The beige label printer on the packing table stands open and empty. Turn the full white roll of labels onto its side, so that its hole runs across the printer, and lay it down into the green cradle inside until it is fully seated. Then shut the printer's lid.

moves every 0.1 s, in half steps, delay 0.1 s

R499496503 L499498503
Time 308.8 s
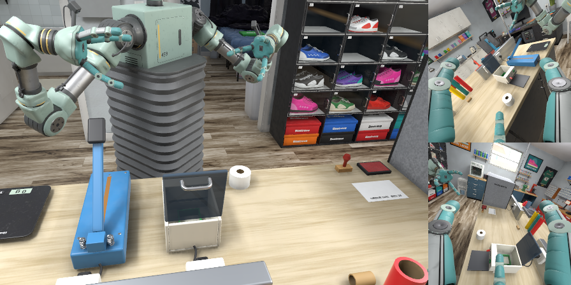C530 R445551443599512505502522403142t500418647i571541647m429541647e375608465 L536571522448516416415500553142t500582647i571459647m429459647e554612619

Re487496505
Re469488514
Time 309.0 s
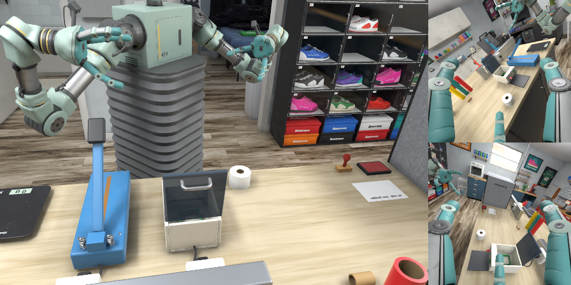C530 R445551443599512505502522403142t500418647i571541647m429541647e375608465 L536571522448516416415500553142t500582647i571459647m429459647e554612619

Re451480523
Re442474527
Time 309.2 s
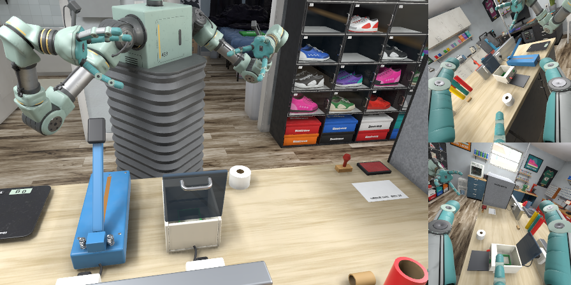C530 R445551443599512505502522403142t500418647i571541647m429541647e374607465 L537571522448516416415500553142t500582647i571459647m429459647e554612619

R498498505e440470528
Re440466528
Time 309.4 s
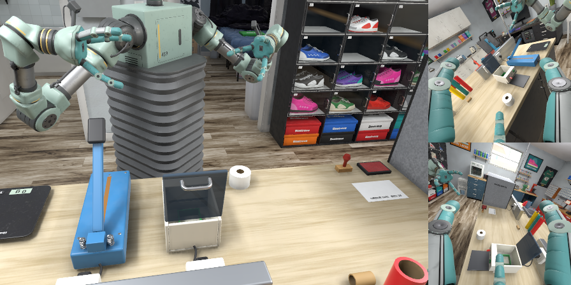C530 R444551443599513505502522403142t500418647i571541647m429541647e369605468 L536571522448516416415500553142t500582647i571459647m429459647e554612619

R500498504e442464527 L500498504
Re444460526
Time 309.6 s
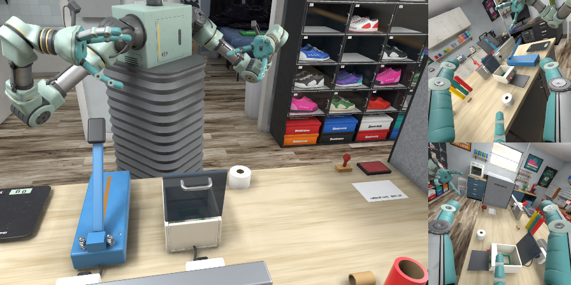C530 R444551443599513505502522403142t500418647i571541647m429541647e364603470 L536571522448516416415500553142t500582647i571459647m429459647e554612619

Re447458524
Re450454525
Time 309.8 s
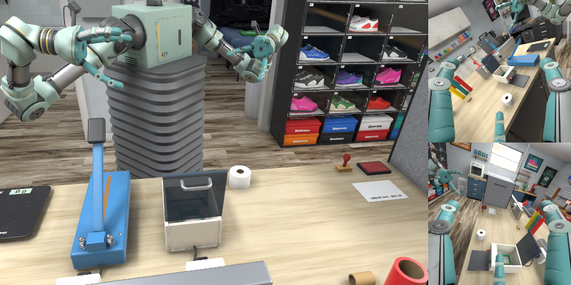C530 R444551443599513505502522403142t500418647i571541647m429541647e359600472 L536571523448516416415500553142t500582647i571459647m429459647e554612619

Re452452524
Re455450525
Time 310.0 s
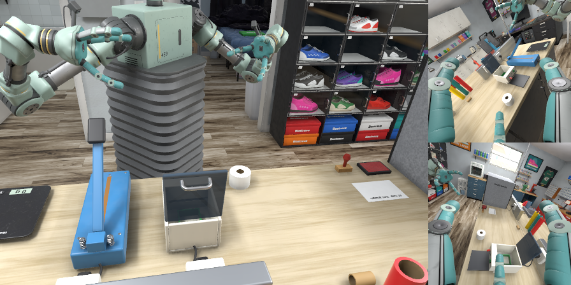C530 R445551443599513505502522403142t500418647i571541647m429541647e355596474 L536571523448516416415500553142t500582647i571459647m429459647e554612619

Re458448523
Re462448522
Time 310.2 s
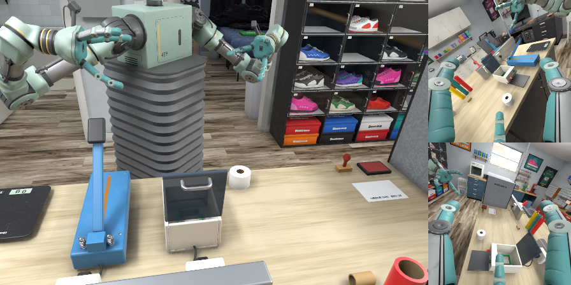C530 R444551443599513505502522403142t500418647i571541647m429541647e351592477 L536571523448516416415500553142t500582647i571459647m429459647e554612619

Re463446521
hold
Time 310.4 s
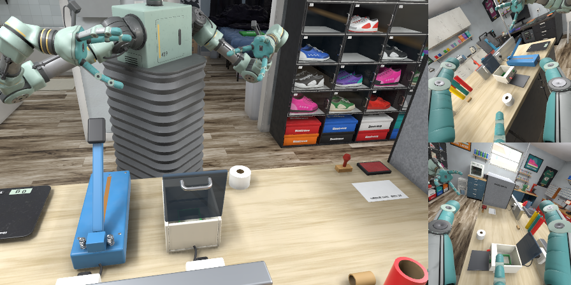C530 R444551443599512505502522403142t500418647i571541647m429541647e348588479 L536571523448516416415500553142t500582647i571459647m429459647e554612619

Re484474508
hold
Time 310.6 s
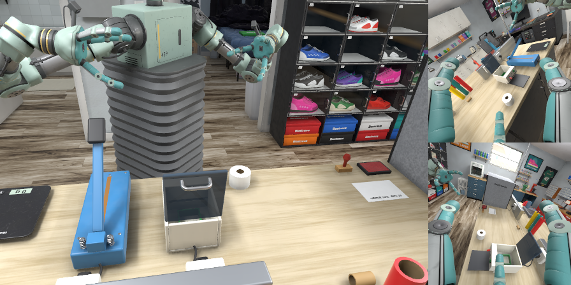C530 R444551444599513505502522403142t500418647i571541647m429541647e345584480 L536571523448516416415500553142t500582647i571459647m429459647e554612619

hold
R499496503
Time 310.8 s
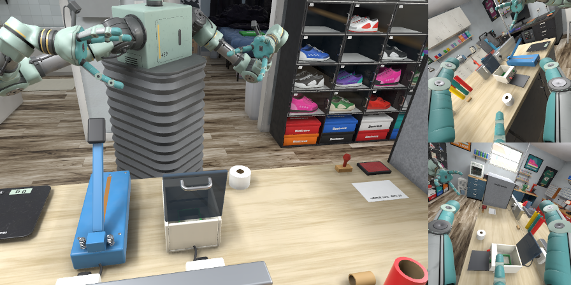C530 R445551443599512505502522403142t500418647i571541647m429541647e344583481 L537571523448516416415500553142t500582647i571459647m429459647e554612619

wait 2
R503502505502500499500t500506500i495497500m505497500
R508508507506502495500t500512500i490494500m510494500e507520501
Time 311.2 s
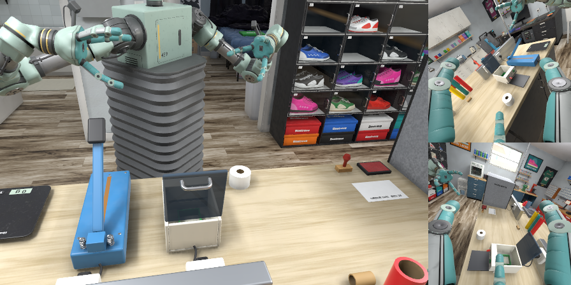C530 R445551443599512505502522403142t500418647i571541647m429541647e344583481 L536571523448516416415500553142t500582647i571459647m429459647e554612619

R522520513514502488500t500511500i490494500m510494500e513542504
R536536518522504482500t500509499i491495499m509495499e517556512
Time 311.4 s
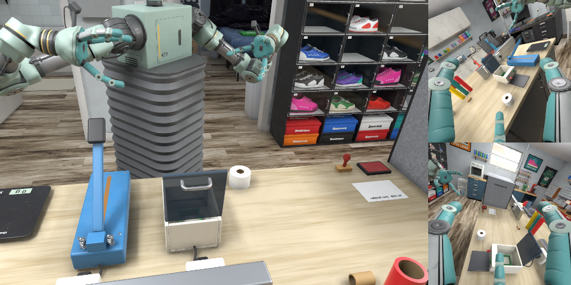C530 R445551444599512505502523403136t500424647i566538647m434538647e344584481 L536571523448516416415500553142t500582647i571459647m429459647e554612619

R556558526532504479500t500506500i491495500m509495500
R570578532541506475500t500505500i496498500m504498500
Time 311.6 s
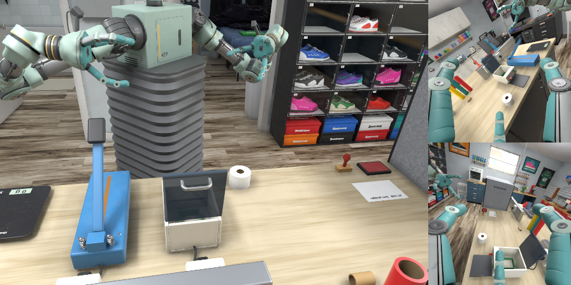C530 R448554445600507505502528404122t500431647i559534647m441534647e345588482 L536571523448516416415500553142t500582647i571459647m429459647e554612619

R581594540548508476500t500506500i496498500m504498500
R584602543549508477500t500498500i495497500m505497500
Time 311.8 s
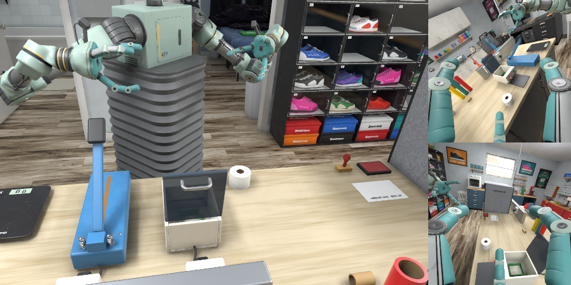C530 R453560446600500503503538408112t500434647i555532647m445532647e347593484 L536571523448516416415500553142t500582647i571459647m429459647e554612619

R585606544549510482500t500509501i480489499m520489499
R583608545546512485500t500502500i499499500m501499500
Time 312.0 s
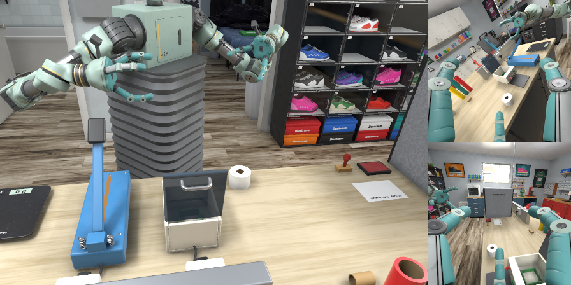C530 R460568449600493501504551414108t500437647i553531647m447531647e348600487 L536571523448516416415500553142t500582647i571459647m429459647e554612619

R581606544545512491500t500507500i496498500m504498500
R577604542539512494500t500499499i509505500m491505500
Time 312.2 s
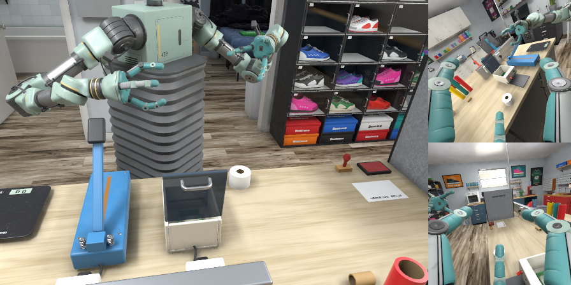C530 R467577453599488496505562422090t500441647i543525647m457525647e350604489 L537571523448516416415500553142t500582647i571459647m429459647e554612619

R572598540537514497500
R568594537535514498500
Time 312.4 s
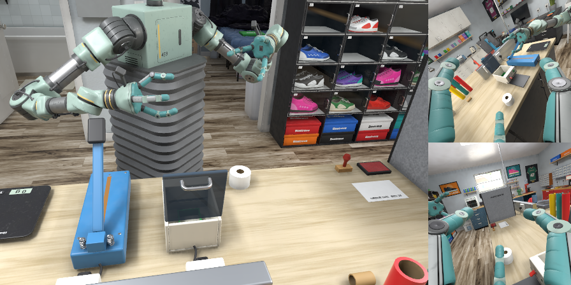C530 R474585456599486491504571430095t500442647i547527647m453527647e352607489 L537571523448516416415500553142t500582647i571459647m429459647e554612619

R563586535533514499500e536492439
R561584532532516502500e548510444
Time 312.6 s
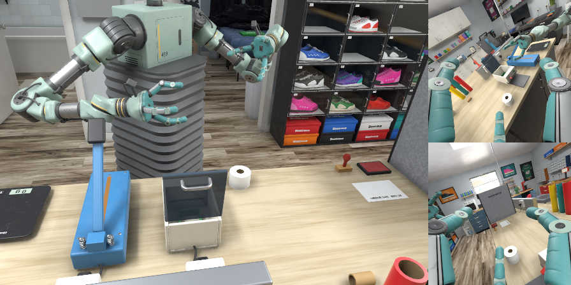C530 R480593459598486486502578437103t500440647i551530647m449530647e354607485 L537571523448516416415500553142t500582647i571459647m429459647e554612619

R560584530531518504500e561528456
R565588530534520505500e574554474
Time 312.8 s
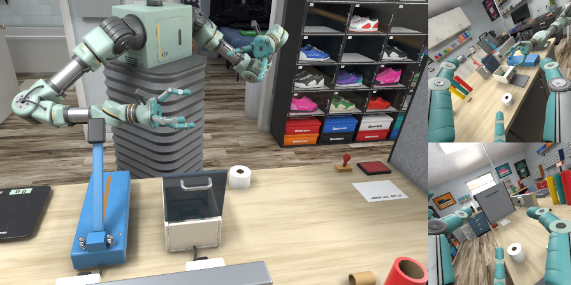C530 R485600461597487481500583445104t500440646i552530647m448530647e358608481 L537571523448516416415500553142t500582647i571459647m429459647e554612619

R573594533538526505500
R581598535546532506500
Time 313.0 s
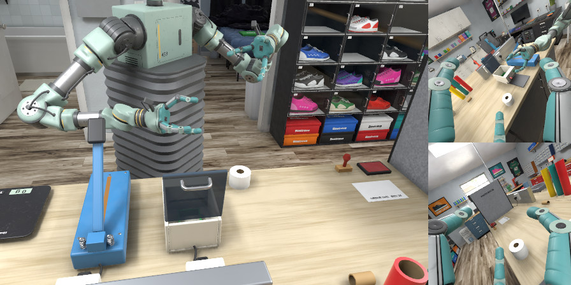C530 R490607463596490474496588453104t500440646i552530647m448530647e363612479 L537571523448516416415500553142t500582647i571459647m429459647e554612619

R588598536551538508500
R590592535552542510500
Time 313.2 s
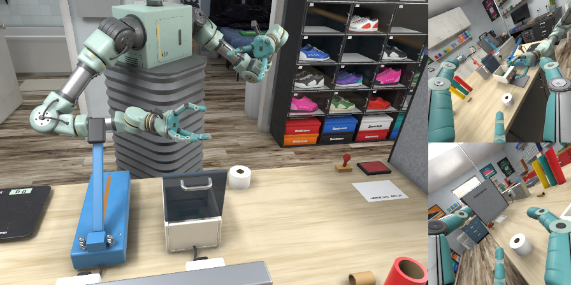C530 R496615465593494465492593464104t500440646i552530647m448530647e371620480 L536571523448516416415500553142t500582647i571459647m429459647e554612619

R588580532552544510500
R581568526550544510500
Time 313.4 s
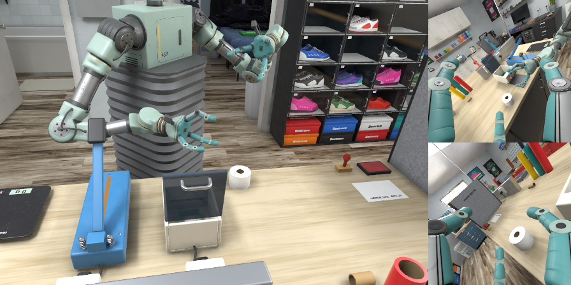C530 R504624467589502454487597480104t500440646i552530647m448530647e382631487 L537571523448516416415500553142t500582647i571459647m429459647e554612619

R568554519545542509500
R555540515538536508500
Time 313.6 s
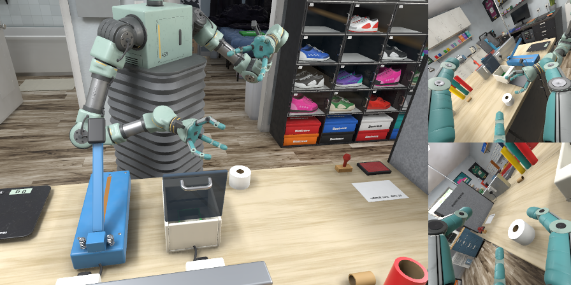C530 R511630469582512444483598496104t500440646i552530647m448530647e394640496 L537571523448516416415500553142t500582647i571459647m429459647e554612619

R539528510528528506500
R524516508518520504500
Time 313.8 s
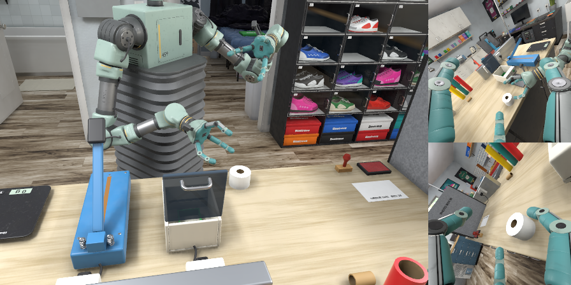C530 R516635470575521437481598509104t500440646i552530647m448530647e405645505 L537571523448516416415500553142t500582647i571459647m429459647e554612619

R511508504
hold
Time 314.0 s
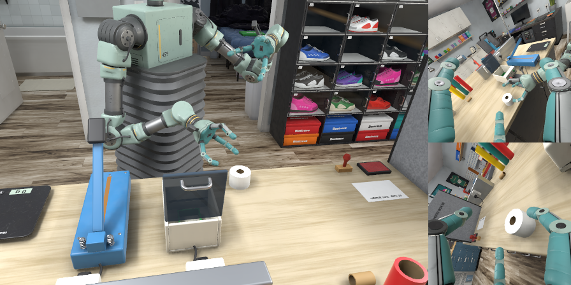C530 R518637471570526434480597517104t500440646i552530647m448530647e411647510 L537571523448516416415500553142t500582647i571459647m429459647e554612619

hold
hold
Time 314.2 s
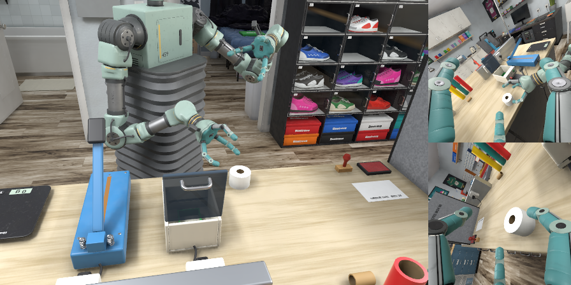C530 R519637471569527433480596519104t500440646i552530647m448530647e413648512 L537571523448516416415500553142t500582647i571459647m429459647e554612619

hold
hold
R497496499
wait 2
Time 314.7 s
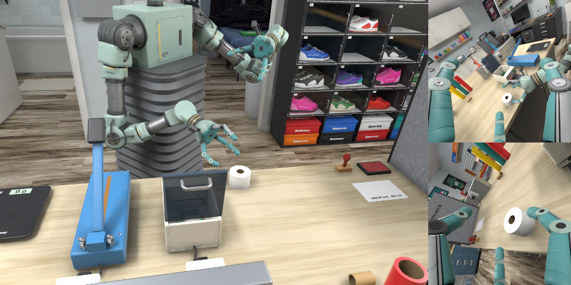C530 R519637471569527433480596519104t500440646i552530647m448530647e413648512 L537571523448516416415500553142t500582647i571459647m429459647e554612619

R496496500
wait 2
R498498501
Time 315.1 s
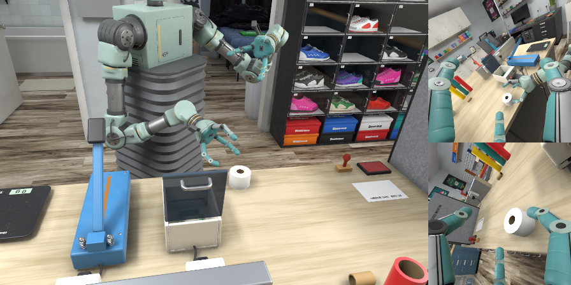C530 R519637471569527433480596519104t500440646i552530647m448530647e413648512 L537571523448516416415500553142t500582647i571459647m429459647e554612619

hold
R501502497
R505506493
R513516487502500499500
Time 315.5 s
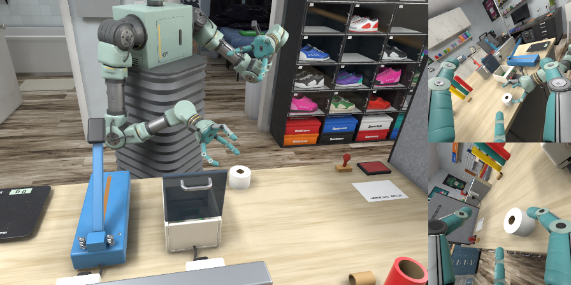C530 R519637471569527433480596519104t500440646i552530647m448530647e413648512 L537571523448516416415500553142t500582647i571459647m429459647e554612619

R522526478
R531540469
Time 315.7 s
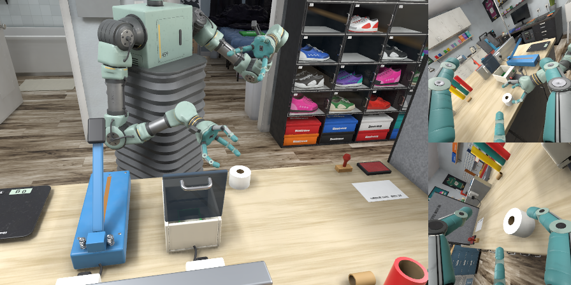C530 R520638470569527433480596519104t500440646i552530647m448530647e413647511 L537571523448516416415500553142t500582647i571459647m429459647e554612619

R537546463
R536550464
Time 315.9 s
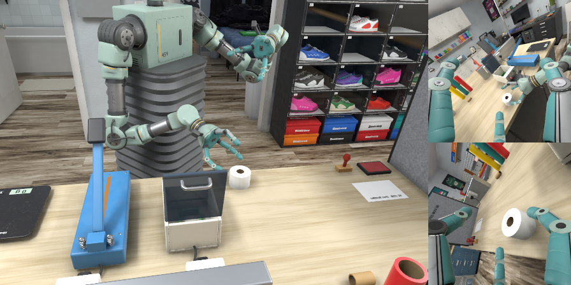C530 R522641467569528433480596519104t500440646i552530647m448530647e415647510 L537571523448516416415500553142t500582647i571459647m429459647e554612619

R533544468
R522534478
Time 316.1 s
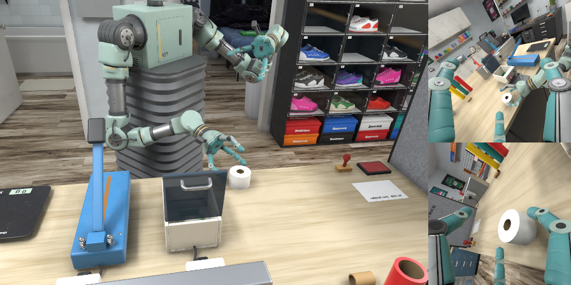C530 R526646464569528433480596519104t500440646i552530647m448530647e417647508 L537571523448516416415500553142t500582647i571459647m429459647e554612619

R513520487t500507500i497498500m503498500
R505510493t500515500i490494500m510494500
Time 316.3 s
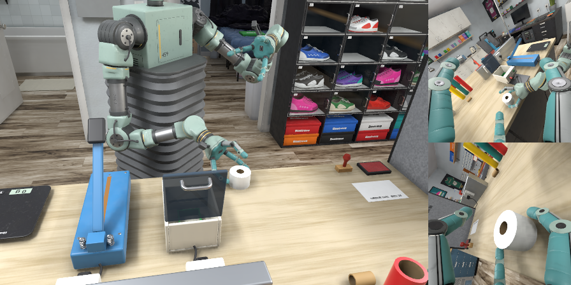C530 R528649462569528433480596519104t500440646i552530647m448530647e418647506 L537571523448516416415500553142t500582647i571459647m429459647e554612619

Ri490494500m510494500
Rt500507500i490494500m510494500
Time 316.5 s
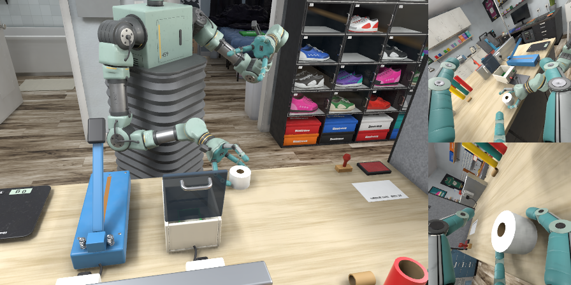C530 R529650461569528433480596519095t500446647i549528647m451528647e419646506 L537571523448516416415500553142t500582647i571459647m429459647e554612619

Rt500502500i491495500m509495500
Rt500503500i500501500m500500499
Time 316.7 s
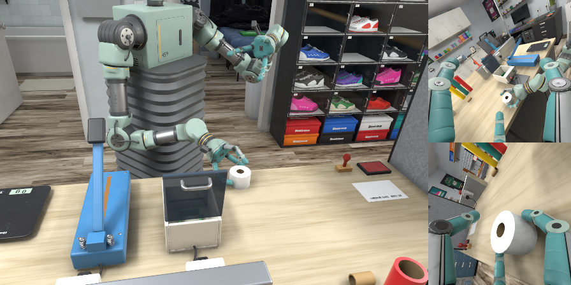C530 R529651461569528433480596519081t500454647i543525647m457525647e419646506 L537571523448516416415500553142t500582647i571459647m429459647e554612619

Rt500504500i501501500m499501500
Rt500505500
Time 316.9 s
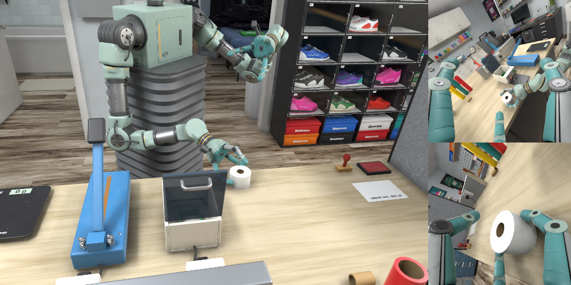C530 R529651461569528433480596519079t500454647i542524647m458524647e419646506 L537571523448516416415500553142t500582647i571459647m429459647e554612619

R498498501t500502500i494497500m506497500
Rt500506499i487493498m513493498
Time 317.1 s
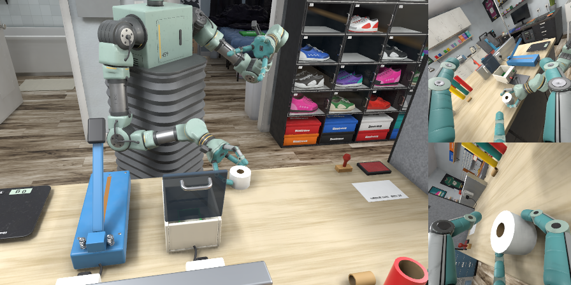C530 R529651461569528433480596519079t500457647i543525647m457525647e419646506 L537571523448516416415500553142t500582647i571459647m429459647e554612619

Rt500511497i480489496m520489496
Rt500511497i480489495m520489495
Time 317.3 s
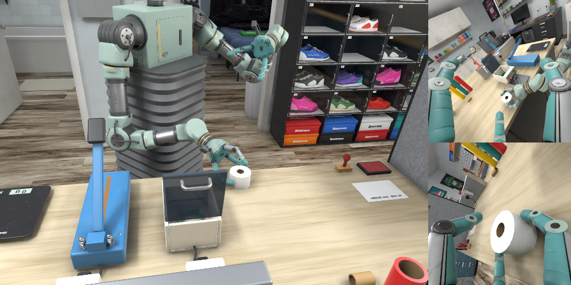C530 R529651461569528433480596519075t500459646i542523647m458523647e419646506 L537571523448516416415500553142t500582647i571459647m429459647e554612619

Rm520491496
Rt500492502i494501500m506501500
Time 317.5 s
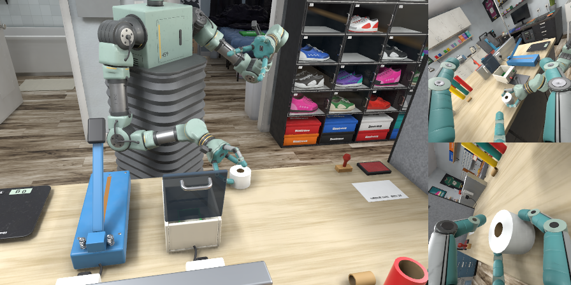C530 R529651461569528433480596519066t500467644i541519646m459519646e419646506 L537571523448516416415500553142t500582647i571459647m429459647e554612619

R498494501502502499500t500490503i494501501m506501501
R499486498511506499500i493501501m507502501
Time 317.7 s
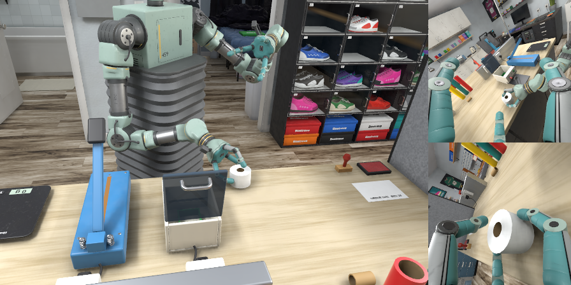C530 R529651461569528433480596519065t500468644i541518646m459518646e419646506 L537571523448516416415500553142t500582647i571459647m429459647e554612619

R502474495522510500500i490501500m510501500
R509468491538514501500i489500499m511500499
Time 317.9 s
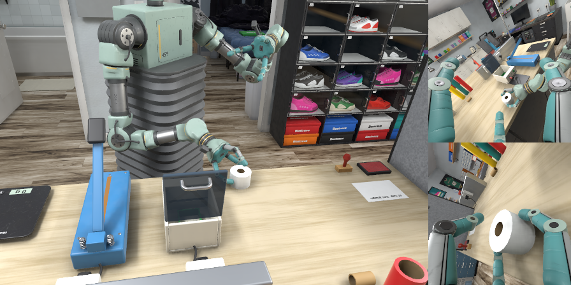C530 R529651461568529433481596521073t500460646i542521647m458521647e420647506 L537571523448516416415500553142t500582647i571459647m429459647e554612619

R520468490552518501500i488499499m512499499
R528472488561522501500i487498498m513498498
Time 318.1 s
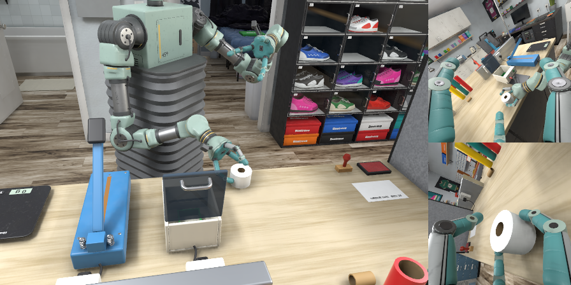C530 R529649460566535433482594530074t500459647i541522647m458522648e423647507 L537571523448516416415500553142t500582647i571459647m429459647e554612619

R532480488564524501500i486498498m514498498e617482519
R533484490565524501500i484497498m515497498e615472498
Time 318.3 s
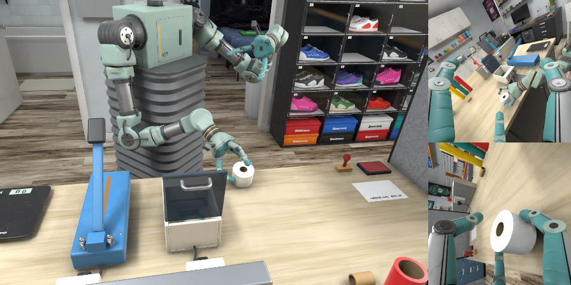C530 R531647459562546436484587546074t500459647i541523647m459523648e431646510 L537571523448516416415500553142t500582647i571459647m429459647e554612619

R534486487564524501500i483496497m516496497e614464490
R532488488564524501500i482496497m517496497
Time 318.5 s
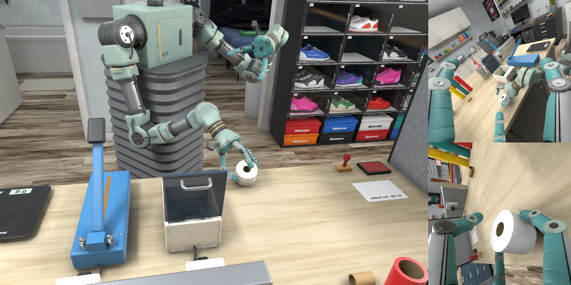C530 R534646458557557441487577562074t500459647i541523647m459523647e441645511 L537571523448516416415500553142t500582647i571459647m429459647e554612619

R530492489564524501500i481496497m518495497
R529498490565522501500i480495496m519495496
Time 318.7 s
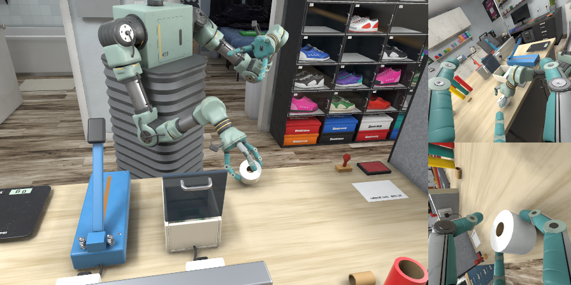C530 R537646457553567448492564576074t500459647i541523647m459523647e450642510 L537571523448516416415500553142t500582647i571459647m429459647e554612619

R527504491565522501500i479495496m520495496
R527506491565524501500i478494496m521495496
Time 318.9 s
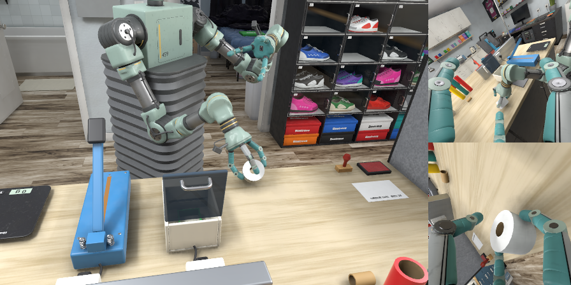C530 R540646456550576458497549587074t500459647i541523647m459522647e459638512 L537571523448516416415500553142t500582647i571459647m429459647e554612619

R525508492564524501500i477494495m522495495e585440482
R525512492564524501500i476494495m523495495e569442463
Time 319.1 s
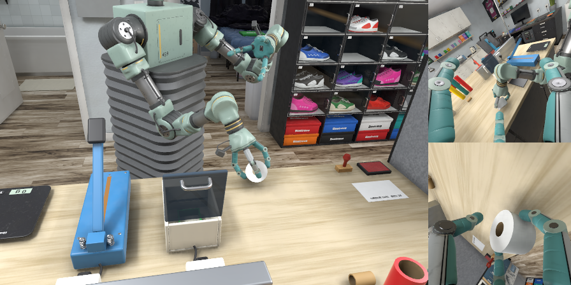C530 R542647456547583470503532595073t500459647i541522647m459522647e467633512 L537571523448516416415500553142t500582647i571459647m429459647e554612619

R523518493564524501500i475494495m524495495e555444454
R522522491564524501500i474495494e548446453
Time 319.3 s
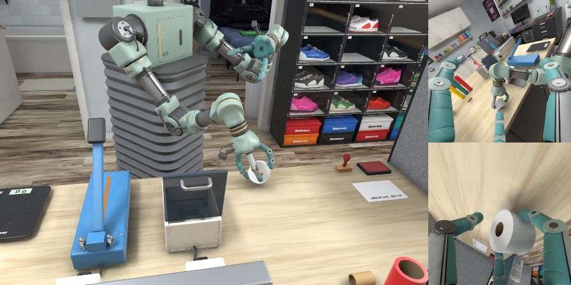C530 R544648455545588482510515598073t500459647i541521647m460521647e473629510 L537571523448516416415500553142t500582647i571459647m429459647e554612619

R521526494559522502500i473495494m525495494
R513522495545516500500i472495493m526495494
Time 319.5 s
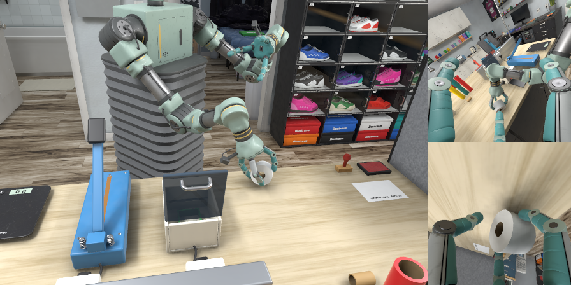C530 R546651455544590495517497599073t500459647i541521647m460521647e477624507 L537571523448516416415500553142t500582647i571459647m429459647e554612619

R507516496t500494500i476498494m523497495
R501508497511504499500t500486500i483503497m515502497
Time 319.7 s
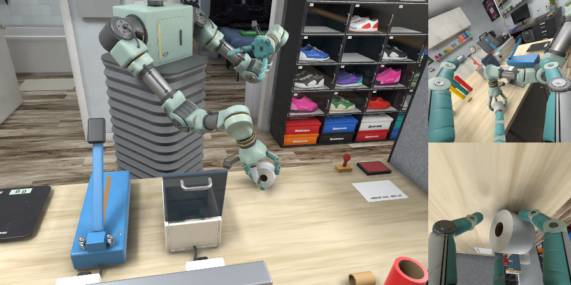C530 R548653455543590507522482596072t500459647i541521647m459521647e480621504 L537571523448516416415500553142t500582647i571459647m429459647e554612619

R497504499t500479500i491508499m507508499
Ri494509500m505509500
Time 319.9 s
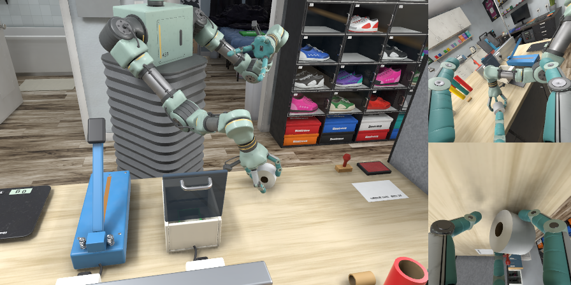C530 R549654455544589510523478595077t500454647i541522647m459522647e480620502 L537571523448516416415500553142t500582647i571459647m429459647e554612619

Ri497508500m503508500
Ri499506500m501506500
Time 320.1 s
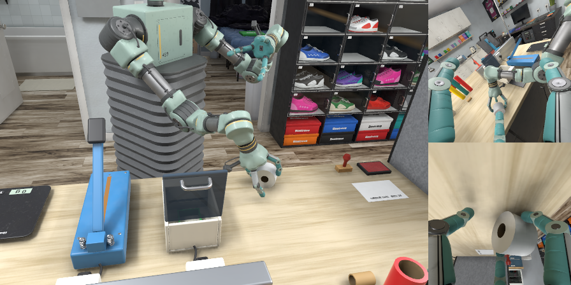C530 R549655455544589510524477594091t500440647i541528647m458528647e480620502 L537571523448516416415500553142t500582647i571459647m429459647e554612619

Ri500506500m500505500
Ri501505500m499505500
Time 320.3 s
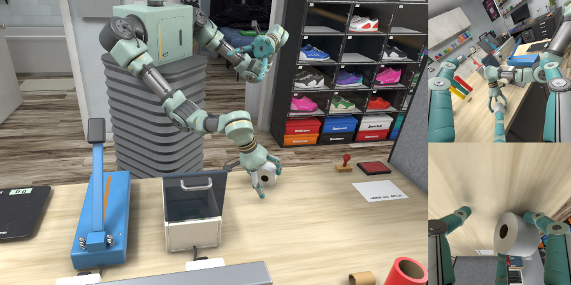C530 R549655455544589510524477594096t500438647i542532647m457532647e480620502 L537571523448516416415500553142t500582647i571459647m429459647e554612619

Ri503503500m497504500
Ri505502499m495503499
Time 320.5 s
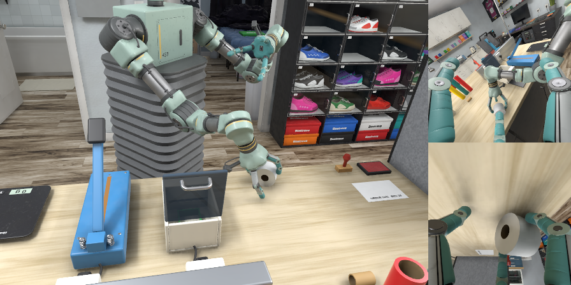C530 R548655454544589510524477595100t500437647i543535647m457534647e480620502 L537571523448516416415500553142t500582647i571459647m429459647e554612619

Ri509497500m491497500
R497498504i509495500m492495500
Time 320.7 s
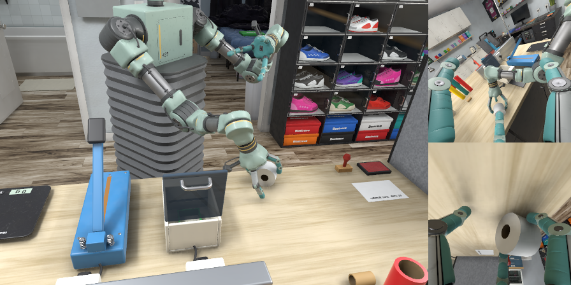C530 R548655455544589510524477595103t500437647i545536647m455537647e480620502 L537571523448516416415500553142t500582647i571459647m429459647e554612619

Rm494495500
hold
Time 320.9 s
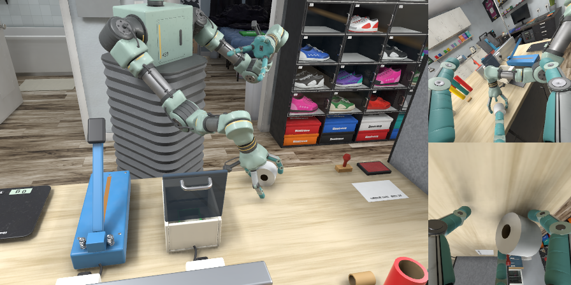C530 R548655455544589510524477595107t500437647i551534647m449533647e480620502 L537571523448516416415500553142t500582647i571459647m429459647e554612619

hold
hold
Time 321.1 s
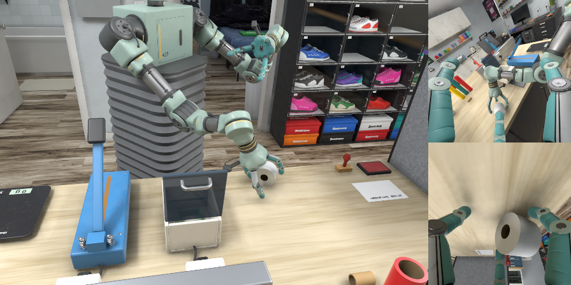C530 R548655455544589510524477595108t500437647i553531647m446531647e480620502 L537571523448516416415500553142t500582647i571459647m429459647e554612619

R497494504500502500500
R498490505498506501500
R497486513495512503500
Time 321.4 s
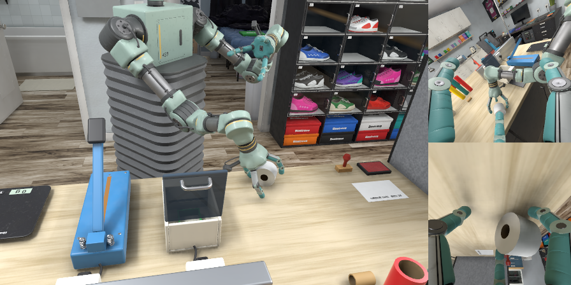C530 R548655455544589510524478594108t500437647i553531647m446531647e480620502 L537571523448516416415500553142t500582647i571459647m429459647e554612619

R499480521492516502500e498508523
R501474529488524504500e495514530
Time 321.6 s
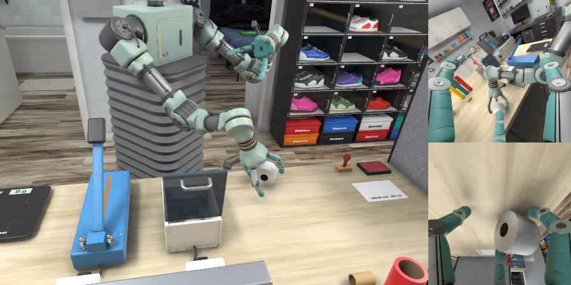C530 R548654456543590507528479594108t500437647i553531647m446531647e481621504 L537571523448516416415500553142t500582647i571459647m429459647e554612619

R502468535487530505500e491516531
R501466538488534504500e491516531
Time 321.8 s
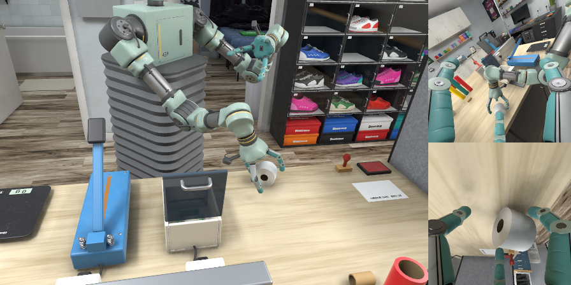C530 R549652458543590501534483592108t500437647i553531647m446531647e480622507 L537571523448516416415500553142t500582647i571459647m429459647e554612619

R502468535490536503500e493514526
R503478528496540500500e493512517
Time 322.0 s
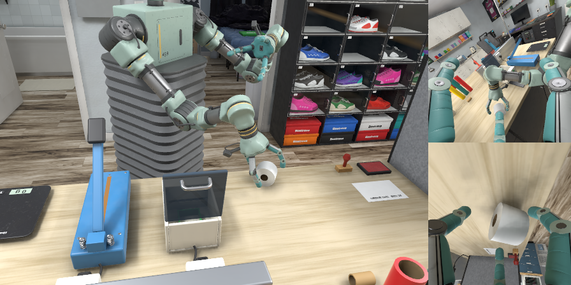C530 R549649461541591494543486589108t500437647i553531647m446531647e479623510 L537571523448516416415500553142t500582647i571459647m429459647e554612619

R504490521504542498500e492510506
R504500512511544495500e488510495
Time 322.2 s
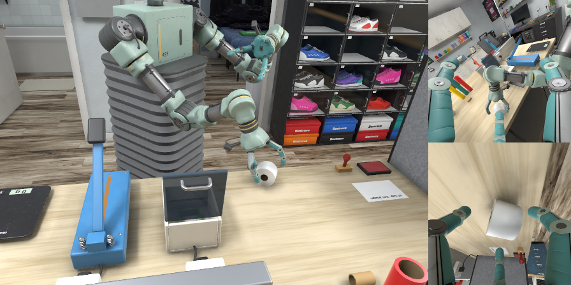C530 R549647463540591488553488584108t500437647i553531647m446531647e479625512 L537571523448516416415500553142t500582647i571459647m429459647e554612619

R502506504513542491500e487508487
R502506499513534491500
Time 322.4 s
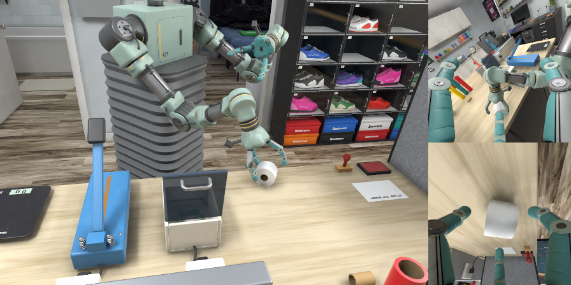C530 R550648464540591486563484576108t500437647i553531647m446531647e478626513 L537571523448516416415500553142t500582647i571459647m429459647e554612619

R499504498510524493500t500506500i497498500m503498500e490504485
Rt500514500i491494500m510494500
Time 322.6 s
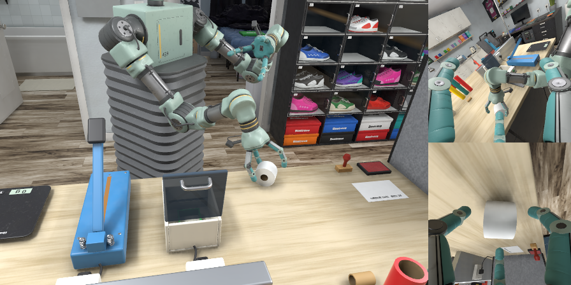C530 R550649464541590485570480569108t500438647i553531647m446531647e477626512 L537571523448516416415500553142t500582647i571459647m429459647e554612619

R497502499i491494500m510494500
Ri490494500m510494500
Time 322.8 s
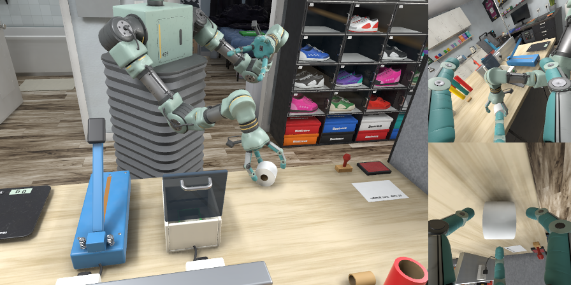C530 R550649464541590485572478566094t500446647i548528647m452528647e476627511 L537571523448516416415500553142t500582647i571459647m429459647e554612619

Ri490494500m510494500
Rt500502500i490494500m510494500
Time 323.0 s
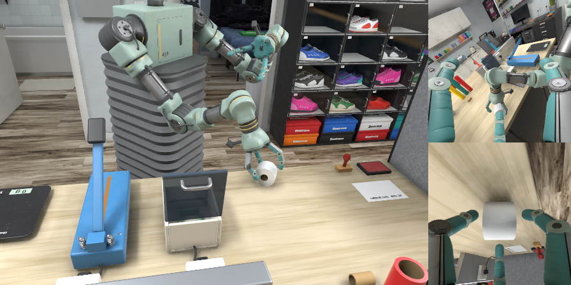C530 R550649464541590485572478566083t500451647i543525647m457525647e476627511 L537571523448516416415500553142t500582647i571459647m429459647e554612619

Rt500505500i490494500m510494500
Rt500511500i489494500m511494500
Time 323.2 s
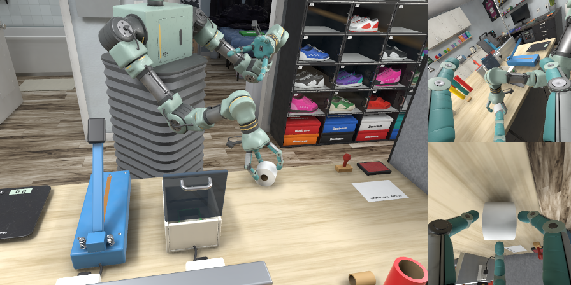C530 R551649464541590485572478566073t500452647i537521647m463521647e476627511 L537571523448516416415500553142t500582647i571459647m429459647e554612619

Rt500512500i489494500m511494500
Rt500512500i495497500m505497500
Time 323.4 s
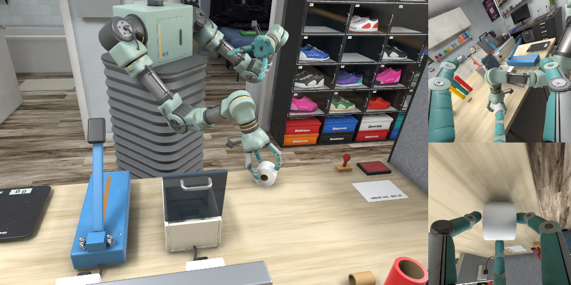C530 R550649464541590485572478566059t500459647i531518647m469518647e476627511 L537571523448516416415500553142t500582647i571459647m429459647e554612619

Rt500506499i498499499
R497488499500502500500t500512496i483490493m517490493
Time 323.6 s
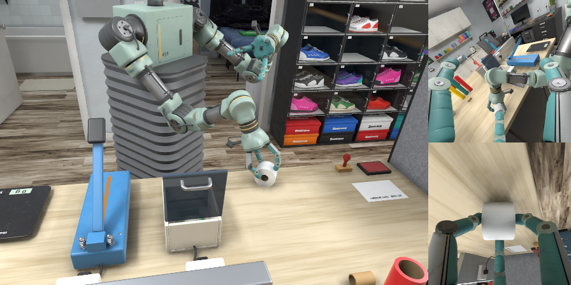C530 R550649464541590485572478566055t500462647i530518648m471517647e476627511 L537571523448516416415500553142t500582647i571459647m429459647e554612619

R496472500500504500500t500523491i469481483m531482483e512490494
R486448489500510500500t500530487i461476475m538478475e513486487
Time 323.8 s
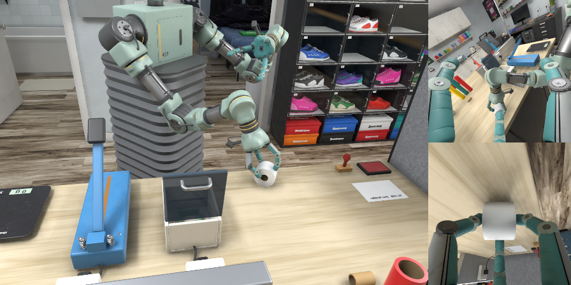C530 R550649464541590485572478566051t500464646i528518647m474515646e476627511 L537571523448516416415500553142t500582647i571459647m429459647e554612619

R466426472500518500500t500530487i463476476m533482479e520480486
R445412454500526500500m528486483
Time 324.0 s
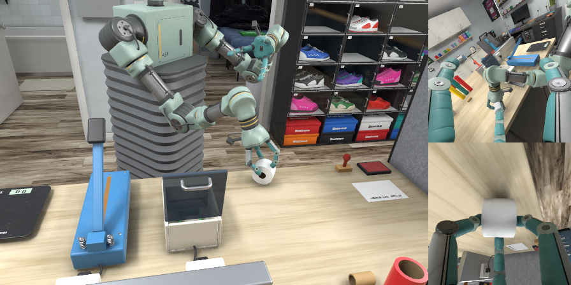C530 R550645463540590483574478563045t500465646i526518646m479511644e477626511 L537571523448516416415499553142t500582647i571459647m429459647e554612619

R431404439500532500500i466475476
R424406433500534500500i466474476
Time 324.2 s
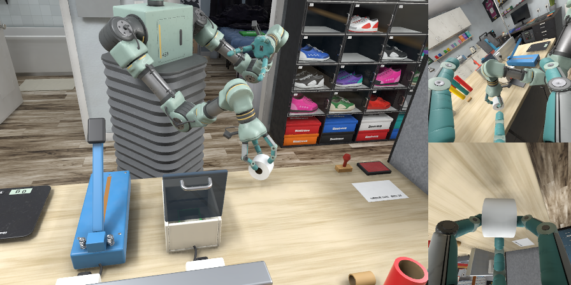C530 R545638459539590480579478558045t500465646i526518646m479511644e478625510 L537571523448516416415500553142t500582647i571459647m429459647e554612619

R419408429500536500500
R416416428500538500500i466473476m528486483
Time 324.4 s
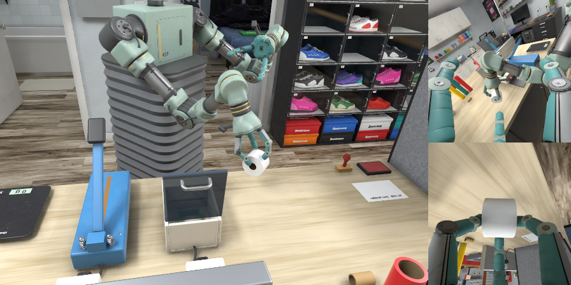C530 R539630453537590477584478550045t500465646i526518646m479512644e482621510 L537571523448516416415500553142t500582647i571459647m429459647e554612619

R415426424500540500500
R411440422500542500500i467472476m528487483
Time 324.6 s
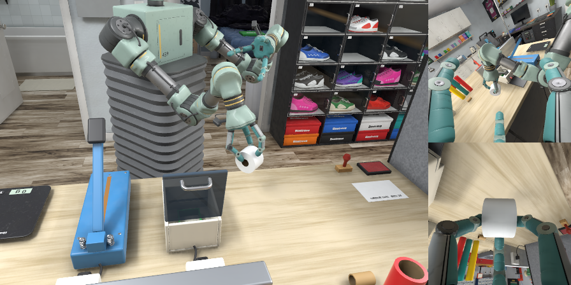C530 R532623447535590473589478540045t500465646i526518646m479512644e485617510 L537571523448516416415500553142t500582647i571459647m429459647e554612619

R406458415501546502500
R401472411501548502500
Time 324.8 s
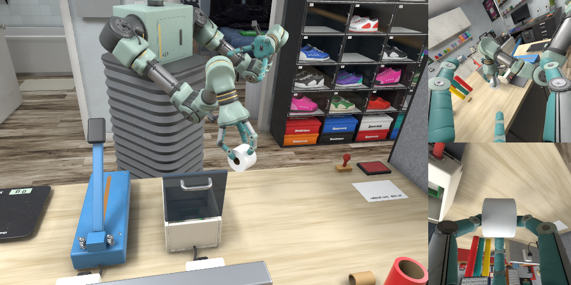C530 R525619440531590469593478529045t500465646i526518646m479512644e488614508 L537571523448516416415500553142t500582647i571459647m429459647e554612619

R398486408500550500500i467471476m527487484
R397492407500550500500
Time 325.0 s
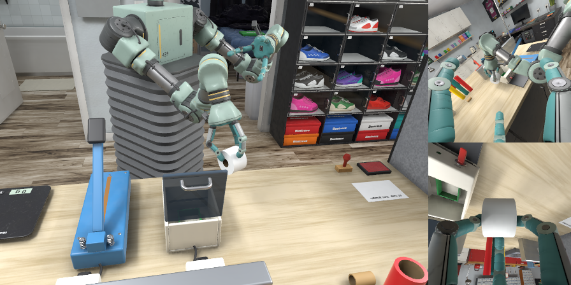C530 R517617433526590466596478516045t500465646i527518646m479512644e488612504 L537571523448516416415500553142t500582647i571459647m429459647e554612619

R397496407500550500500
R398496408500550500500t500530487i468471477m527488485
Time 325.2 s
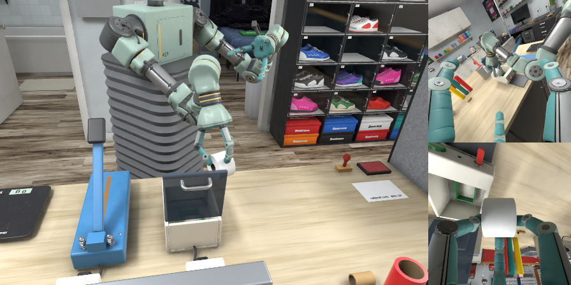C530 R509617425521590462597478502045t500465646i527517646m480512644e487611499 L537571523448516416415500553142t500582647i571459647m429459647e554612619

R404496412498548501500
R416496426498540501500
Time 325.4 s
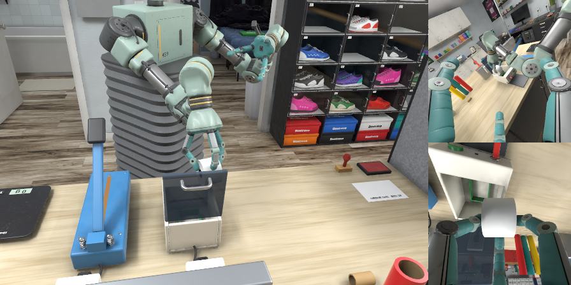C530 R500617417516590460597478488045t500465646i527517646m480512644e484611493 L537571523448516416415500553142t500582647i571459647m429459647e554612619

R436496445498530501500i467471476m525488485
R458496465500520500500
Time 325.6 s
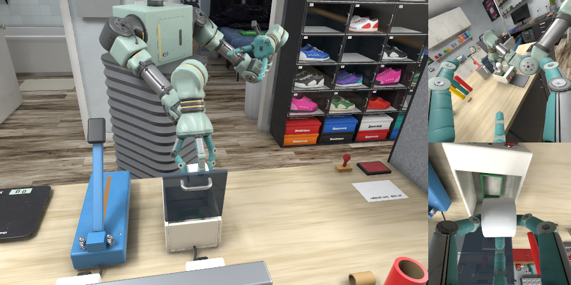C530 R494617411511590458595478477045t500465646i528517646m481512644e481611488 L537571523448516416415500553142t500582647i571459647m429459647e554612619

hold
Ri467471476m524489486
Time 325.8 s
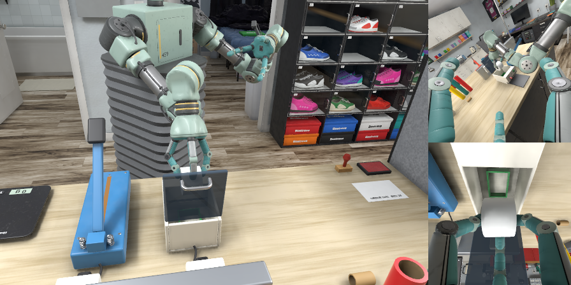C530 R490617408508590457594478472045t500465646i528517646m480512644e480611485 L537571523448516416415500553142t500582647i571459647m429459647e554612619

hold
hold
R498496501m523489487
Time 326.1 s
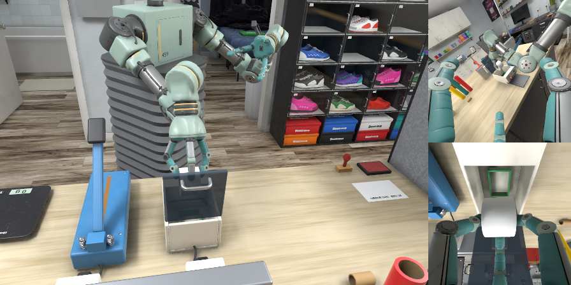C530 R490617407508590457593478471045t500465646i528517646m481512644e479610484 L537571523448516416415500553142t500582647i571459647m429459647e554612619

R498498501
R499506498503500501500
R500520496507500501500i468470476m522490488e486506489
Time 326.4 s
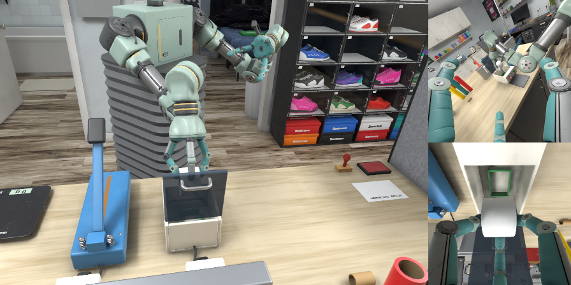C530 R490617407508590457593478471045t500465646i528517646m480512644e479610484 L537571523448516416415500553142t500582647i571459647m429459647e554612619

R499542489514502502500
R499562485519504502500
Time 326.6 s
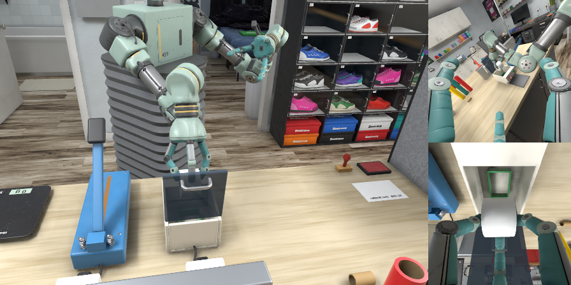C530 R490619407507591459593479471045t500465646i528517646m481512644e479611484 L537571523448516416415500553142t500582647i571459647m429459647e554612619

R500578482523504502500i467470475m521490489
R500584487524502503500
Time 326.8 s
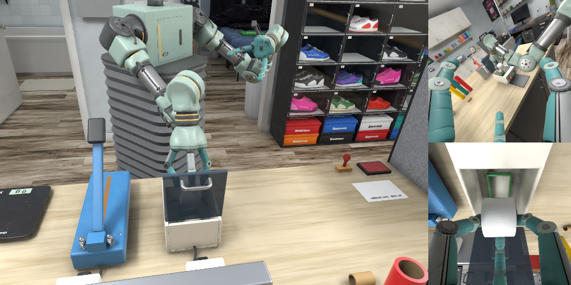C530 R490625405506593464593482468045t500465646i528517646m481512644e477611482 L537571523448516416415500553142t500582647i571459647m429459647e554612619

R500576491520502503500
R498566496515500504500m520490490
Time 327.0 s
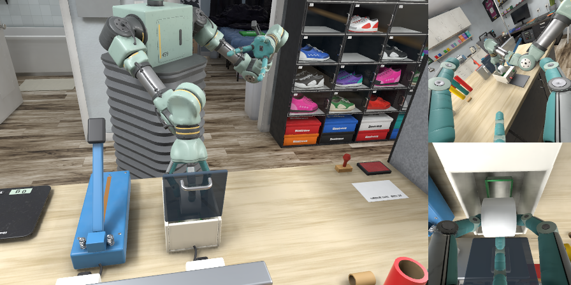C530 R490632404505596471593485467045t500465646i528517646m481512644e475612480 L537571523448516416415500553142t500582647i571459647m429459647e554612619

R499552498
R498542501504500500500
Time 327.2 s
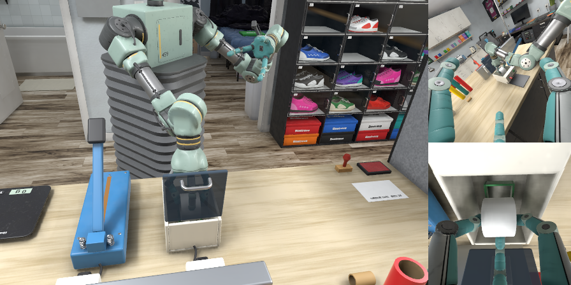C530 R490638404504597475593487466045t500465646i528517646m481512644e473613479 L537571523448516416415500553142t500582647i571459647m429459647e554612619

R498534501
R499530503t501530487i468469475m519491491
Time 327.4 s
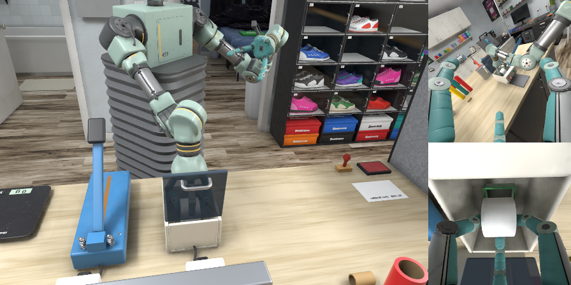C530 R490641404504597476593488466045t500465646i528517646m481512644e471614479 L537571523448516416415500553142t500582647i571459647m429459647e554612619

R499524503
R499514503
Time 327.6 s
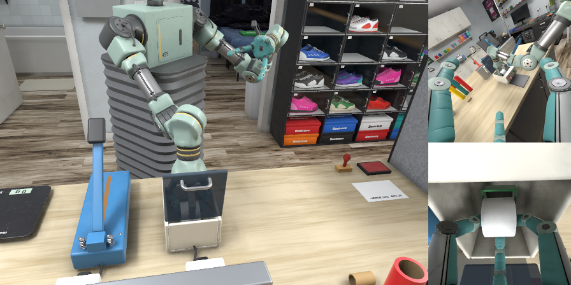C530 R490644404504597476593488466045t500465646i528517646m481512645e470616479 L537571523448516416415500553142t500582647i571459647m429459647e554612619

R498504501
Rt501530487m518491491
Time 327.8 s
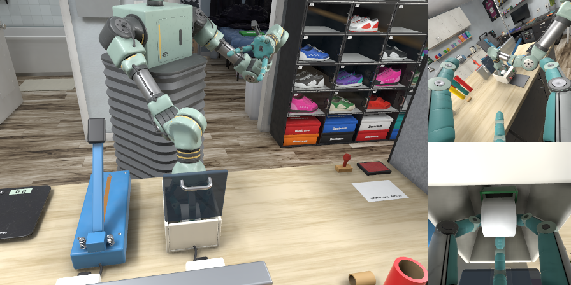C530 R490646404504597476593488466045t500465646i528517646m480512645e469617479 L537571523448516416415500553142t500582647i571459647m429459647e554612619

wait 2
Rt501516495i480484490m509496496
Rt500501500i499500500m501500500
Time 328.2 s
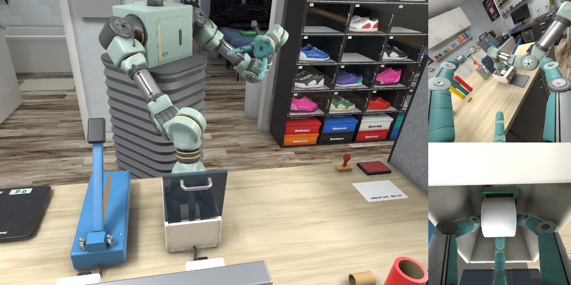C530 R490646404504597476593488466045t500465646i528517646m480512645e469617479 L537571523448516416415500553142t500582647i571459647m429459647e554612619

Rt500499500i501500500m499501500
R499494503t500497500i503500500m498501500
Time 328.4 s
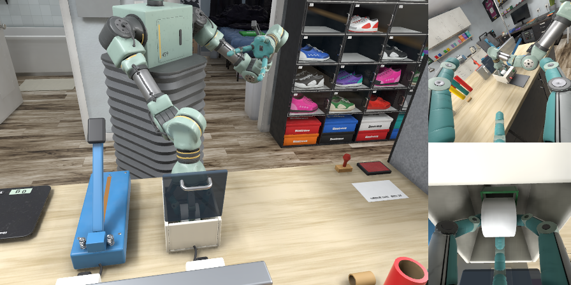C530 R490646404504597476593488466046t500464646i528518646m479513645e469617479 L537571523448516416415500553142t500582647i571459647m429459647e554612619

R499484503t500497500i503500500m497502500
R498466501t500492500i507503500m489507501
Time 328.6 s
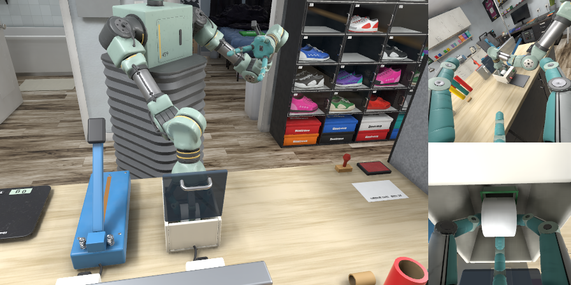C530 R490646404504597476593488466050t500462646i530519646m478513645e469617479 L537571523448516416415500553142t500582647i571459647m429459647e554612619

R496434502t500490500i509505500m485508501
R494406501t500494500i507504500m486507501
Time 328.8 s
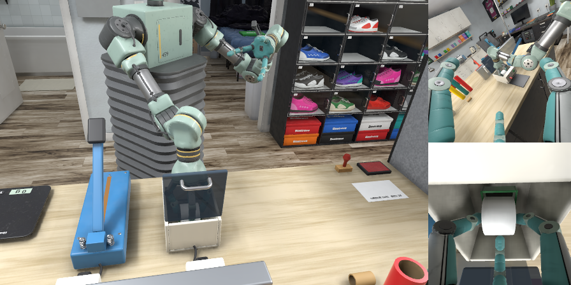C530 R490644404504597476593488466056t500459646i532519647m475515645e470616479 L537571523448516416415500553142t500582647i571459647m429459647e554612619

R487382500496498500500t500500501
R475370495493498499500
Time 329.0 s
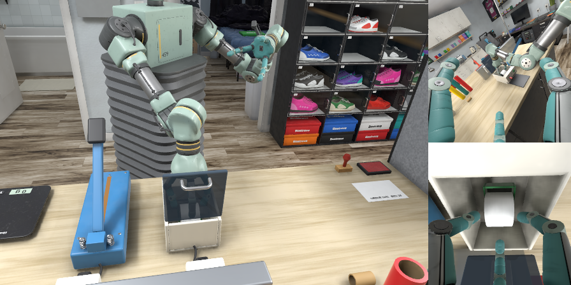C530 R490638404504597476593488466071t500453646i538522647m466520646e473612479 L537571523448516416415500553142t500582647i571459647m429459647e554612619

R466364486490498498500
R461364475488498499500e540412473
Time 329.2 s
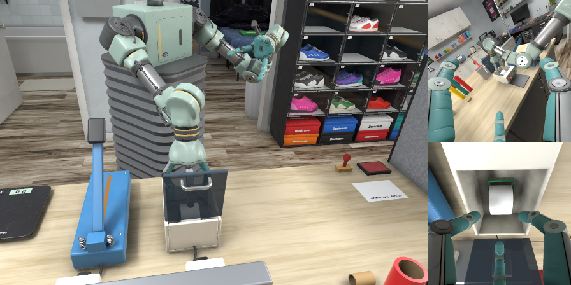C530 R489627403505597475593487467073t500455647i539523647m462522646e477607478 L537571523448516416415500553142t500582647i571459647m429459647e554612619

R458364465486498498500e531406464
R459368458486498498500e519404459
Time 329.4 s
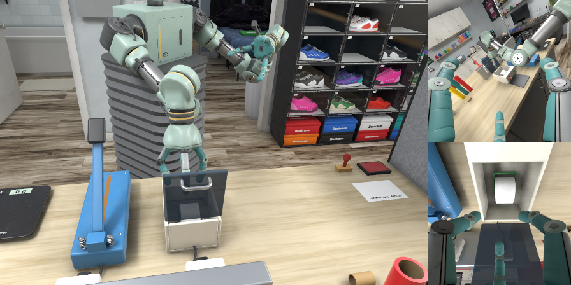C530 R486616401505596472593485467073t500455647i539523646m462522646e481600476 L537571523448516416415500553142t500582647i571459647m429459647e554612619

R463382449487498497500
R470402441488500499500
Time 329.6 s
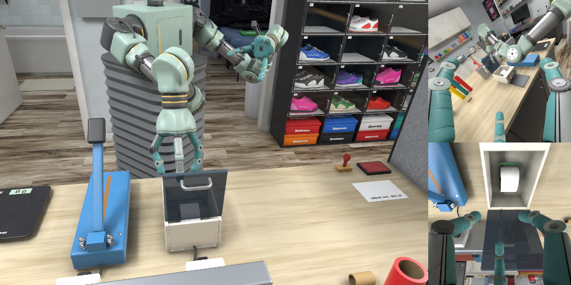C530 R483605398506594468594483469073t500455647i539523646m462522646e483592473 L537571523448516416415500553142t500582647i571459647m429459647e554612619

R484446432
R497488432496500500500
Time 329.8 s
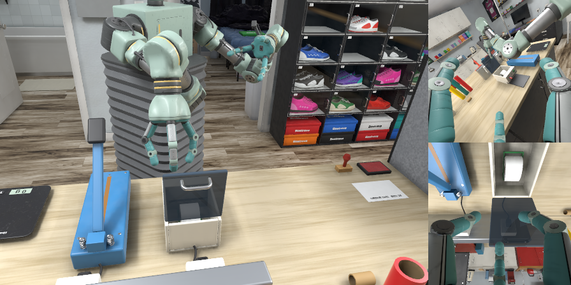C530 R480597393507593465594482470073t500455647i539523646m462522646e483585468 L537571523448516416415500553142t500582647i571459647m429459647e554612619

R502532452
R500556482
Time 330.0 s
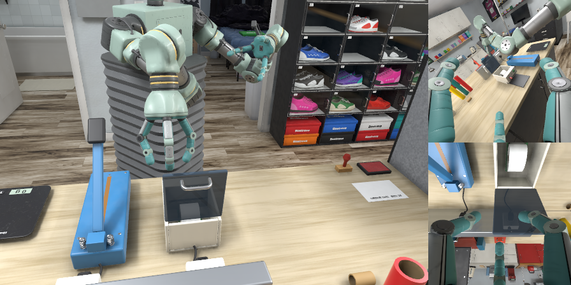C530 R479594387506593463594482470073t500455647i539523646m462522646e479582464 L537571523448516416415500553142t500582647i571459647m429459647e554612619

R496558518
R490544547
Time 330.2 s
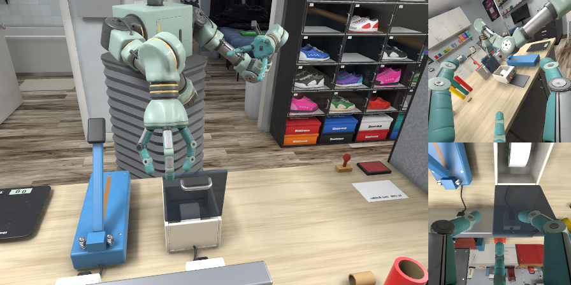C530 R480599384507593464594482470073t500455647i539523646m462522646e477585462 L537571523448516416415500553142t500582647i571459647m429459647e554612619

R486524574
R483512591
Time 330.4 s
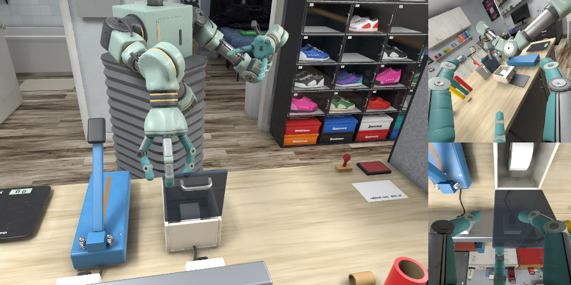C530 R479603387507593463594481470073t500455647i539523646m462522646e477590465 L537571522448516416415499553142t500582647i571459647m429459647e554612619

R482514601498500501500
R480526602498500501500e547538584
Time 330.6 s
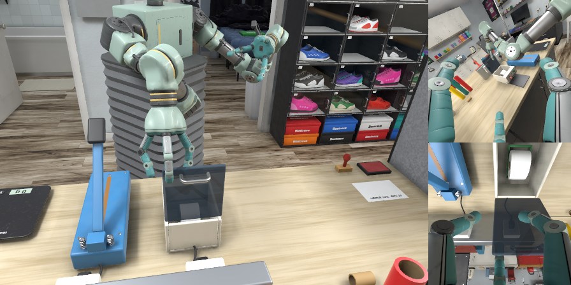C530 R478605393507592463594481470074t500455647i539523646m461522646e481593470 L537571523448516416415500553142t500582647i571459647m429459647e554612619

R481546595496500500500e535550587
R482564583495500498500
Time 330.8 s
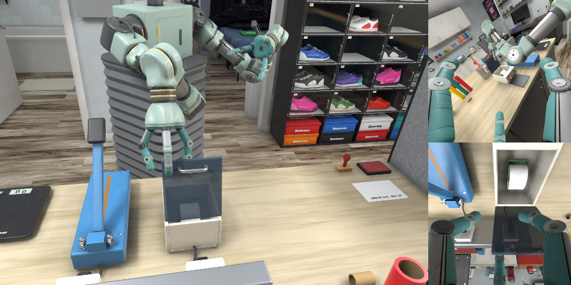C530 R477606402507592462594480471074t500455647i539523646m461522646e484596477 L537571523448516416415500553142t500582647i571459647m429459647e554612619

R485576568493500499500
R487582554
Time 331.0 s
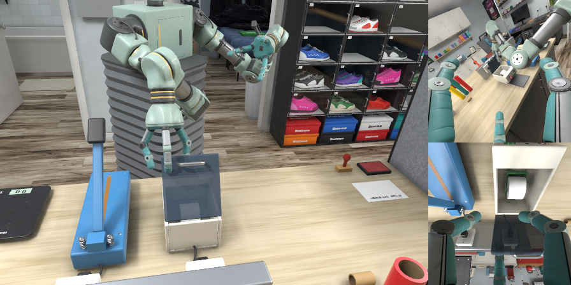C530 R476611409508591460594480471074t500455647i539523646m461522646e487601484 L537571523448516416415500553142t500582647i571459647m429459647e554612619

R489582541496500500500
R491578531
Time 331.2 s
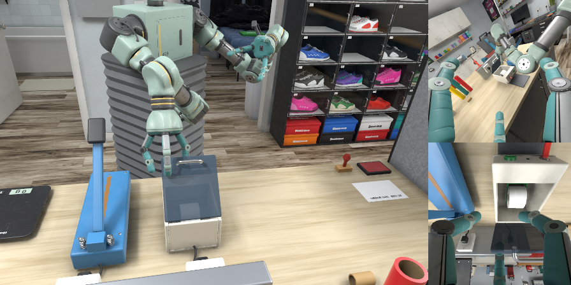C530 R475618414508591458593479471074t500455647i539523646m461522646e486608491 L537571523448516416415500553142t500582647i571459647m429459647e554612619

R494566528
R492550529
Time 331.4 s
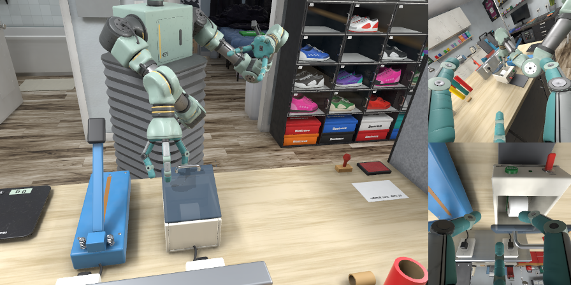C530 R474625417508590458594479472074t500455647i539523647m461522646e483614495 L537571523448516416415500553142t500582647i571459647m429459647e554612619

R491530536510500502500
R490512543521500503500
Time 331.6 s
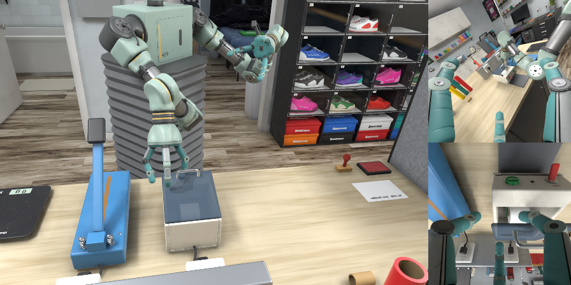C530 R474630419508590457593479472074t500455647i539523647m461522646e481618499 L537571523448516416415500553142t500582647i571459647m429459647e554612619

R490500547534500505500
R490498547542500508500
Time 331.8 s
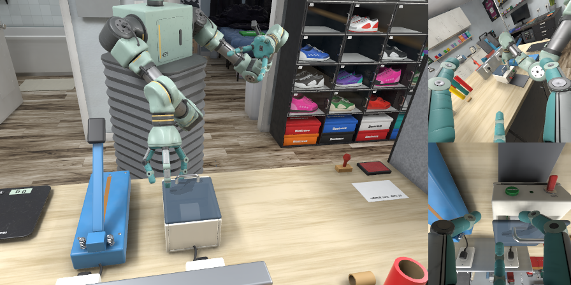C530 R473632422507592461594480471074t500455647i539523647m461522646e482618500 L537571523448516416415500553142t500582647i571459647m429459647e554612619

R493506539535500507500
R493514526525500505500
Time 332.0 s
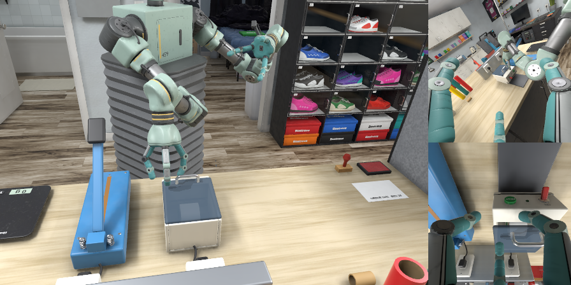C530 R472632426506596471594485469074t500455647i539523647m461522646e486612500 L537571523448516416415500553142t500582647i571459647m429459647e554612619

R494524514
R496526506
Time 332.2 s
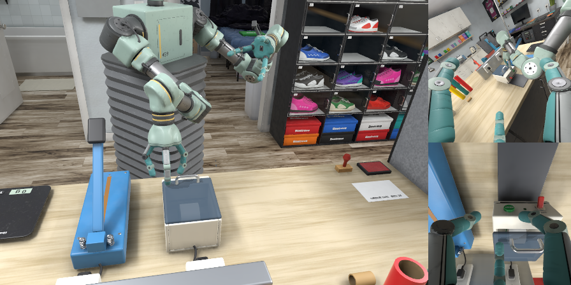C530 R472633429504598480594490468074t500455647i539523647m461522646e488609499 L537571523448516416415500553142t500582647i571459647m429459647e554612619

R497526504
R498524501
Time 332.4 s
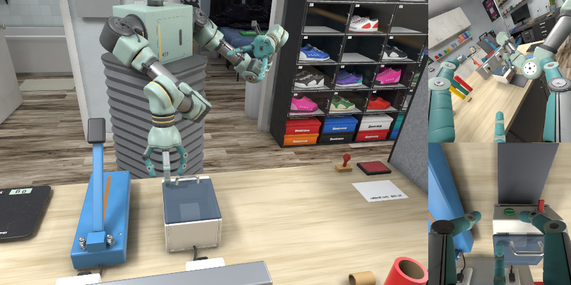C530 R472634430504598481594490468075t500455647i539523647m460523646e488610499 L537571523448516416415500553142t500582647i571459647m429459647e554612619

R497518499
R497518499505500502500m503499502
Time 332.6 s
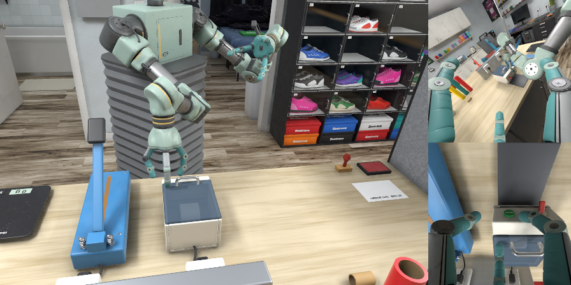C530 R472635430504598480594490468076t500455647i539523647m459523645e487611500 L537571523448515416415500553142t500582647i571459647m429459647e554612619

Rm504498502
hold
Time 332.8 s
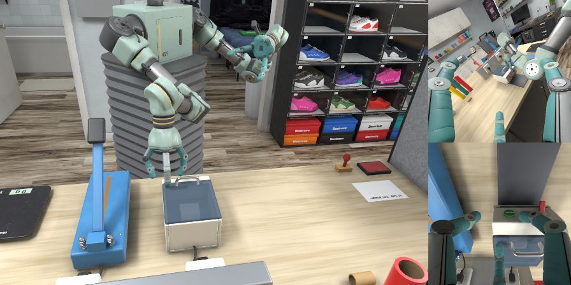C530 R472635430504598480594490468076t500455647i539523647m459523645e487611500 L537571523448515416415500553142t500582647i571459647m429459647e554612619

hold
R496508500m505498503
R496496500505500502500
R496472502503500501500
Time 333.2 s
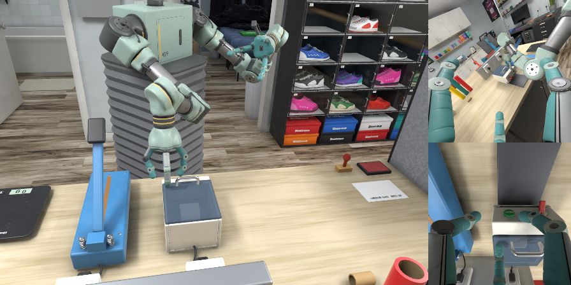C530 R472635430504598479594490468075t500455647i539523647m459523646e487612500 L537571523448515416415500553142t500582647i571459647m429459647e554612619

R496446502496500500500m505498501
R495414507487500496500m503499500
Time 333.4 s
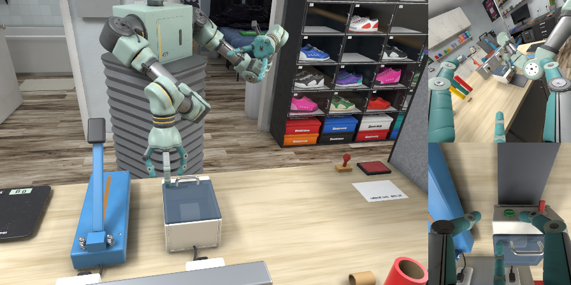C530 R472634430503598480594490467074t500455647i539523647m461523648e488611500 L537571523448516416415499553142t500582647i571459647m429459647e554612619

R494396514477500494500m499501499
R493390522470500495500m498501499e523470511
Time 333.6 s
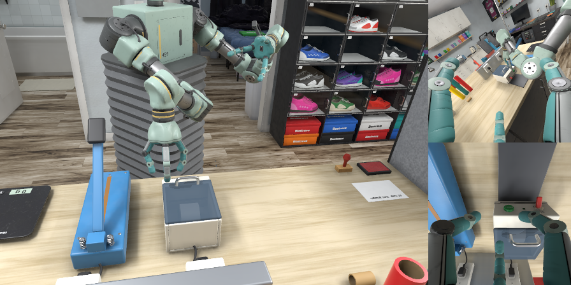C530 R472629430504597477594489468072t500455647i539523647m464521648e490607499 L537571522448516416415499553142t500582647i571459647m429459647e554612619

R494396523468500494500m497501499e518480513
R495416521473500496500
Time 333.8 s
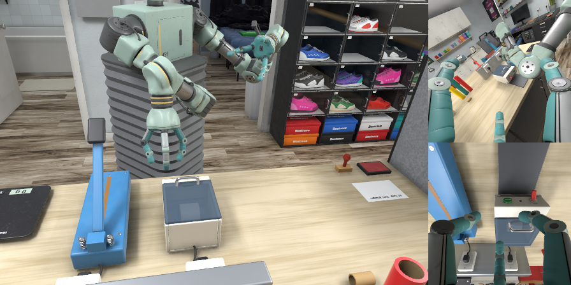C530 R471619431506595470594484469073t500455647i539523647m463522647e493604500 L537571523448516416415500553142t500582647i571459647m429459647e554612619

R496442513480500497500
R496466506
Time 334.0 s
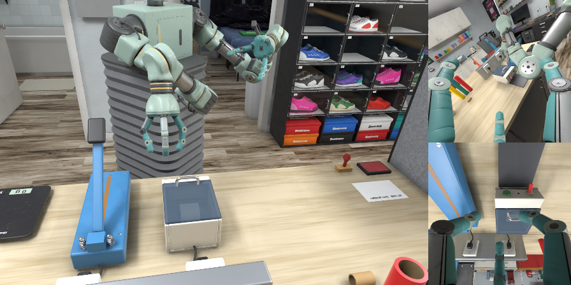C530 R471612433507592461594480471074t500455647i539523647m461522647e494602501 L537571523448516416415500553142t500582647i571459647m429459647e554612619

R497484504495500498500
hold
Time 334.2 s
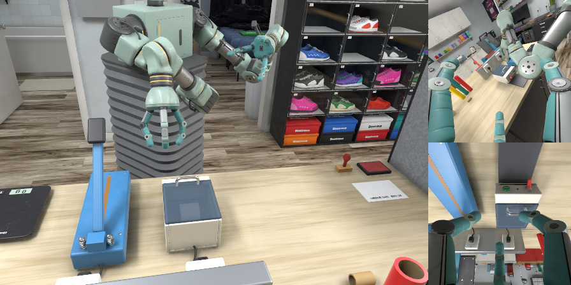C530 R471608434508590458593479471074t500455647i539523647m461523647e495602502 L537571523448516416415500553142t500582647i571459647m429459647e554612619

hold
hold
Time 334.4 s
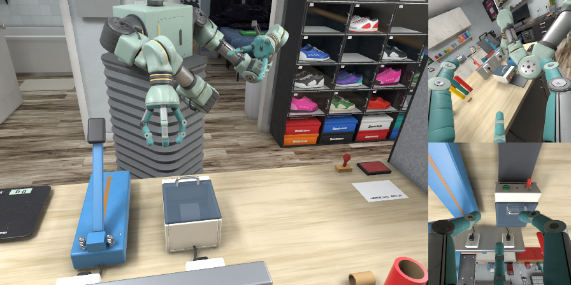C530 R471608434508590457593478472074t500455647i539523647m461523647e495601502 L537571523448516416415500553142t500582647i571459647m429459647e554612619

hold
hold
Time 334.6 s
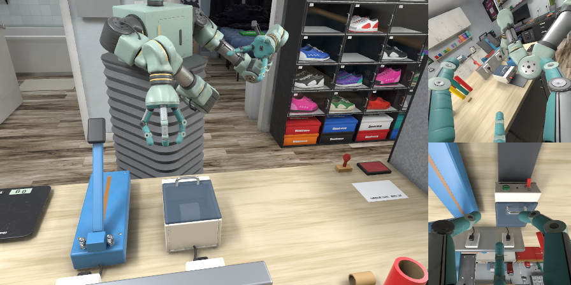C530 R471608434508590457593478472074t500455647i539523647m461523647e495601502 L537571523448516416415500553142t500582647i571459647m429459647e554612619

hold
hold
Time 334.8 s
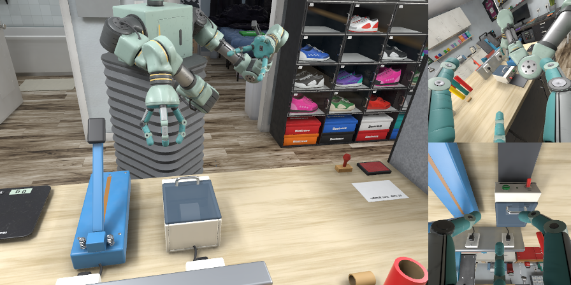C530 R471608434508590457593478472074t500455647i539523647m461523647e495601502 L537571523448516416415500553142t500582647i571459647m429459647e554612619

hold
hold
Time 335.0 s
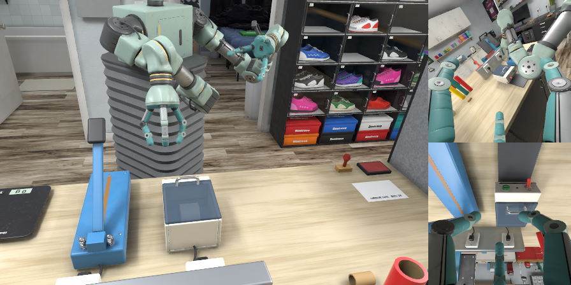C530 R471608434508590457593478472074t500455647i539523647m461523647e495601502 L537571523448516416415500553142t500582647i571459647m429459647e554612619

hold
hold
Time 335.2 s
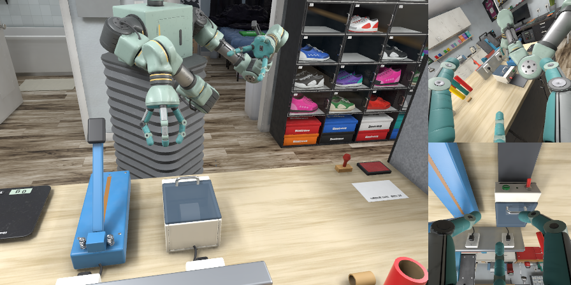C530 R471608434508590457593478472074t500455647i539523647m461523647e495601502 L537571523448516416415500553142t500582647i571459647m429459647e554612619

done
